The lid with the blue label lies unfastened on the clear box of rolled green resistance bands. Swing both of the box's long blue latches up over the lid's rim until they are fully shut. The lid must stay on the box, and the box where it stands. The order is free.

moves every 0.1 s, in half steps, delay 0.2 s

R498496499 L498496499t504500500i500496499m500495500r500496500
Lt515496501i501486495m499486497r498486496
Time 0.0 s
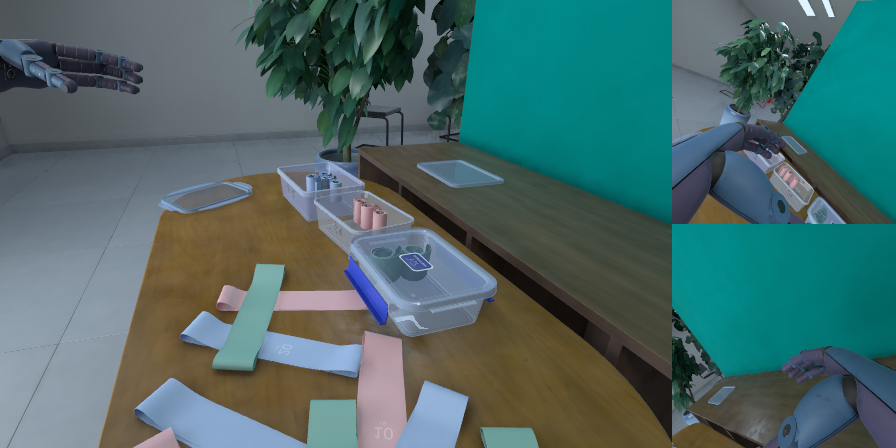C524 R605522291462527588591496541116t515473639i523611642m506611642r489611637e585588141 L424513392597524491489505401116t515527639i523389642m506389642r489389637e338601308

Lt514498500i501486495m499486497r496487496
Lt514497500i501487494m499486496r496487495
Lt514495501i501487494m499486495r497487494
Lt515487503i501487493m499486495r498487493
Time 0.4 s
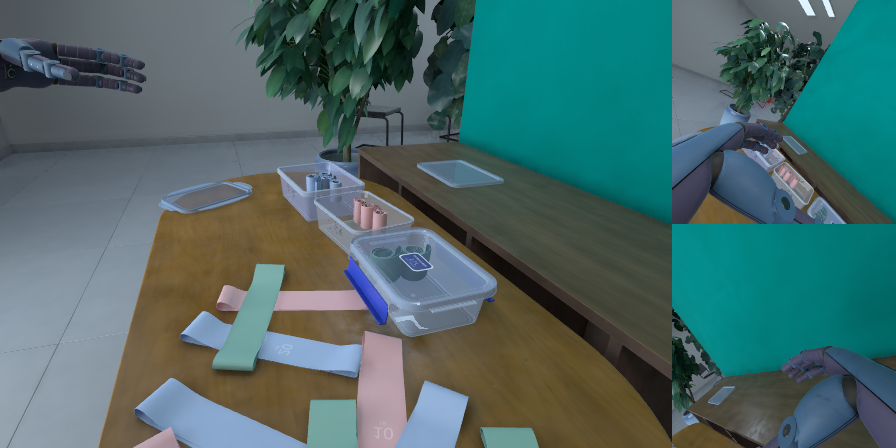C524 R605522291462527588591496541116t515473639i523611642m506611642r489611637e585588141 L424513392597524491489505401116t530524639i524375637m505375639r486375634e338601308

Lt515484502i501488492m500489495r498488493
Lt514484501i501488492m500492497r499492496
Lt513482500i501488491m500494498r500495497
Lt513482499i501489490m500496499r500496498
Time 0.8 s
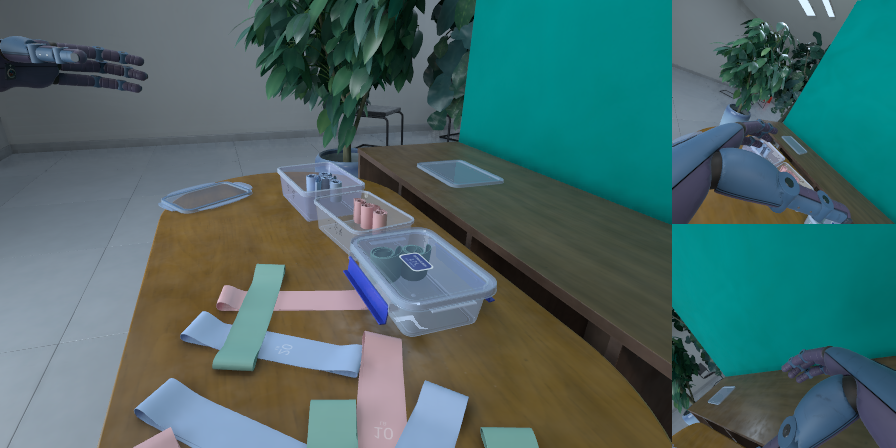C524 R605522291462527588591496541116t515473639i523611642m506611642r489611637e585588141 L424513392597524491489505401116t549509642i525358628m504358633r483358625e338601308

Lt512484497i501490490m500496499r500496498
Lt511484496i501491491m500496499
Lt510481496m500496499r500497499
Lt508477495i500498498m500496498r499497499
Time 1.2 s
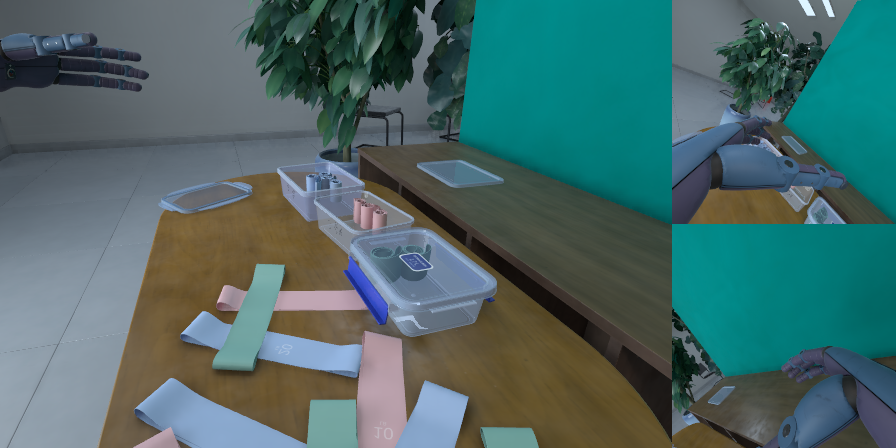C524 R605522291462527588591496541116t515473639i523611642m506611642r489611637e585588141 L424513392597524491489505401116t567488639i527343615m504351631r483352622e338601308

Lt507479494m500496498r499496498
Lt506482493m500496498r499496497
L495496496t504479493m500497499r500496497
L495494496t502477492m500497499r500496497
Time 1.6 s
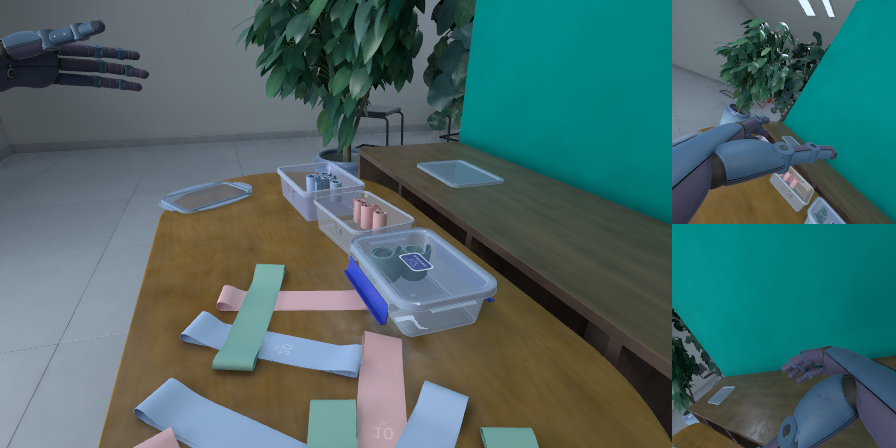C524 R605522291462527588591496541116t515473639i523611642m506611642r489611637e585588141 L424513392597524491489505401103t578461632i527339611m504345629r482347620e338601308

Lt501479492m500497499r500497498
Lt501485492m500496498r500497498
Lt502488492m500496498r500497498
L501500498502500501500t502490493m500496497r500497497
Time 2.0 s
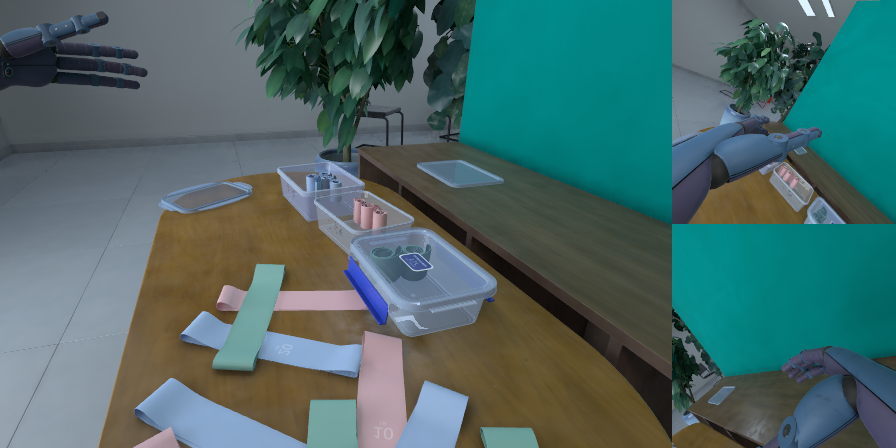C524 R605522291462527588591496541116t515473639i523611642m506611642r489611637e585588141 L423513392597524491489505401078t582433622i527339611m504341627r482342616e337601308

L510508494507504504500t503492493m500496497r500497497
L522520486514508509500t504495494m500496497
L538534481522512515500t505498494m500497498
L550542475527514518500t506498494m500497498
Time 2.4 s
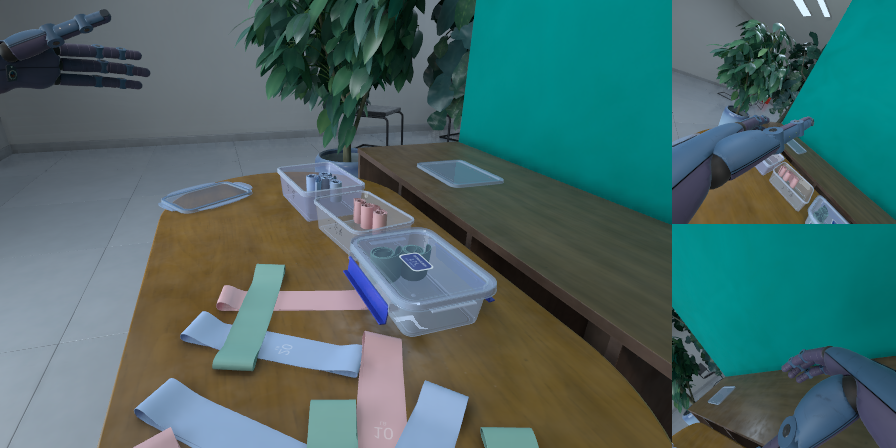C524 R605522291462527588591496541116t515473639i523611642m506611642r489611637e585588141 L425514391596527490487509401068t586421612i527339611m504335623r482338613e337602308

L553546473529514518500t505498494m500497498
L554546471530514521500t504496494m500497497
L554546471530516521500t504496493m500497497
L554546471529516518500t504497493
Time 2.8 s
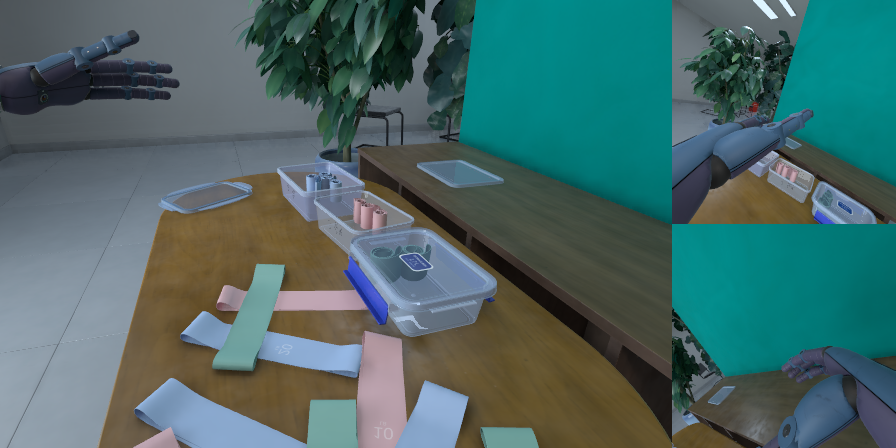C524 R605522291462527588591496541116t515473639i523611642m506611642r489611637e585588141 L436525386590542488475525406068t593418604i527339611m504330620r482337612e337604306

L553546473529516518500t505498493
L554546471530516521500t504497493
L554546471530516521500t503496493e512506499
L552546470529516518500t503497493
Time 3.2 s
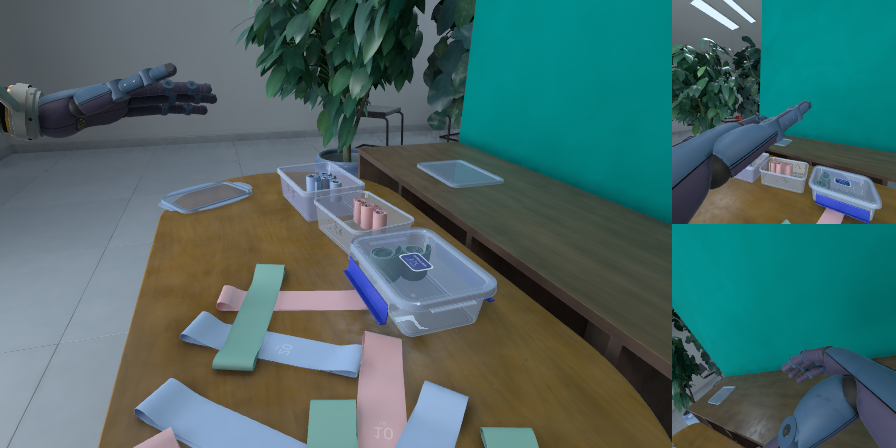C524 R605522291462527588591496541116t515473639i523611642m506611642r489611637e585588141 L447536380581557488460540418065t599414594i527339611m504328617r482337612e337605305

L554548471529514518500t503497492
L554546471528514520500t503497492
L555546469530516521500t501497495
L553546468531516519500t499497498
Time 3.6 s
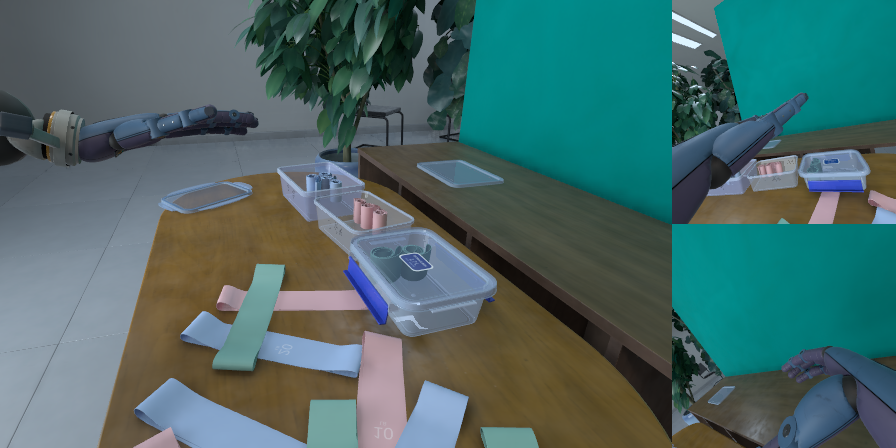C524 R605522291462527588591496541116t515473639i523611642m506611642r489611637e585588141 L459548374571571494445550433060t603409584i527339611m504328617r482337612e339606304

R496496498 L553548468529516518500t499499500
L555548469529516518500t500500499
L555548469531516519500
L552546470528514520500t500499500
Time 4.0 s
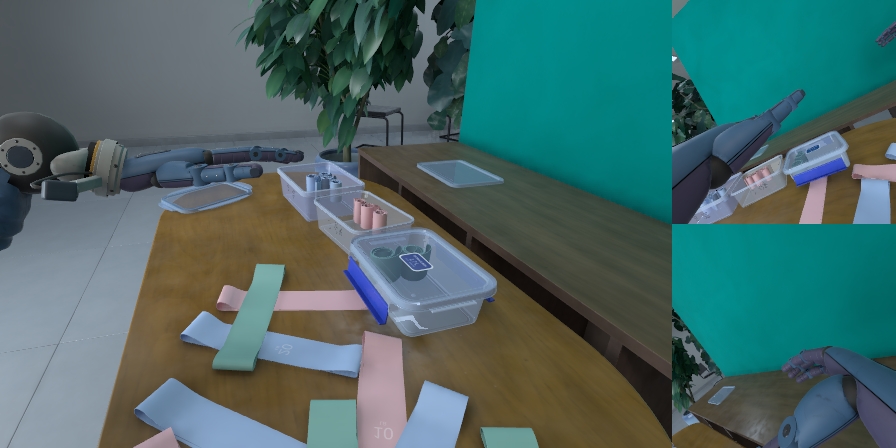C524 R605522291462527588591496541116t515473639i523611642m506611642r489611637e585588141 L470559368559581503430553452057t603406581i527339611m504328617r482338612e341605305

L544538475523512516500t498498501
L532528480517510511500t499499501
L514514489510506507500t500501500
Lt502502500
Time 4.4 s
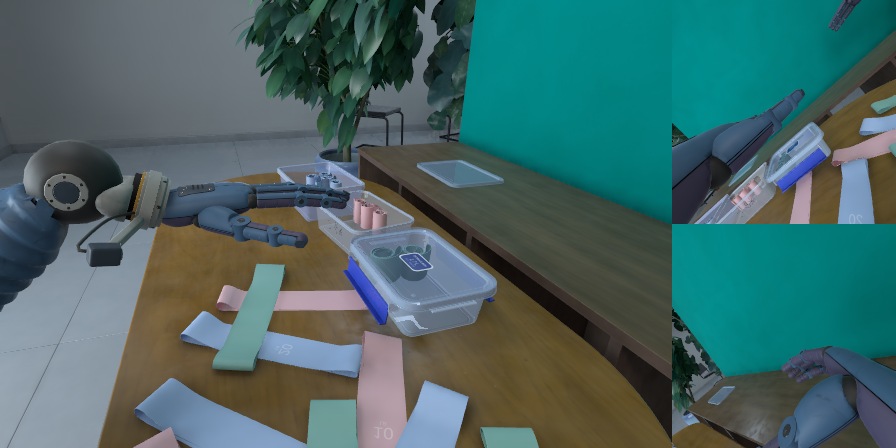C524 R605522291462527588591496541116t515473639i523611642m506611642r489611637e585588141 L481569363549586514419551470056t602405581i527339611m504328617r482337612e344604307

Lt501501500
Lt499499500
Lt500499500
Le487486509
L498496499e465464521
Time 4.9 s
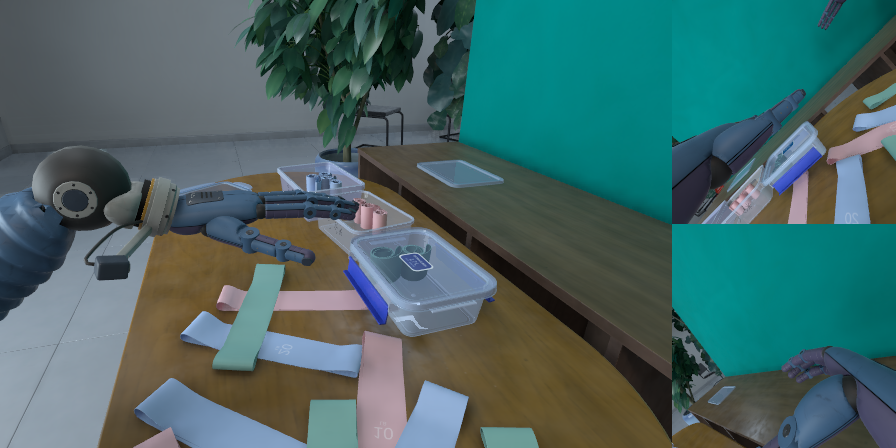C524 R605522291462527588591496541116t515473639i523611642m506611642r489611637e585588141 L482571362547587516418550473057t603406581i527339611m504328617r482338612e345604307

L498496499t501501500e455450529
Lt500501500e455446529
Le457446528
Lt500499500e470458521
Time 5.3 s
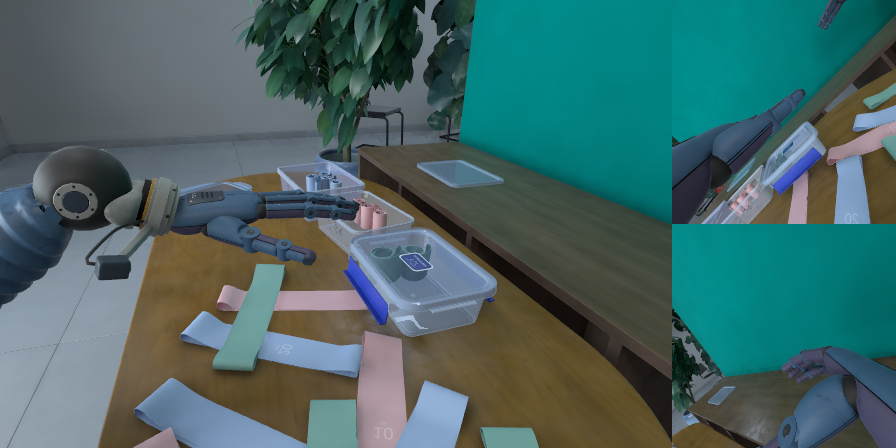C524 R605522291462527588591496541116t515473639i523611642m506611642r489611637e585588141 L482571362547587516418550473058t603406580i527339611m504328617r482338612e339597311

Lt498498500
Lt499498500
hold
hold
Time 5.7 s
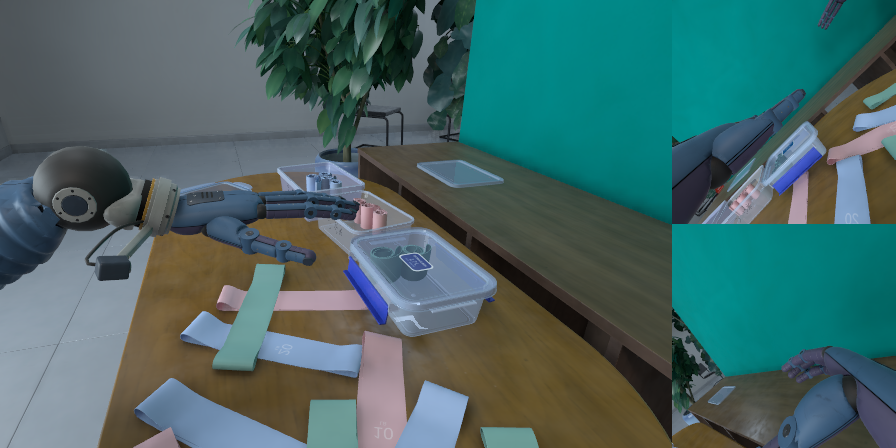C524 R605522291462527588591496541116t515473639i523611642m506611642r489611637e585588141 L482571362547587516418550473057t603406580i527339611m504328617r482338612e332589316

L495514497499502502500t501501500
L492538498496502507500
L490564497495502511500t501501500
L488582497497502512500
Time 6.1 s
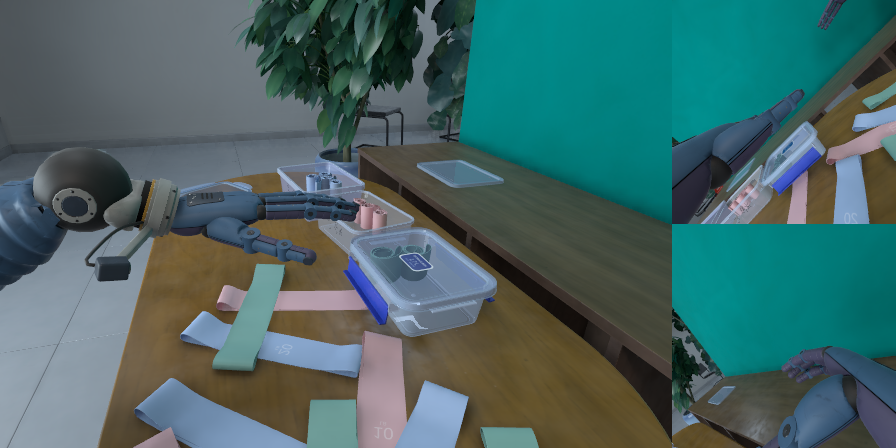C524 R605522291462527588591496541116t515473639i523611642m506611642r489611637e585588141 L482572362547587515417549473057t602405580i527339611m504328617r482337612e332589315

L489592495497500512500
L491592496496500513500t501501500
L496580498497500510500
L502570501499500506500
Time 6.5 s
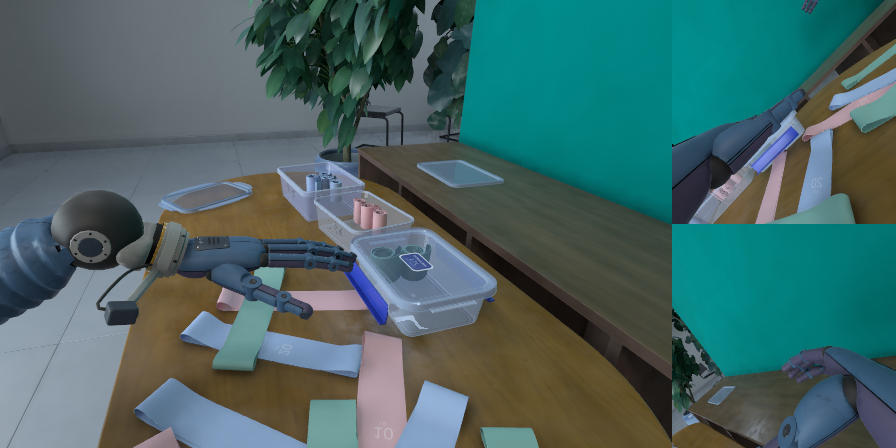C524 R605522291462527588591496541116t515473639i523611642m506611642r489611637e585588141 L479589361539591512413541472057t603406580i527339611m504328617r482338612e329592312

L507554504498500504500
L510536503498500504500
L508526502
L506518501t499500500
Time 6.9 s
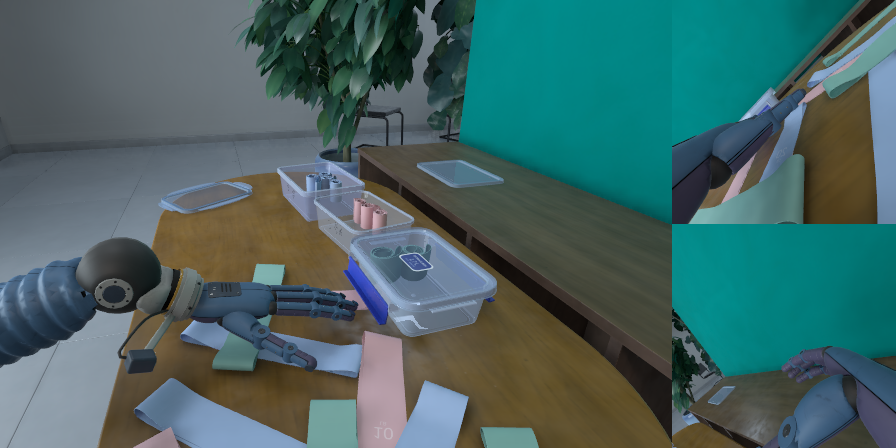C524 R605522291462527588591496541116t515473639i523611642m506611642r489611637e585588141 L480605361534593510411535472058t604407580i527339611m504328617r482338612e330596310

hold
L500500500t499499500
Lt498498501
hold
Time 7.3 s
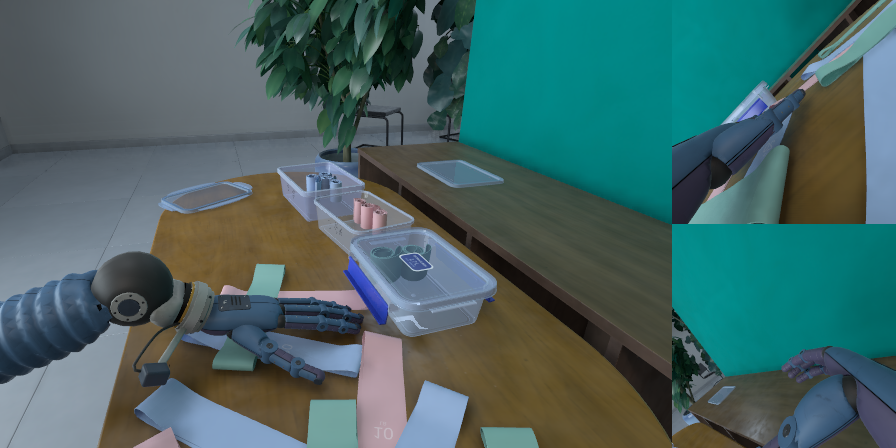C524 R605522291462527588591496541116t515473639i523611642m506611642r489611637e585588141 L482610362533594510411534471058t603407580i527339611m504328617r482338612e332597309

Lt500499500
L500494500m499501502
L504492502t501501500
L513492504t502502500
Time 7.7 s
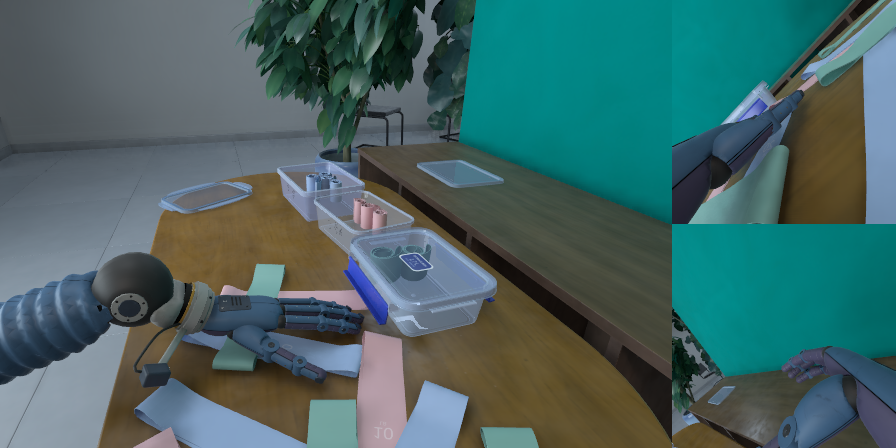C524 R605522291462527588591496541116t515473639i523611642m506611642r489611637e585588141 L482610362533594510411534471057t602405581i527339611m504327617r482338612e332598309

L522494509t501501500m500500499
L529494510t501501499m501499498
L529496510m501500499
L517496506t499500500
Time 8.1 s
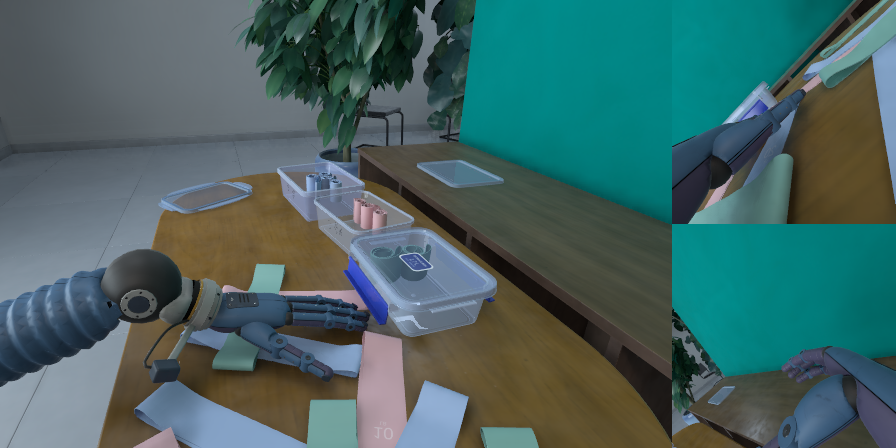C524 R605522291462527588591496541116t515473639i523611642m506611642r489611637e585588141 L485609363533594510411534471058t604407581i527339611m503328619r482338612e335598310

L504492500t498498501
L493488496m499499499
L487486496m499499500
L483486494t501501500m499500501
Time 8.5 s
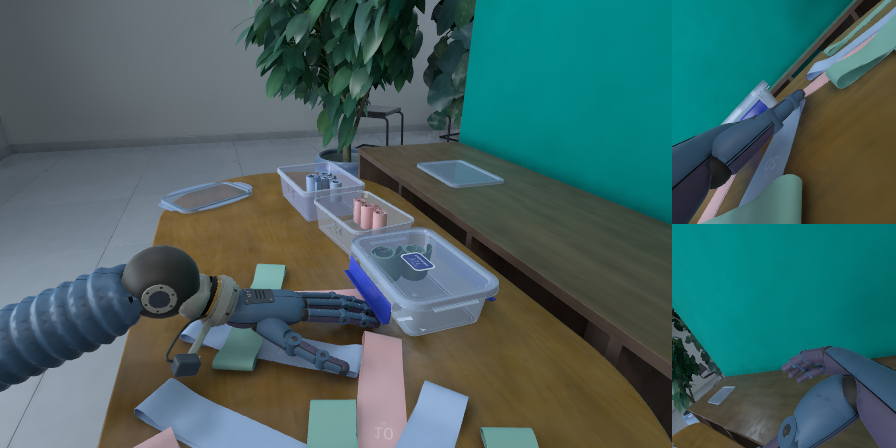C524 R605522291462527588591496541116t515473639i523611642m506611642r489611637e585588141 L489609364533594510410534471057t603406580i527339611m505329619r482338612e340598311

L481486493m499499499
L480486495t502502499
L482482496m500499498
L485478495t500500499m501498497
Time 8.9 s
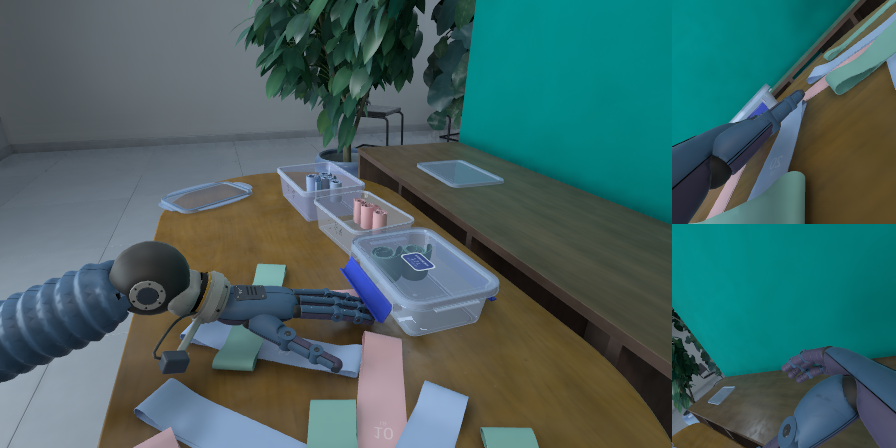C524 R605522291462527588591496541116t515473639i523611642m506611642r489611637e585588141 L486607363533594510411534471057t603406581i527339611m504329619r482338612e337597311

L488476497t498498501m502498497
L492474498m502497496
L495470497t499499501m501499499
L501466498t501501500m499500501
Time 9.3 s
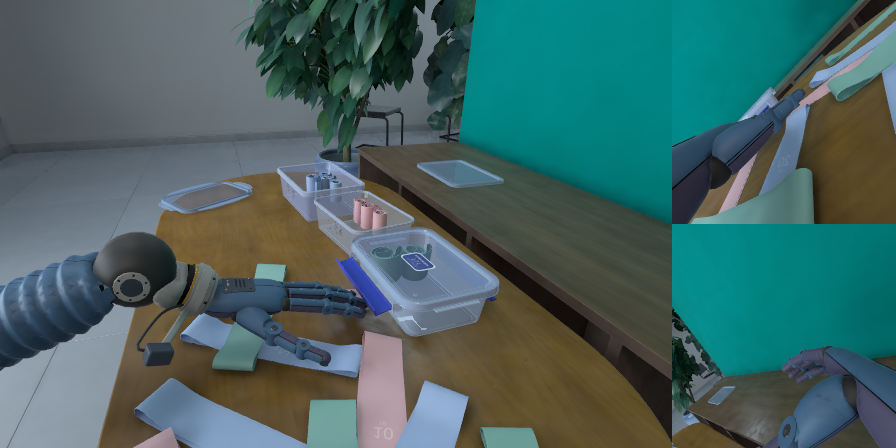C524 R605522291462527588591496541116t515473639i523611642m506611642r489611637e585588141 L483603362533594510411534471058t603406580i527339611m505327617r482338612e334595312

L504466502t502502499m499501502
L500468500m499501502
L492466498
L492448498499500502500t499498501m500499498
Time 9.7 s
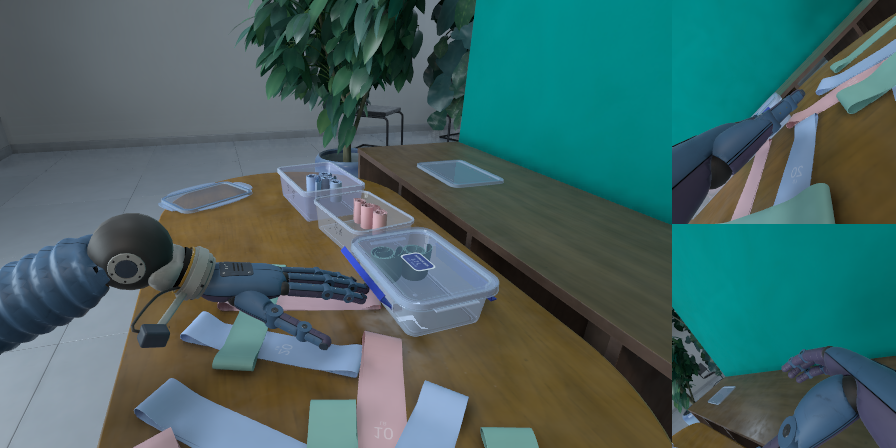C524 R605522291462527588591496541116t515473639i523611642m506611642r489611637e585588141 L483597362533594510411534471058t603406581i527339611m505327617r482338612e335593313

L502432501498500504500m500496495
L525426508499500506500m500499498
L548432517498500508500t501501500m500502502
L564444529496500507500
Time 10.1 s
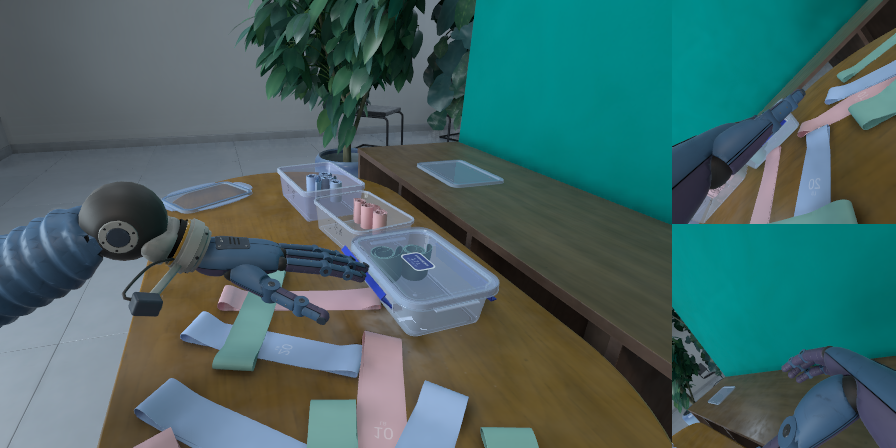C524 R605522291462527588591496541116t515473639i523611642m506611642r489611637e585588141 L483587362531594510410533471058t602406581i527339611m504326615r482338612e336589317

R498496499 L569458540497500505500
L571462546500500504500
L569464545500500504500e591460529
L570464543500500504500e590456526
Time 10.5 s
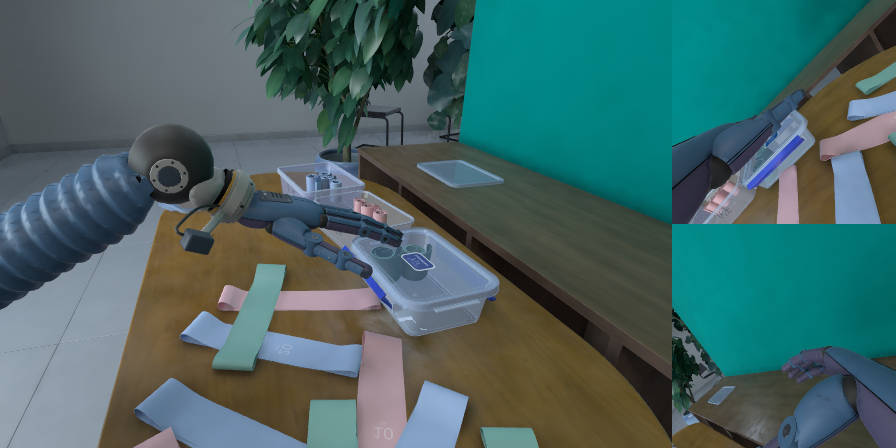C524 R605523291462527588591496541116t515473639i523611642m506611642r489611637e585588141 L495576368526596508408527471058t603406581i527339611m504327617r482338612e354582325

L569464545500500504500
R496496500 L571464546500500504500
L566466543500498504500
L541476526
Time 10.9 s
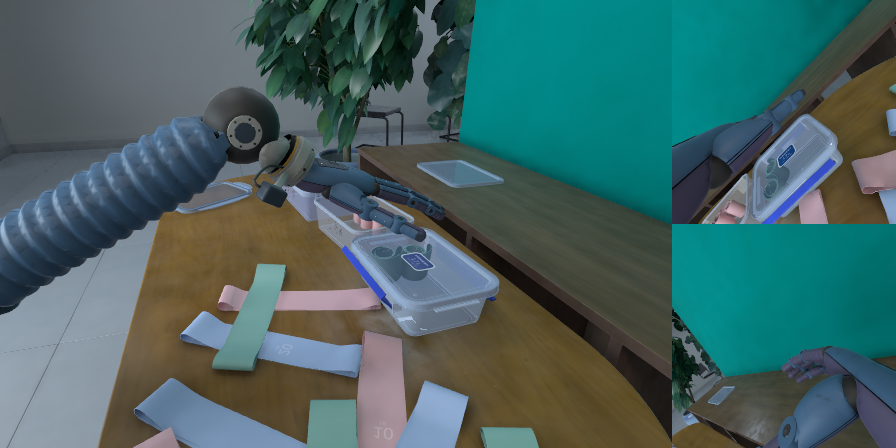C524 R605522291462527588591496541116t515473639i523611642m506611642r489611637e585588141 L511569378522597506407523471058t603407581i527339611m504327617r482338612e372573330

R496494498 L512490508
L496496500501500498500
hold
hold
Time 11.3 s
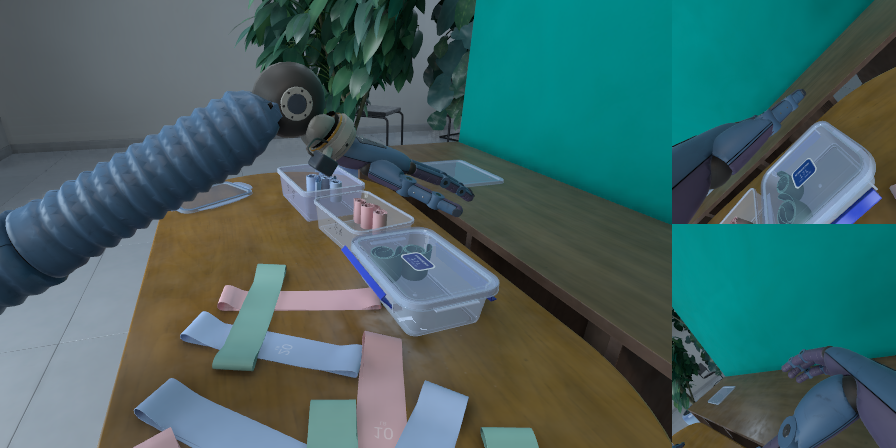C524 R605523291462527588591496541116t515473639i523611642m506611642r489611637e585588141 L520565384519598506407520470058t603407581i527339611m504327617r482338612e384566332

L498498499i499508508m500507507r501507507
Li499510511m501511512r504511511
Li499511510m502512511r506511510
Li501512510m502512511r504512509
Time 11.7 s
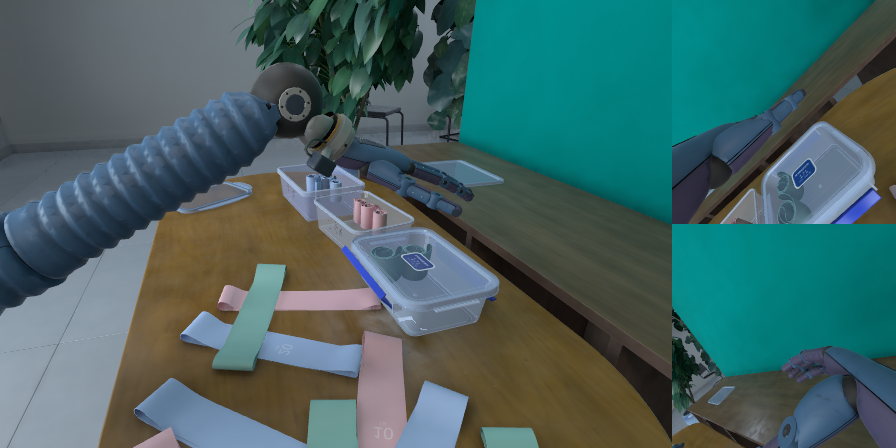C524 R605522291462527588591496541116t515473639i523611642m506611642r489611637e585588141 L520565384520598506407521470056t603407581i527342614m504330619r482340614e384567332

Li504512509m502513510r500512509
Li508513508m503513509r496513509
Li507514508m502514509r494513508
Li506514507m501514508r497514507
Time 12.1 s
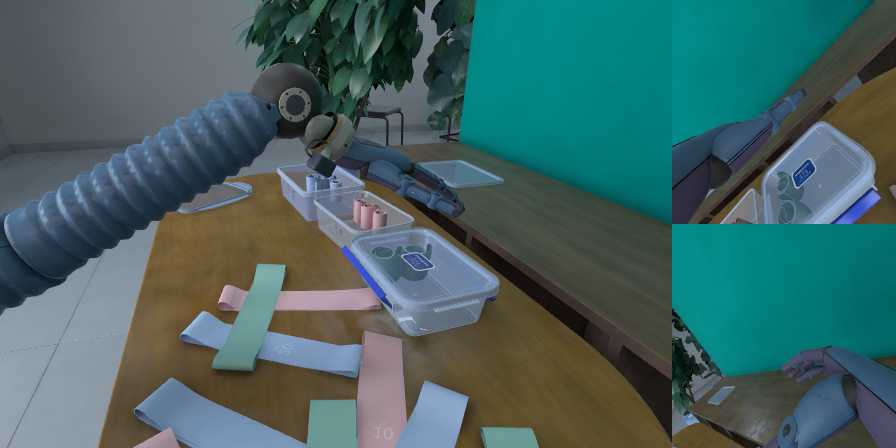C524 R605522291462527588591496541116t515473639i523611642m506611642r489611637e585588141 L520565384520598506407521470039t603407581i528358628m507347635r487356629e384567332

Li502514506m500514507r499514506
Li500514505m499515506r501514505
Li498514505m499515506r501514505
Li498514504m499515505r502514504
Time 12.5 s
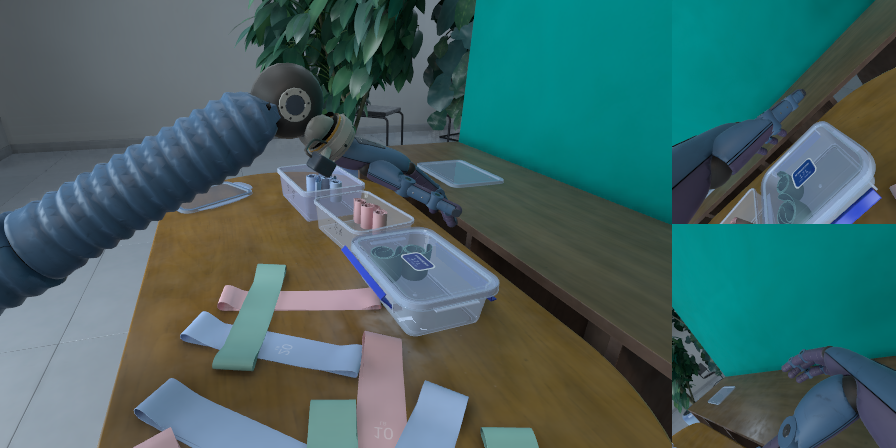C524 R605522291462527588591496541116t515473639i523611642m506611642r489611637e585588141 L520565384520598506407521470020t603407581i536377638m509366647r482375639e384567332

L504496500i497514503m500515504r502514503
L540494515500498504500i497514502m500515503r501514502
L577492529498494508500i497514502m500516503r501515502
L600494533497496510500i497514501m500516502r501514501
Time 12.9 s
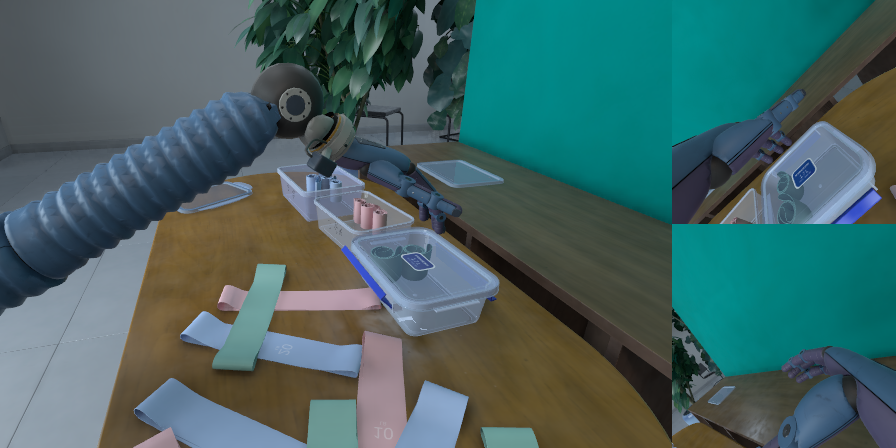C524 R605522291462527588591496541116t515473639i523611642m506611642r489611637e585588141 L521565384520598506407521470000t603407581i534396644m508386654r485394645e384567332

R499498497 L601500536497498510500i497514500m499516501r501514500
L601508536497500510500i497514500m499516500r501514499
R495494497 L596518536497500510500i498514499m499515499r501514499
L583534530499500511500i498514498m500515498r502514498
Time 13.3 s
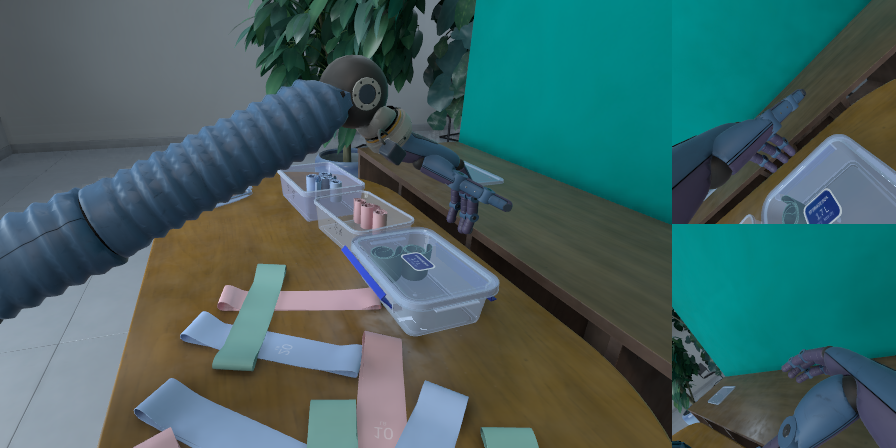C524 R605523291462527588591496541116t515473639i523611642m506611642r489611637e585588141 L539565391513599504406513467000t603407581i529415646m507408657r486414646e407556330

R496494500 L571546523499498511500i498513498m500515498r502514497e627424450
L550566516497498510500i497513497m500515497r501514497e606430452
L527578509498500508500i497513496m499515496r501513496e585448454
L505582507502500505500i497513496m499514496r501513495e554480466
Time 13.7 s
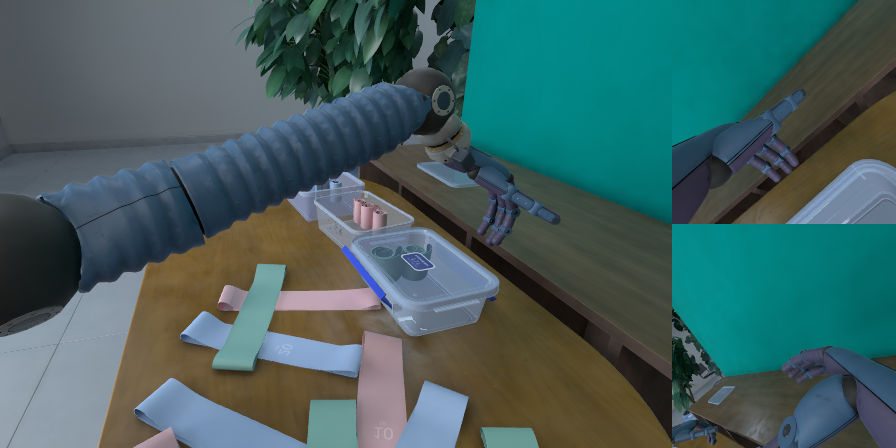C524 R605523291462527588591496541116t515473639i523611642m506611642r489611637e585588141 L558573397504600501406504467000t603407581i526434644m507429655r488433644e433541322

L495566502i498512495m499514495r501513495e528500483
L486546497i498512494m500510495r501512494e498514499
L478530491i498511494r501509495e479518512
L468528489i497510494m500504497r501505496e463526522
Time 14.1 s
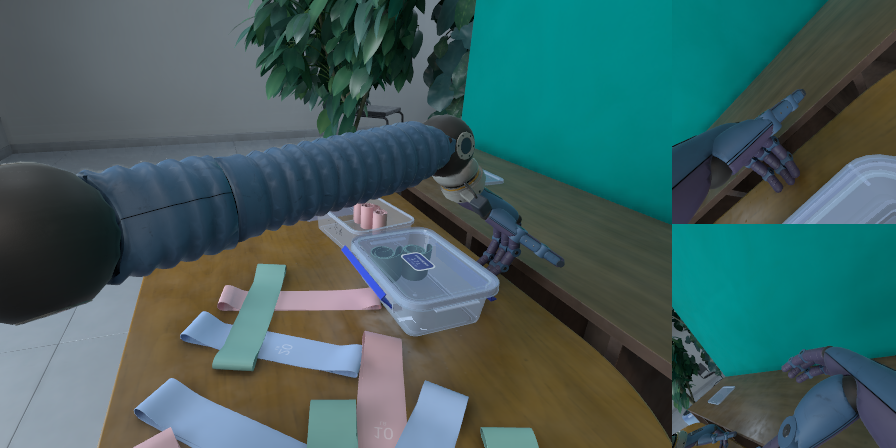C524 R605522291462527588591496541116t515473639i523611642m506611642r489611637e585588141 L561590399499600500406499467000t603407581i523451638m506448649r489451638e442536317

L462524486i498507494m500504496r500503496
L460522487m500503496r500502496
L460514487i500502497m500502497r500502496
R498494499 L472506489m500499497r500502497
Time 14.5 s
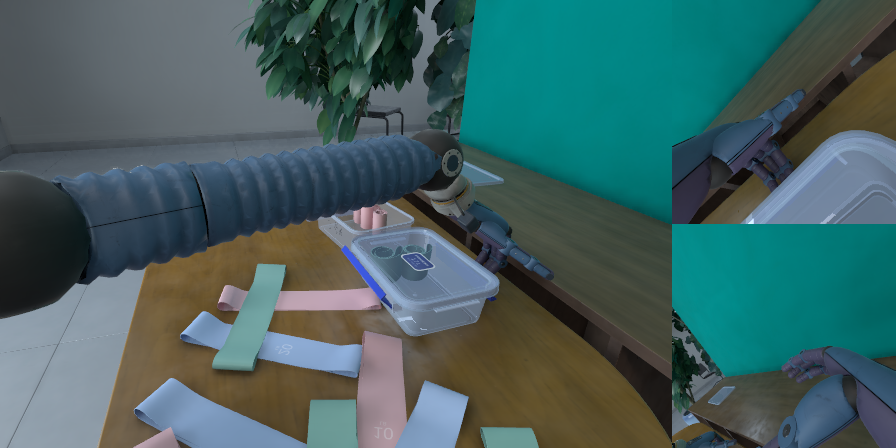C524 R605522290462527588591496541116t515473639i523611642m506611642r489611637e585588141 L557594397500600502406500467000t603407581i519465630m505461638r490461631e432539323

Li499502497m500498498
L498498499i499503497m500497498r500501499
L507492504i499501499m500499497
L512488503i500500501m500501496
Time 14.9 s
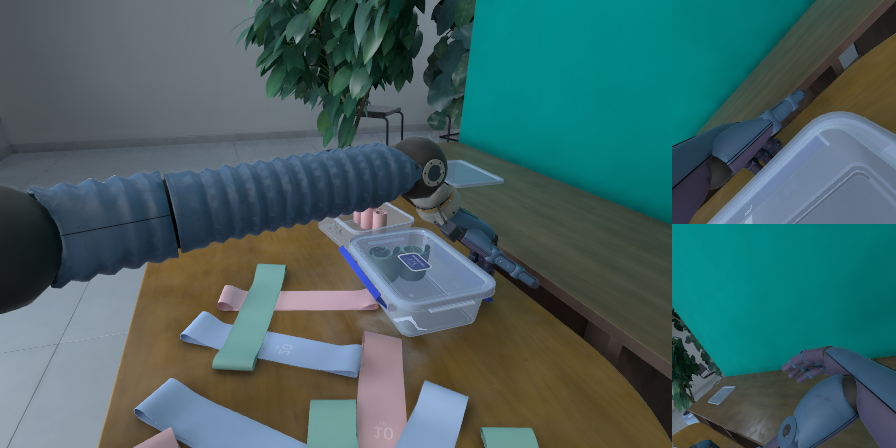C524 R605522291462527588591496541116t515473639i523611642m506611642r489611637e585588141 L552595395500600501406500467000t603407581i519467626m505464631r490463627e423542327

L514484503m500504495
L514482503m500503498
L513480504
L510478503m500503500
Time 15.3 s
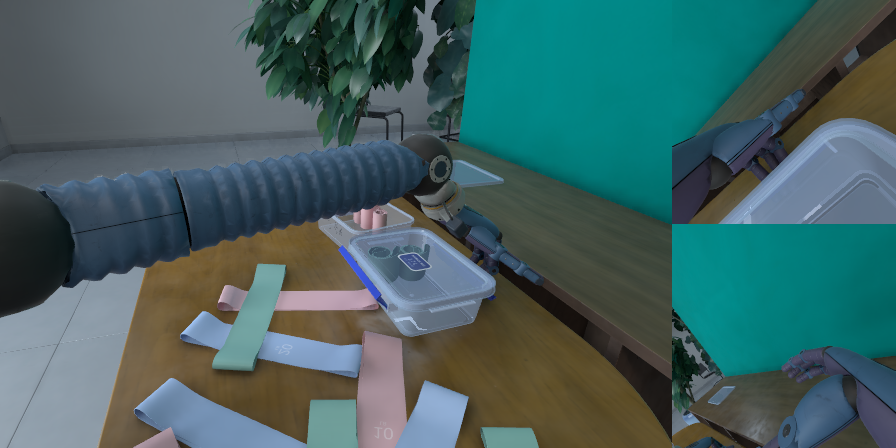C524 R605522291462527588591496541116t515473639i523611642m506611642r489611637e585588141 L555594396500600500406500467000t603407581i519468626m505465626r490463626e428541325

L506474501i500499500m500504499
L502472501m500504498
L501468498m500501499
L495466497m500498500
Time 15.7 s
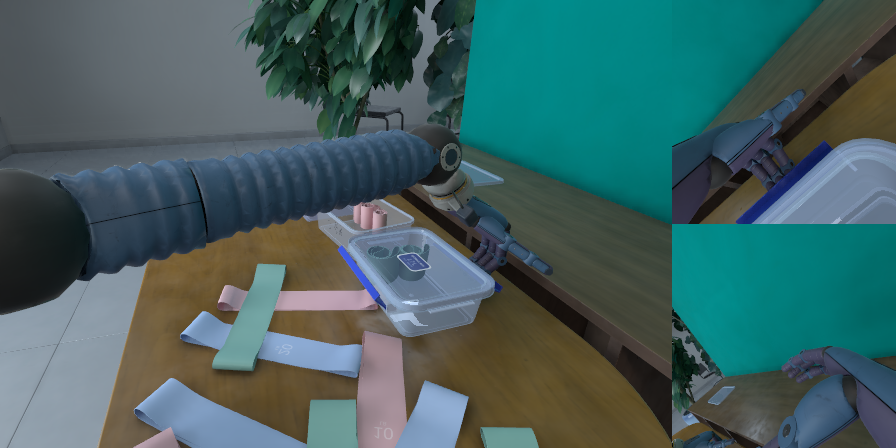C524 R605522291462527588591496541116t515473639i523611642m506611642r489611637e585588141 L558591397500600500406500467000t603407581i519468627m505468626r490464626e433538323

L491466496
L496466498i500501500
L506468501
L506478501
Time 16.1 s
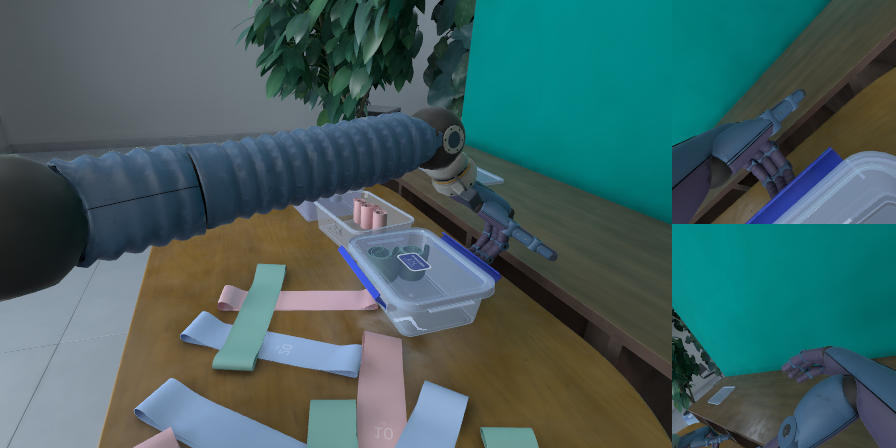C524 R605522291462527588591496541116t515473639i523611642m506611642r489611637e585588141 L558585397500600501406500467000t603407581i519467627m505467625r490464626e432535324

L501490498
hold
hold
L485466504500502500500t501507506i502487508m500488508r499488505
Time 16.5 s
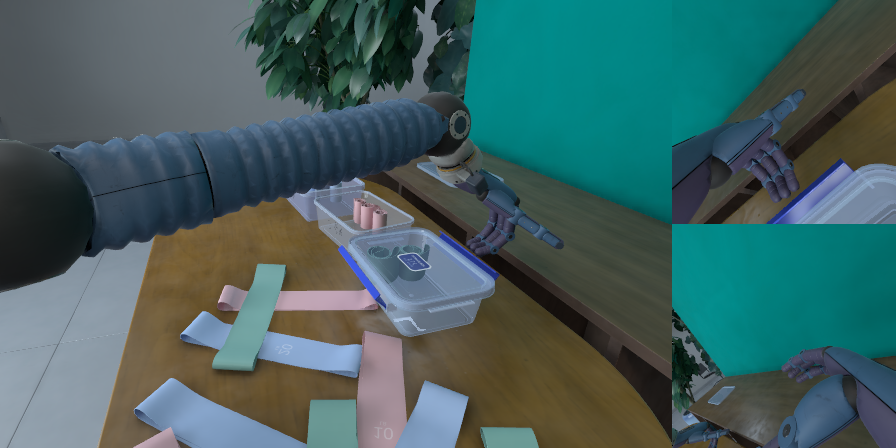C524 R605522291462527588591496541116t515473639i523611642m506611642r489611637e585588141 L559581398500600500406500467000t603407581i519468627m505467625r490464626e435532322

L475438506t497531528i504459515m501462516r499462511
L470432503497502505500t479553547i504461513m501465514e506458501
L472448493494502513500t448562550i501475506
R498496499 L476468490494500517500t421549534i500492501m500490502r500493501
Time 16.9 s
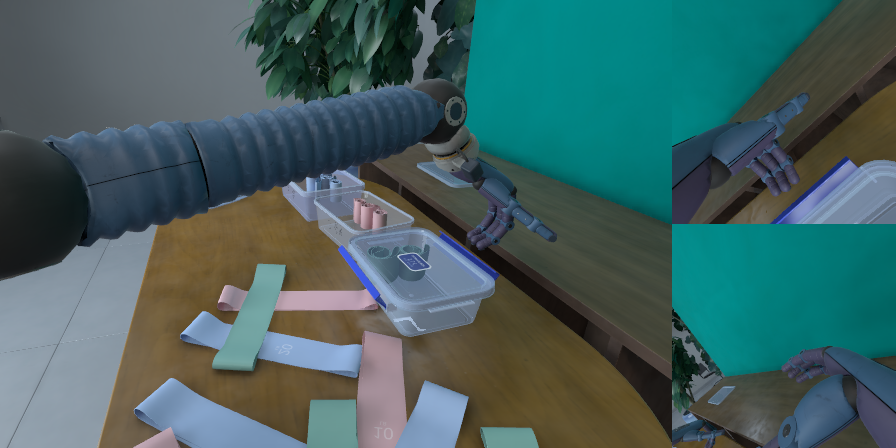C524 R605522291462527588591496541116t515473639i523611642m506611642r489611637e585588141 L557575399500600500405500468000t604419592i522449637m505450635r489446633e433530324

L477488489493500519500t441530514
L480500490495500515500t466514501
L483502494497500512500
L487516496496500507500t495501498
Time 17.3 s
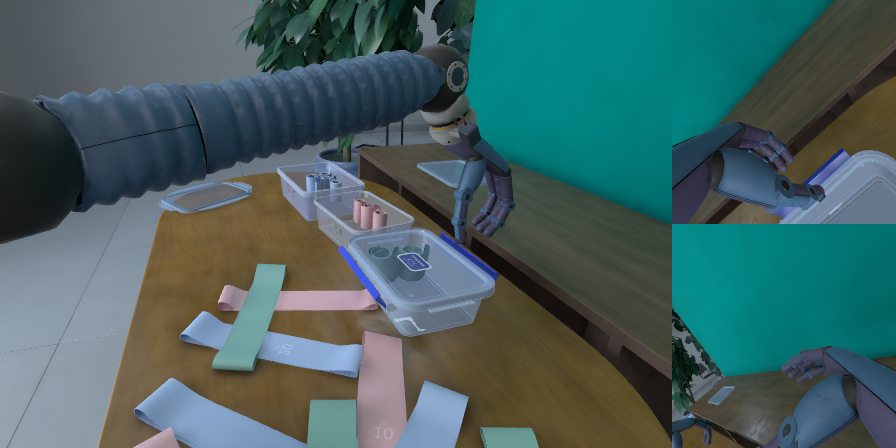C524 R605522291462527588591496541116t515473639i523611642m506611642r489611637e585588141 L551569397488599496406488469048t526488648i523424642m506425642r489424638e435523323

L492526494497500505500
L494532495
L493528496
L492524498
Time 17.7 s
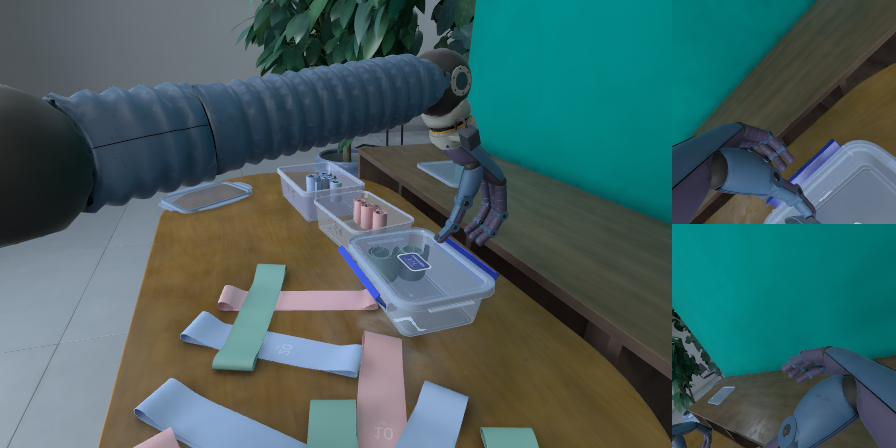C524 R605522291462527588591496541116t515473639i523611642m506611642r489611637e585588141 L549572397482598494407481469054t515493644i523424642m506424642r489424638e438523321

L493520496
R496496500 L495512496
Lt501498500
L495510497500500500500
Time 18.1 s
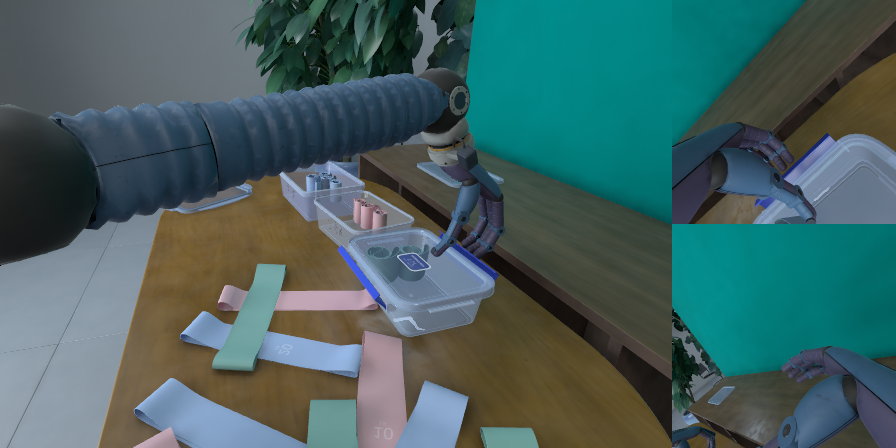C524 R605522290462527588591496541116t515473639i523611642m506611642r489611637e585588141 L549577397481598494407480469056t514495644i523424642m506424642r489424638e438526321

Lt502496500
Lt502496501i500509500m500508500r500508500
Li503507501m501506502r499506502
Li502510499m501509499r499510499
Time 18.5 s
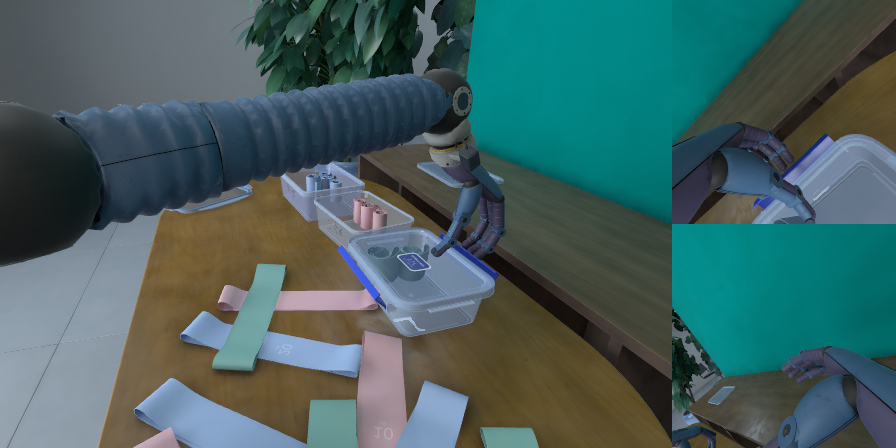C524 R605522291462527588591496541116t515473639i523611642m506611642r489611637e585588141 L549578396480598494407479469055t514495643i523424642m506424642r489424638e440525320

Li501511499m500510498r500511497
L495508497i499510498m500511497r500512496
Li499510498m499510498r500512496
Li498511497m499510497r501512495
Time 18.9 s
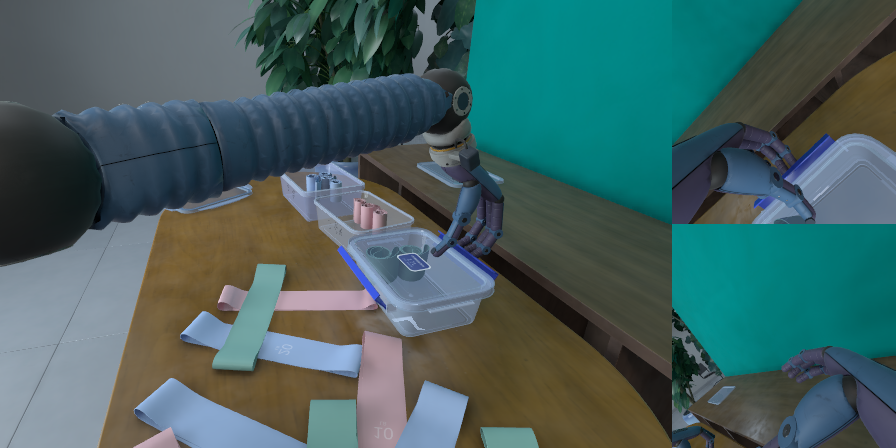C524 R605522291462527588591496541116t515473639i523611642m506611642r489611637e585588141 L549578396480598494407479469044t514495643i525436642m507435642r488435637e440525320

Li498511496m499511496r501511495
Li497512495m500510495r501510496
Lt502492501i497511495m500507497r501506498
R498496499 Lt501493501i498509497m500504498r501503499
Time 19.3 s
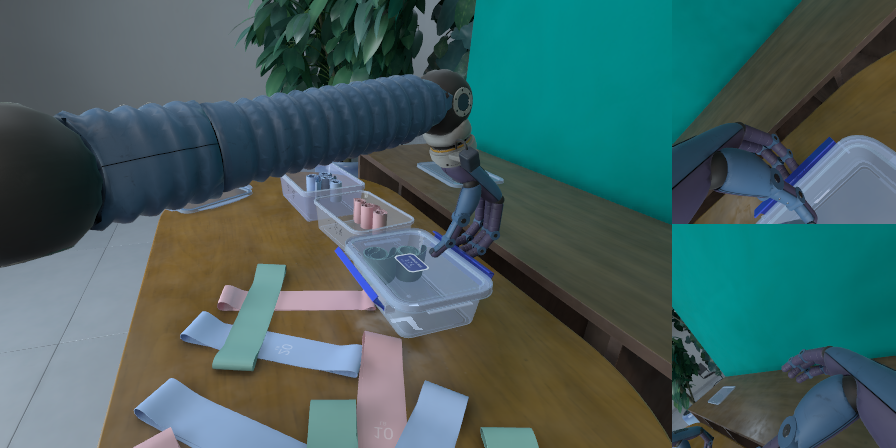C524 R605522291462527588591496541116t515473639i523611642m506611642r489611637e585588141 L549578396480598493407479470038t514498643i524445640m506445640r489446633e440526320

Li498507499m500505498
Lm500506497
L495504497t501495501i499505499m500504498
L495492497t501498500i500501499m500501499
L494476499t501500500i501499499m500499500r500499500e502486496
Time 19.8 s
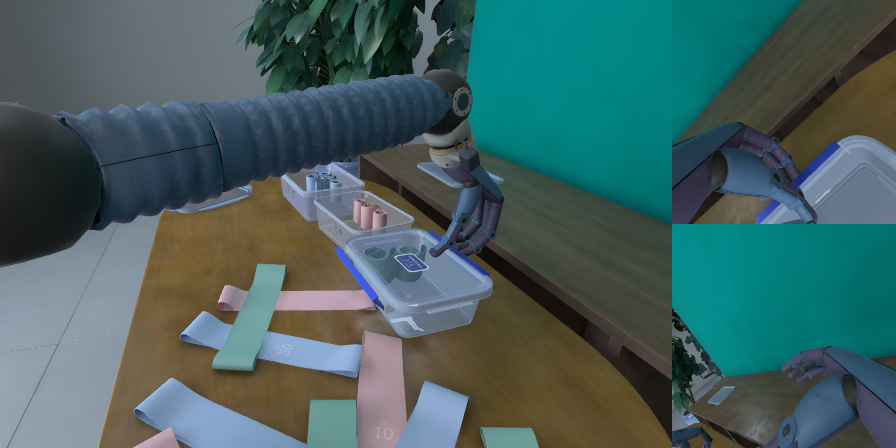C524 R605522291462527588591496541116t515473639i523611642m506611642r489611637e585588141 L549578396480598494407479469030t514498643i522452639m506452637r490453631e440526320

L480458495502498492500t500501500m500498501e456490527
L465446490504496487500t499503500i500498500m500497501r500498500
L448450484507496481500t500505499i500489502m500489502r500488504
R496496498 L434468475507498477500t500507498i501481503m500484503r500479505e365548552
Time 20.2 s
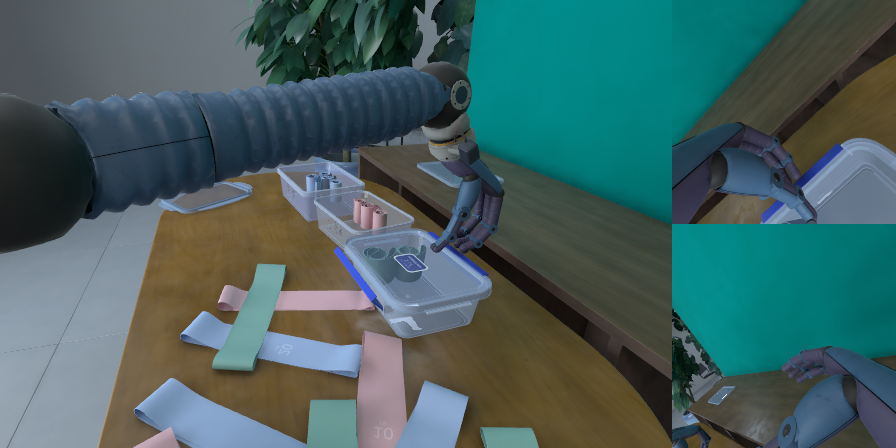C524 R605523291462527588591496541116t515473639i523611642m506611642r489611637e585589142 L548574396482598494407481469030t515497643i523452638m506451637r490453631e434524324

L423480471506500474500t501505499i501480503m500480504r500483505e360574541
L411486468508500470500t500502500i500485502m500484503r500486503e356588530
L401490465510500467500t500499500r500491501
R496496498 L394496462510500467500t500498500i500496500r500494500
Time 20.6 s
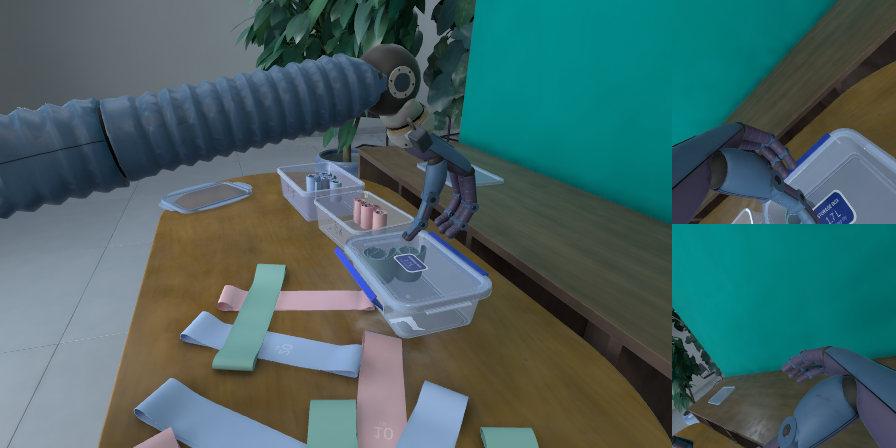C524 R605522290462527588591496541116t515473639i523611642m506611642r489611637e585588141 L536567392497600500406498467055t515503642i524433641m506434641r490433636e404532336

L394502462510502467500t500498500r500497500
L414514467508502475500t500498501
L440530477503500484500t500498500
L469542487502500492500t500497500
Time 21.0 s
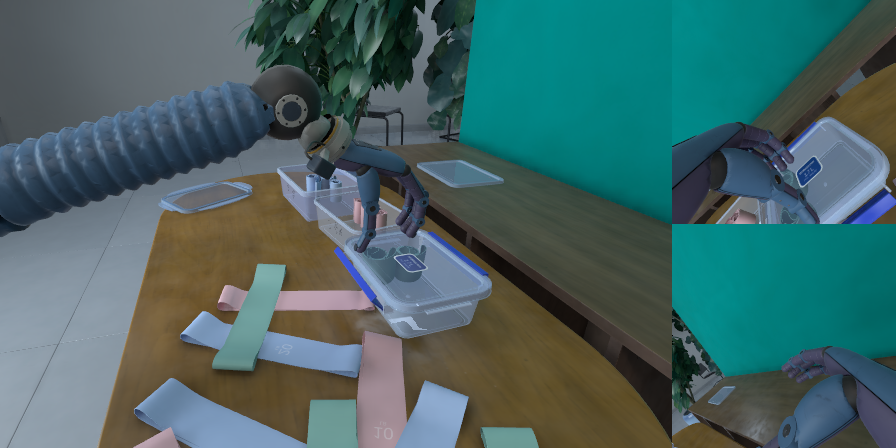C524 R605522290462527588591496541116t515473639i523611642m506611642r489611637e585588141 L516566385521597508408523468062t515501642i523424642m506425642r490424637e369548339

R500498500 L486548497t500497500
L496542500t500498500e496518494
L498532499t500498500
L498518499
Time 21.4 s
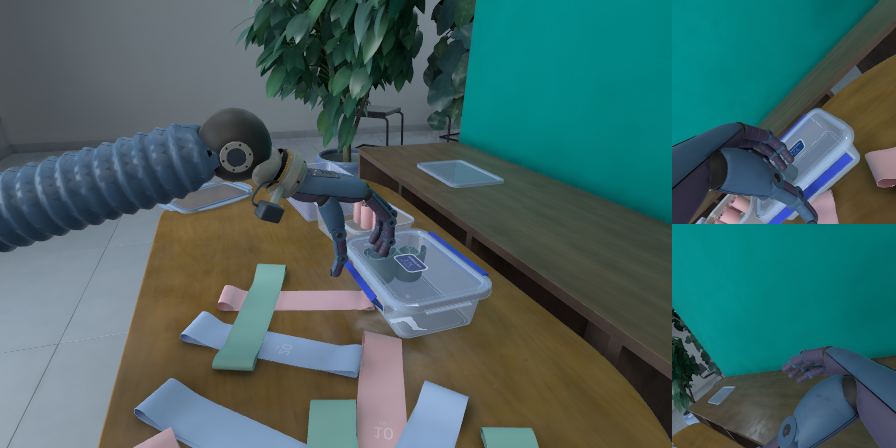C524 R605522291462527588591496541116t515473639i523611642m506611642r489611637e585589141 L508575382529595511410531469058t515497643i523424642m506425642r490424637e357556336

R496496500 Lt500498500
hold
L498510499
Lt500498501
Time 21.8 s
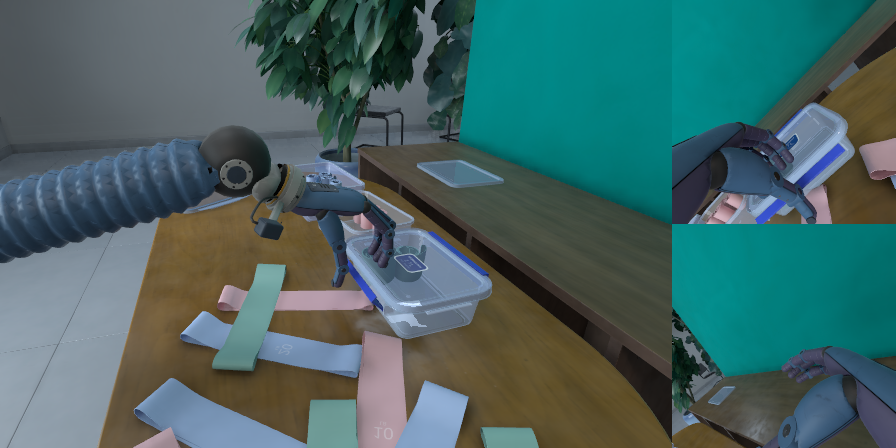C524 R605522290462527588591496541116t515473639i523611642m506611642r489611637e585588141 L508578382530595511410532469056t515494644i523423642m506423642r490424637e356557336

Lt502482501i499501501
Lt502481501
Lt502483500
R498496499 Lt502483499i500501500
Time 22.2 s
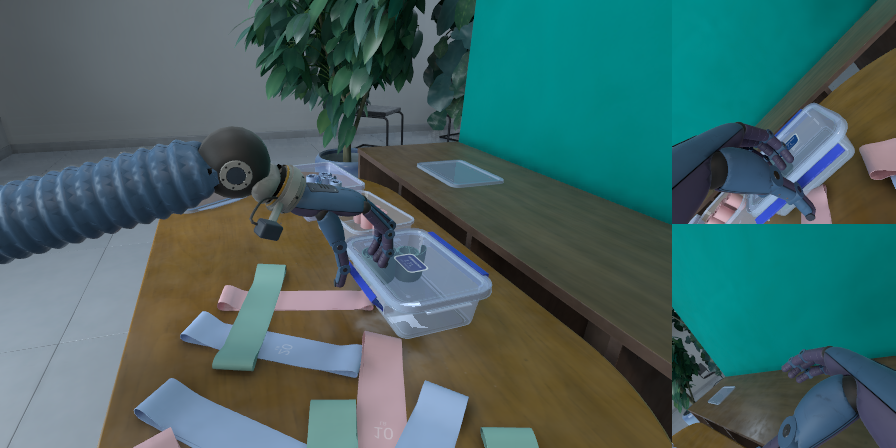C524 R605522291462527588591496541116t515473639i523611642m506611642r489611637e585589141 L508578382530595511411532469049t516488645i523423642m506423642r490424637e356558336

Lt502483499i500502500
Lt502482498m500503500
Lt503482498i499504500
Lt503481498m500505500
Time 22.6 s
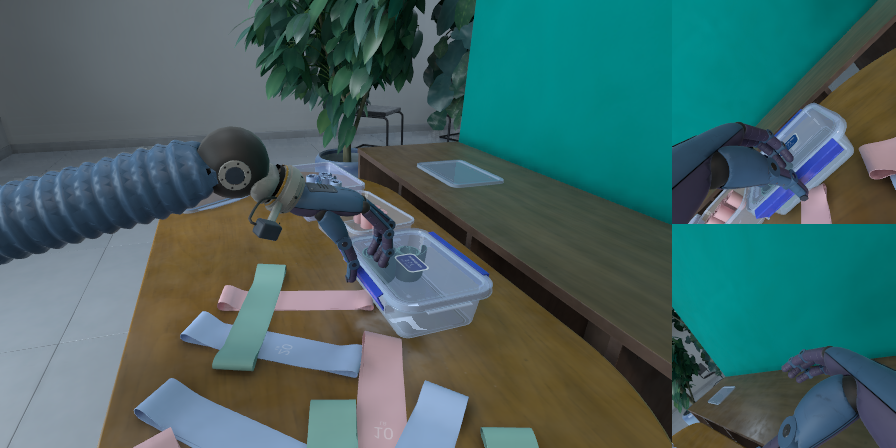C524 R605522291462527588591496541116t515473639i523611642m506611642r489611637e585589141 L508578382530595511411532469035t518471644i523421643m506421642r490424637e355558336

Lt502486498m500504500
Lt502489499
Lt501492499
Lt501494500
Lt501496500
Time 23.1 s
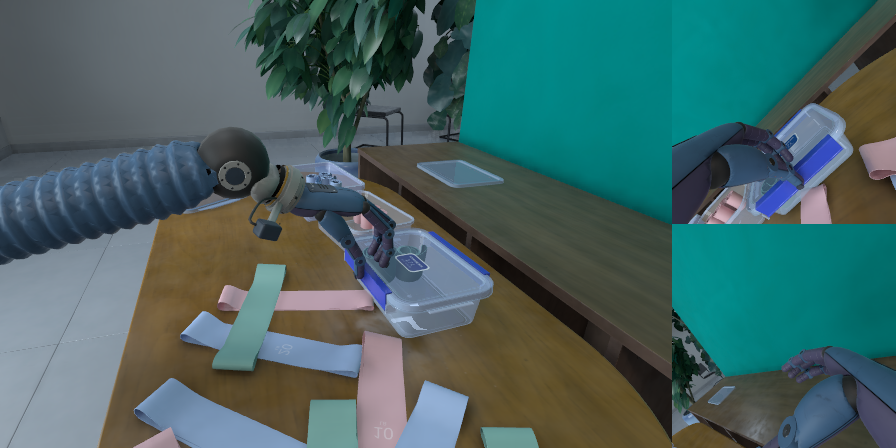C524 R605522291462527588591496541116t515473639i523611642m506611642r489611637e585589141 L508578382530595511411532469023t519460643i523421643m506421642r490424637e355558336

L500498500t500498500i500502500m500502500
L498480499t500499500i500499500m500499500
L493456496501500494500t500499500r500499500
L484428492507500481500t500501500i500498500m500498500
L467416486511500472500t500503500i500498500m500498500r500498500
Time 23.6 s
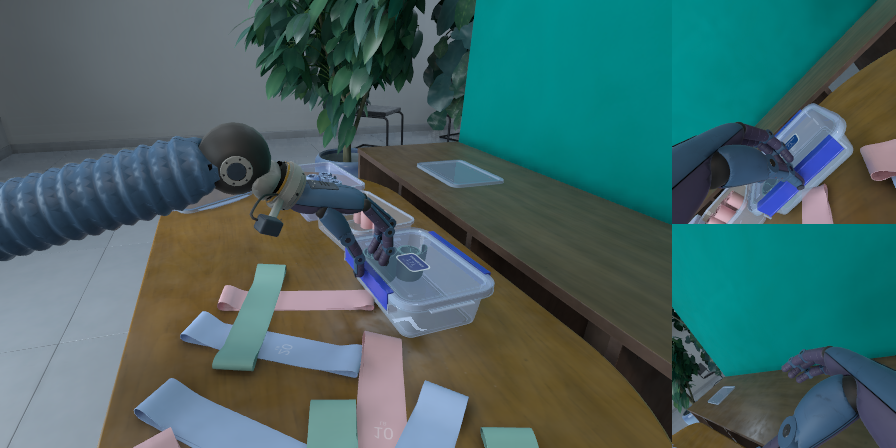C524 R605523291462527588591496541116t515473639i523611642m506611642r489611637e585589141 L508576382530595511410532469024t519460644i523421643m506421642r490424637e356557336

L449414482510500469500t498512501i500495500m500495500r500495500
L435418477511500468500t497519501i500492500m500492500r500491500e417510479
L430428475512500466500t497523500i500491500m500490500r500490500e410516474
L445448480509500473500t498523499i500490500m500490500r500489500e434516477
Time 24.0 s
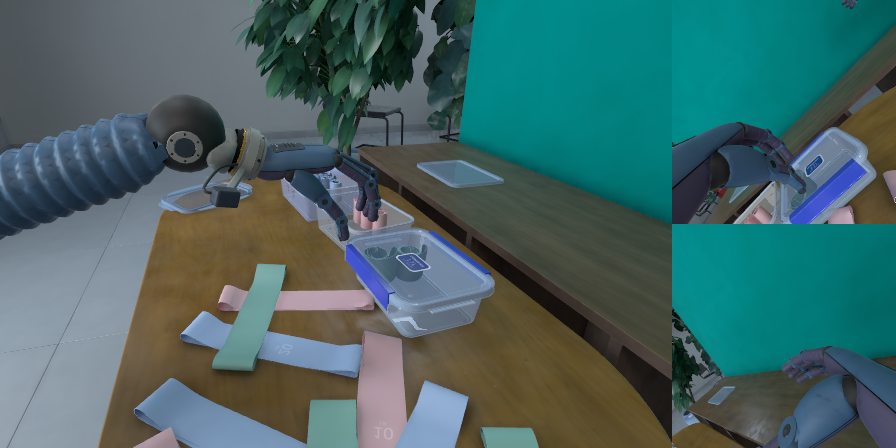C524 R605522290462527588591496541116t515473639i523611642m506611642r489611637e585588141 L501559380548586517419551472036t518468645i523417643m506417642r490419637e345558334

L474478490503500486500t498516499i500494500m500494500r500494500
Lt499509499i500498499m500498500r500498500
Li500502499m500501500r500501500
R498496499 Li500503500m500502500r500502500
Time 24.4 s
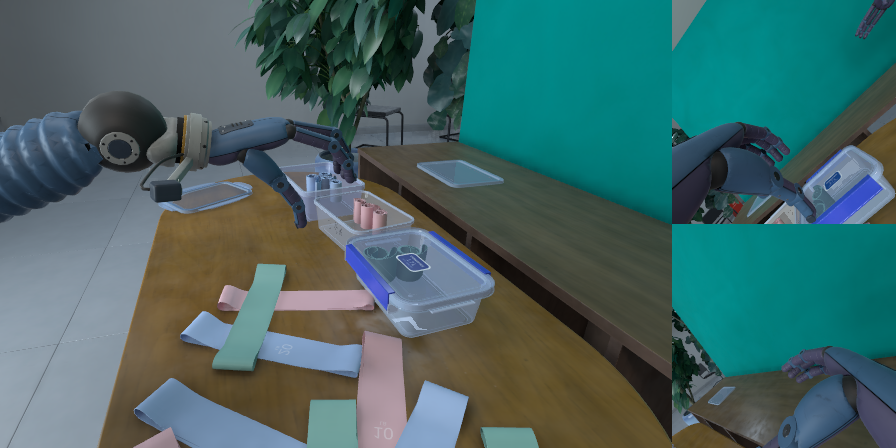C524 R605522290462527588591496541116t515473639i523611642m506611642r489611637e585588141 L494550377561577522428564475073t515494644i523406643m506406642r490408637e332560330

Lm500503500r500503500
R496494498 Li500502500m500503500r500503500
R496496498 L496496500i500503500m500503500r500503500
Li500503500m500503500r500503500
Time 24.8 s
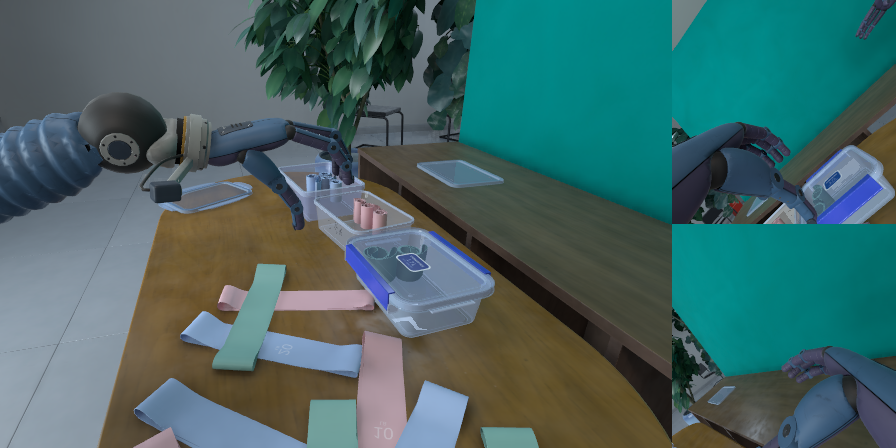C524 R605522291462527588591496541116t515473639i523611642m506611642r489611637e585588141 L493550377561577522428564474072t515496644i523409642m506409642r490410637e331560330

Li500503500r500503500
Li500503500m500502500r500503500
Lm500503500
Li500502500m500503500r500502500
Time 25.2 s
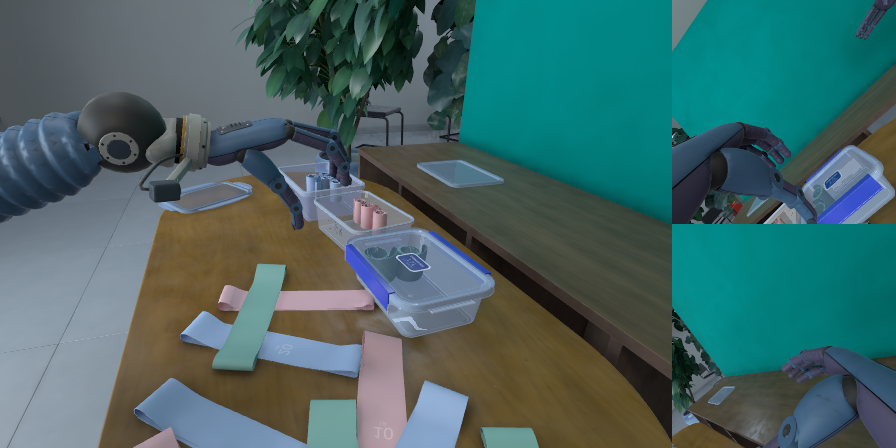C524 R605522291462527588591496541116t515473639i523611642m506611642r489611637e585588141 L493550377561577521428564474069t515496644i523413642m506412642r490414637e331560330

Li500503500m500503500r500503500
Li500503500m500503500
Li500503500m500503500r500503500
Li500503500m500503500
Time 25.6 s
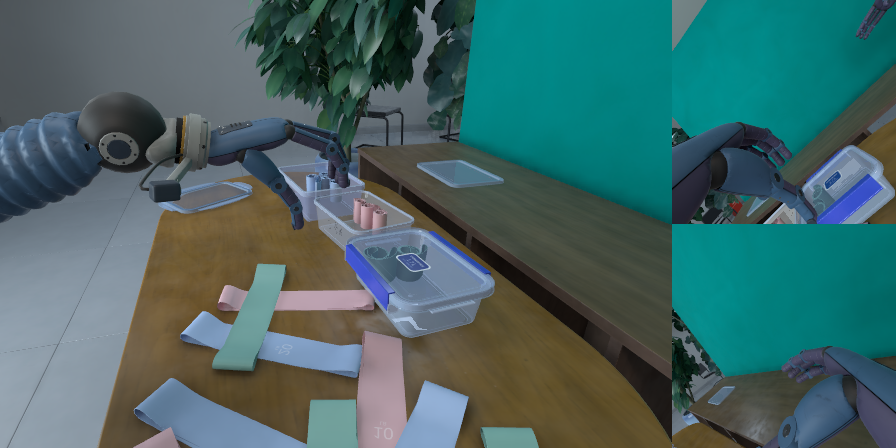C524 R605522291462527588591496541116t515473639i523611642m506611642r489611637e585588141 L493550377561577521428564474065t515496643i523416642m506416642r490417637e331560330

Li500503500
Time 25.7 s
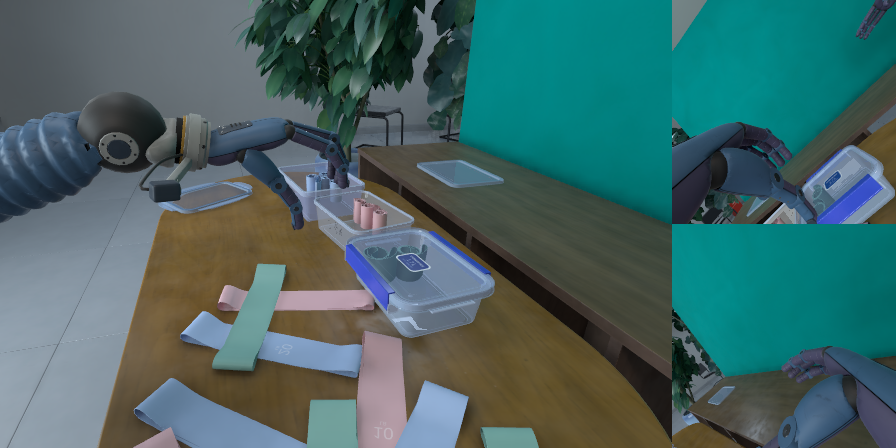C524 R605522291462527588591496541116t515473639i523611642m506611642r489611637e585588141 L493550377561577521428564474064t515496643i523417642m506417642r490418637e331560330

Lm500502500
Lm500502500
Li500501500
done
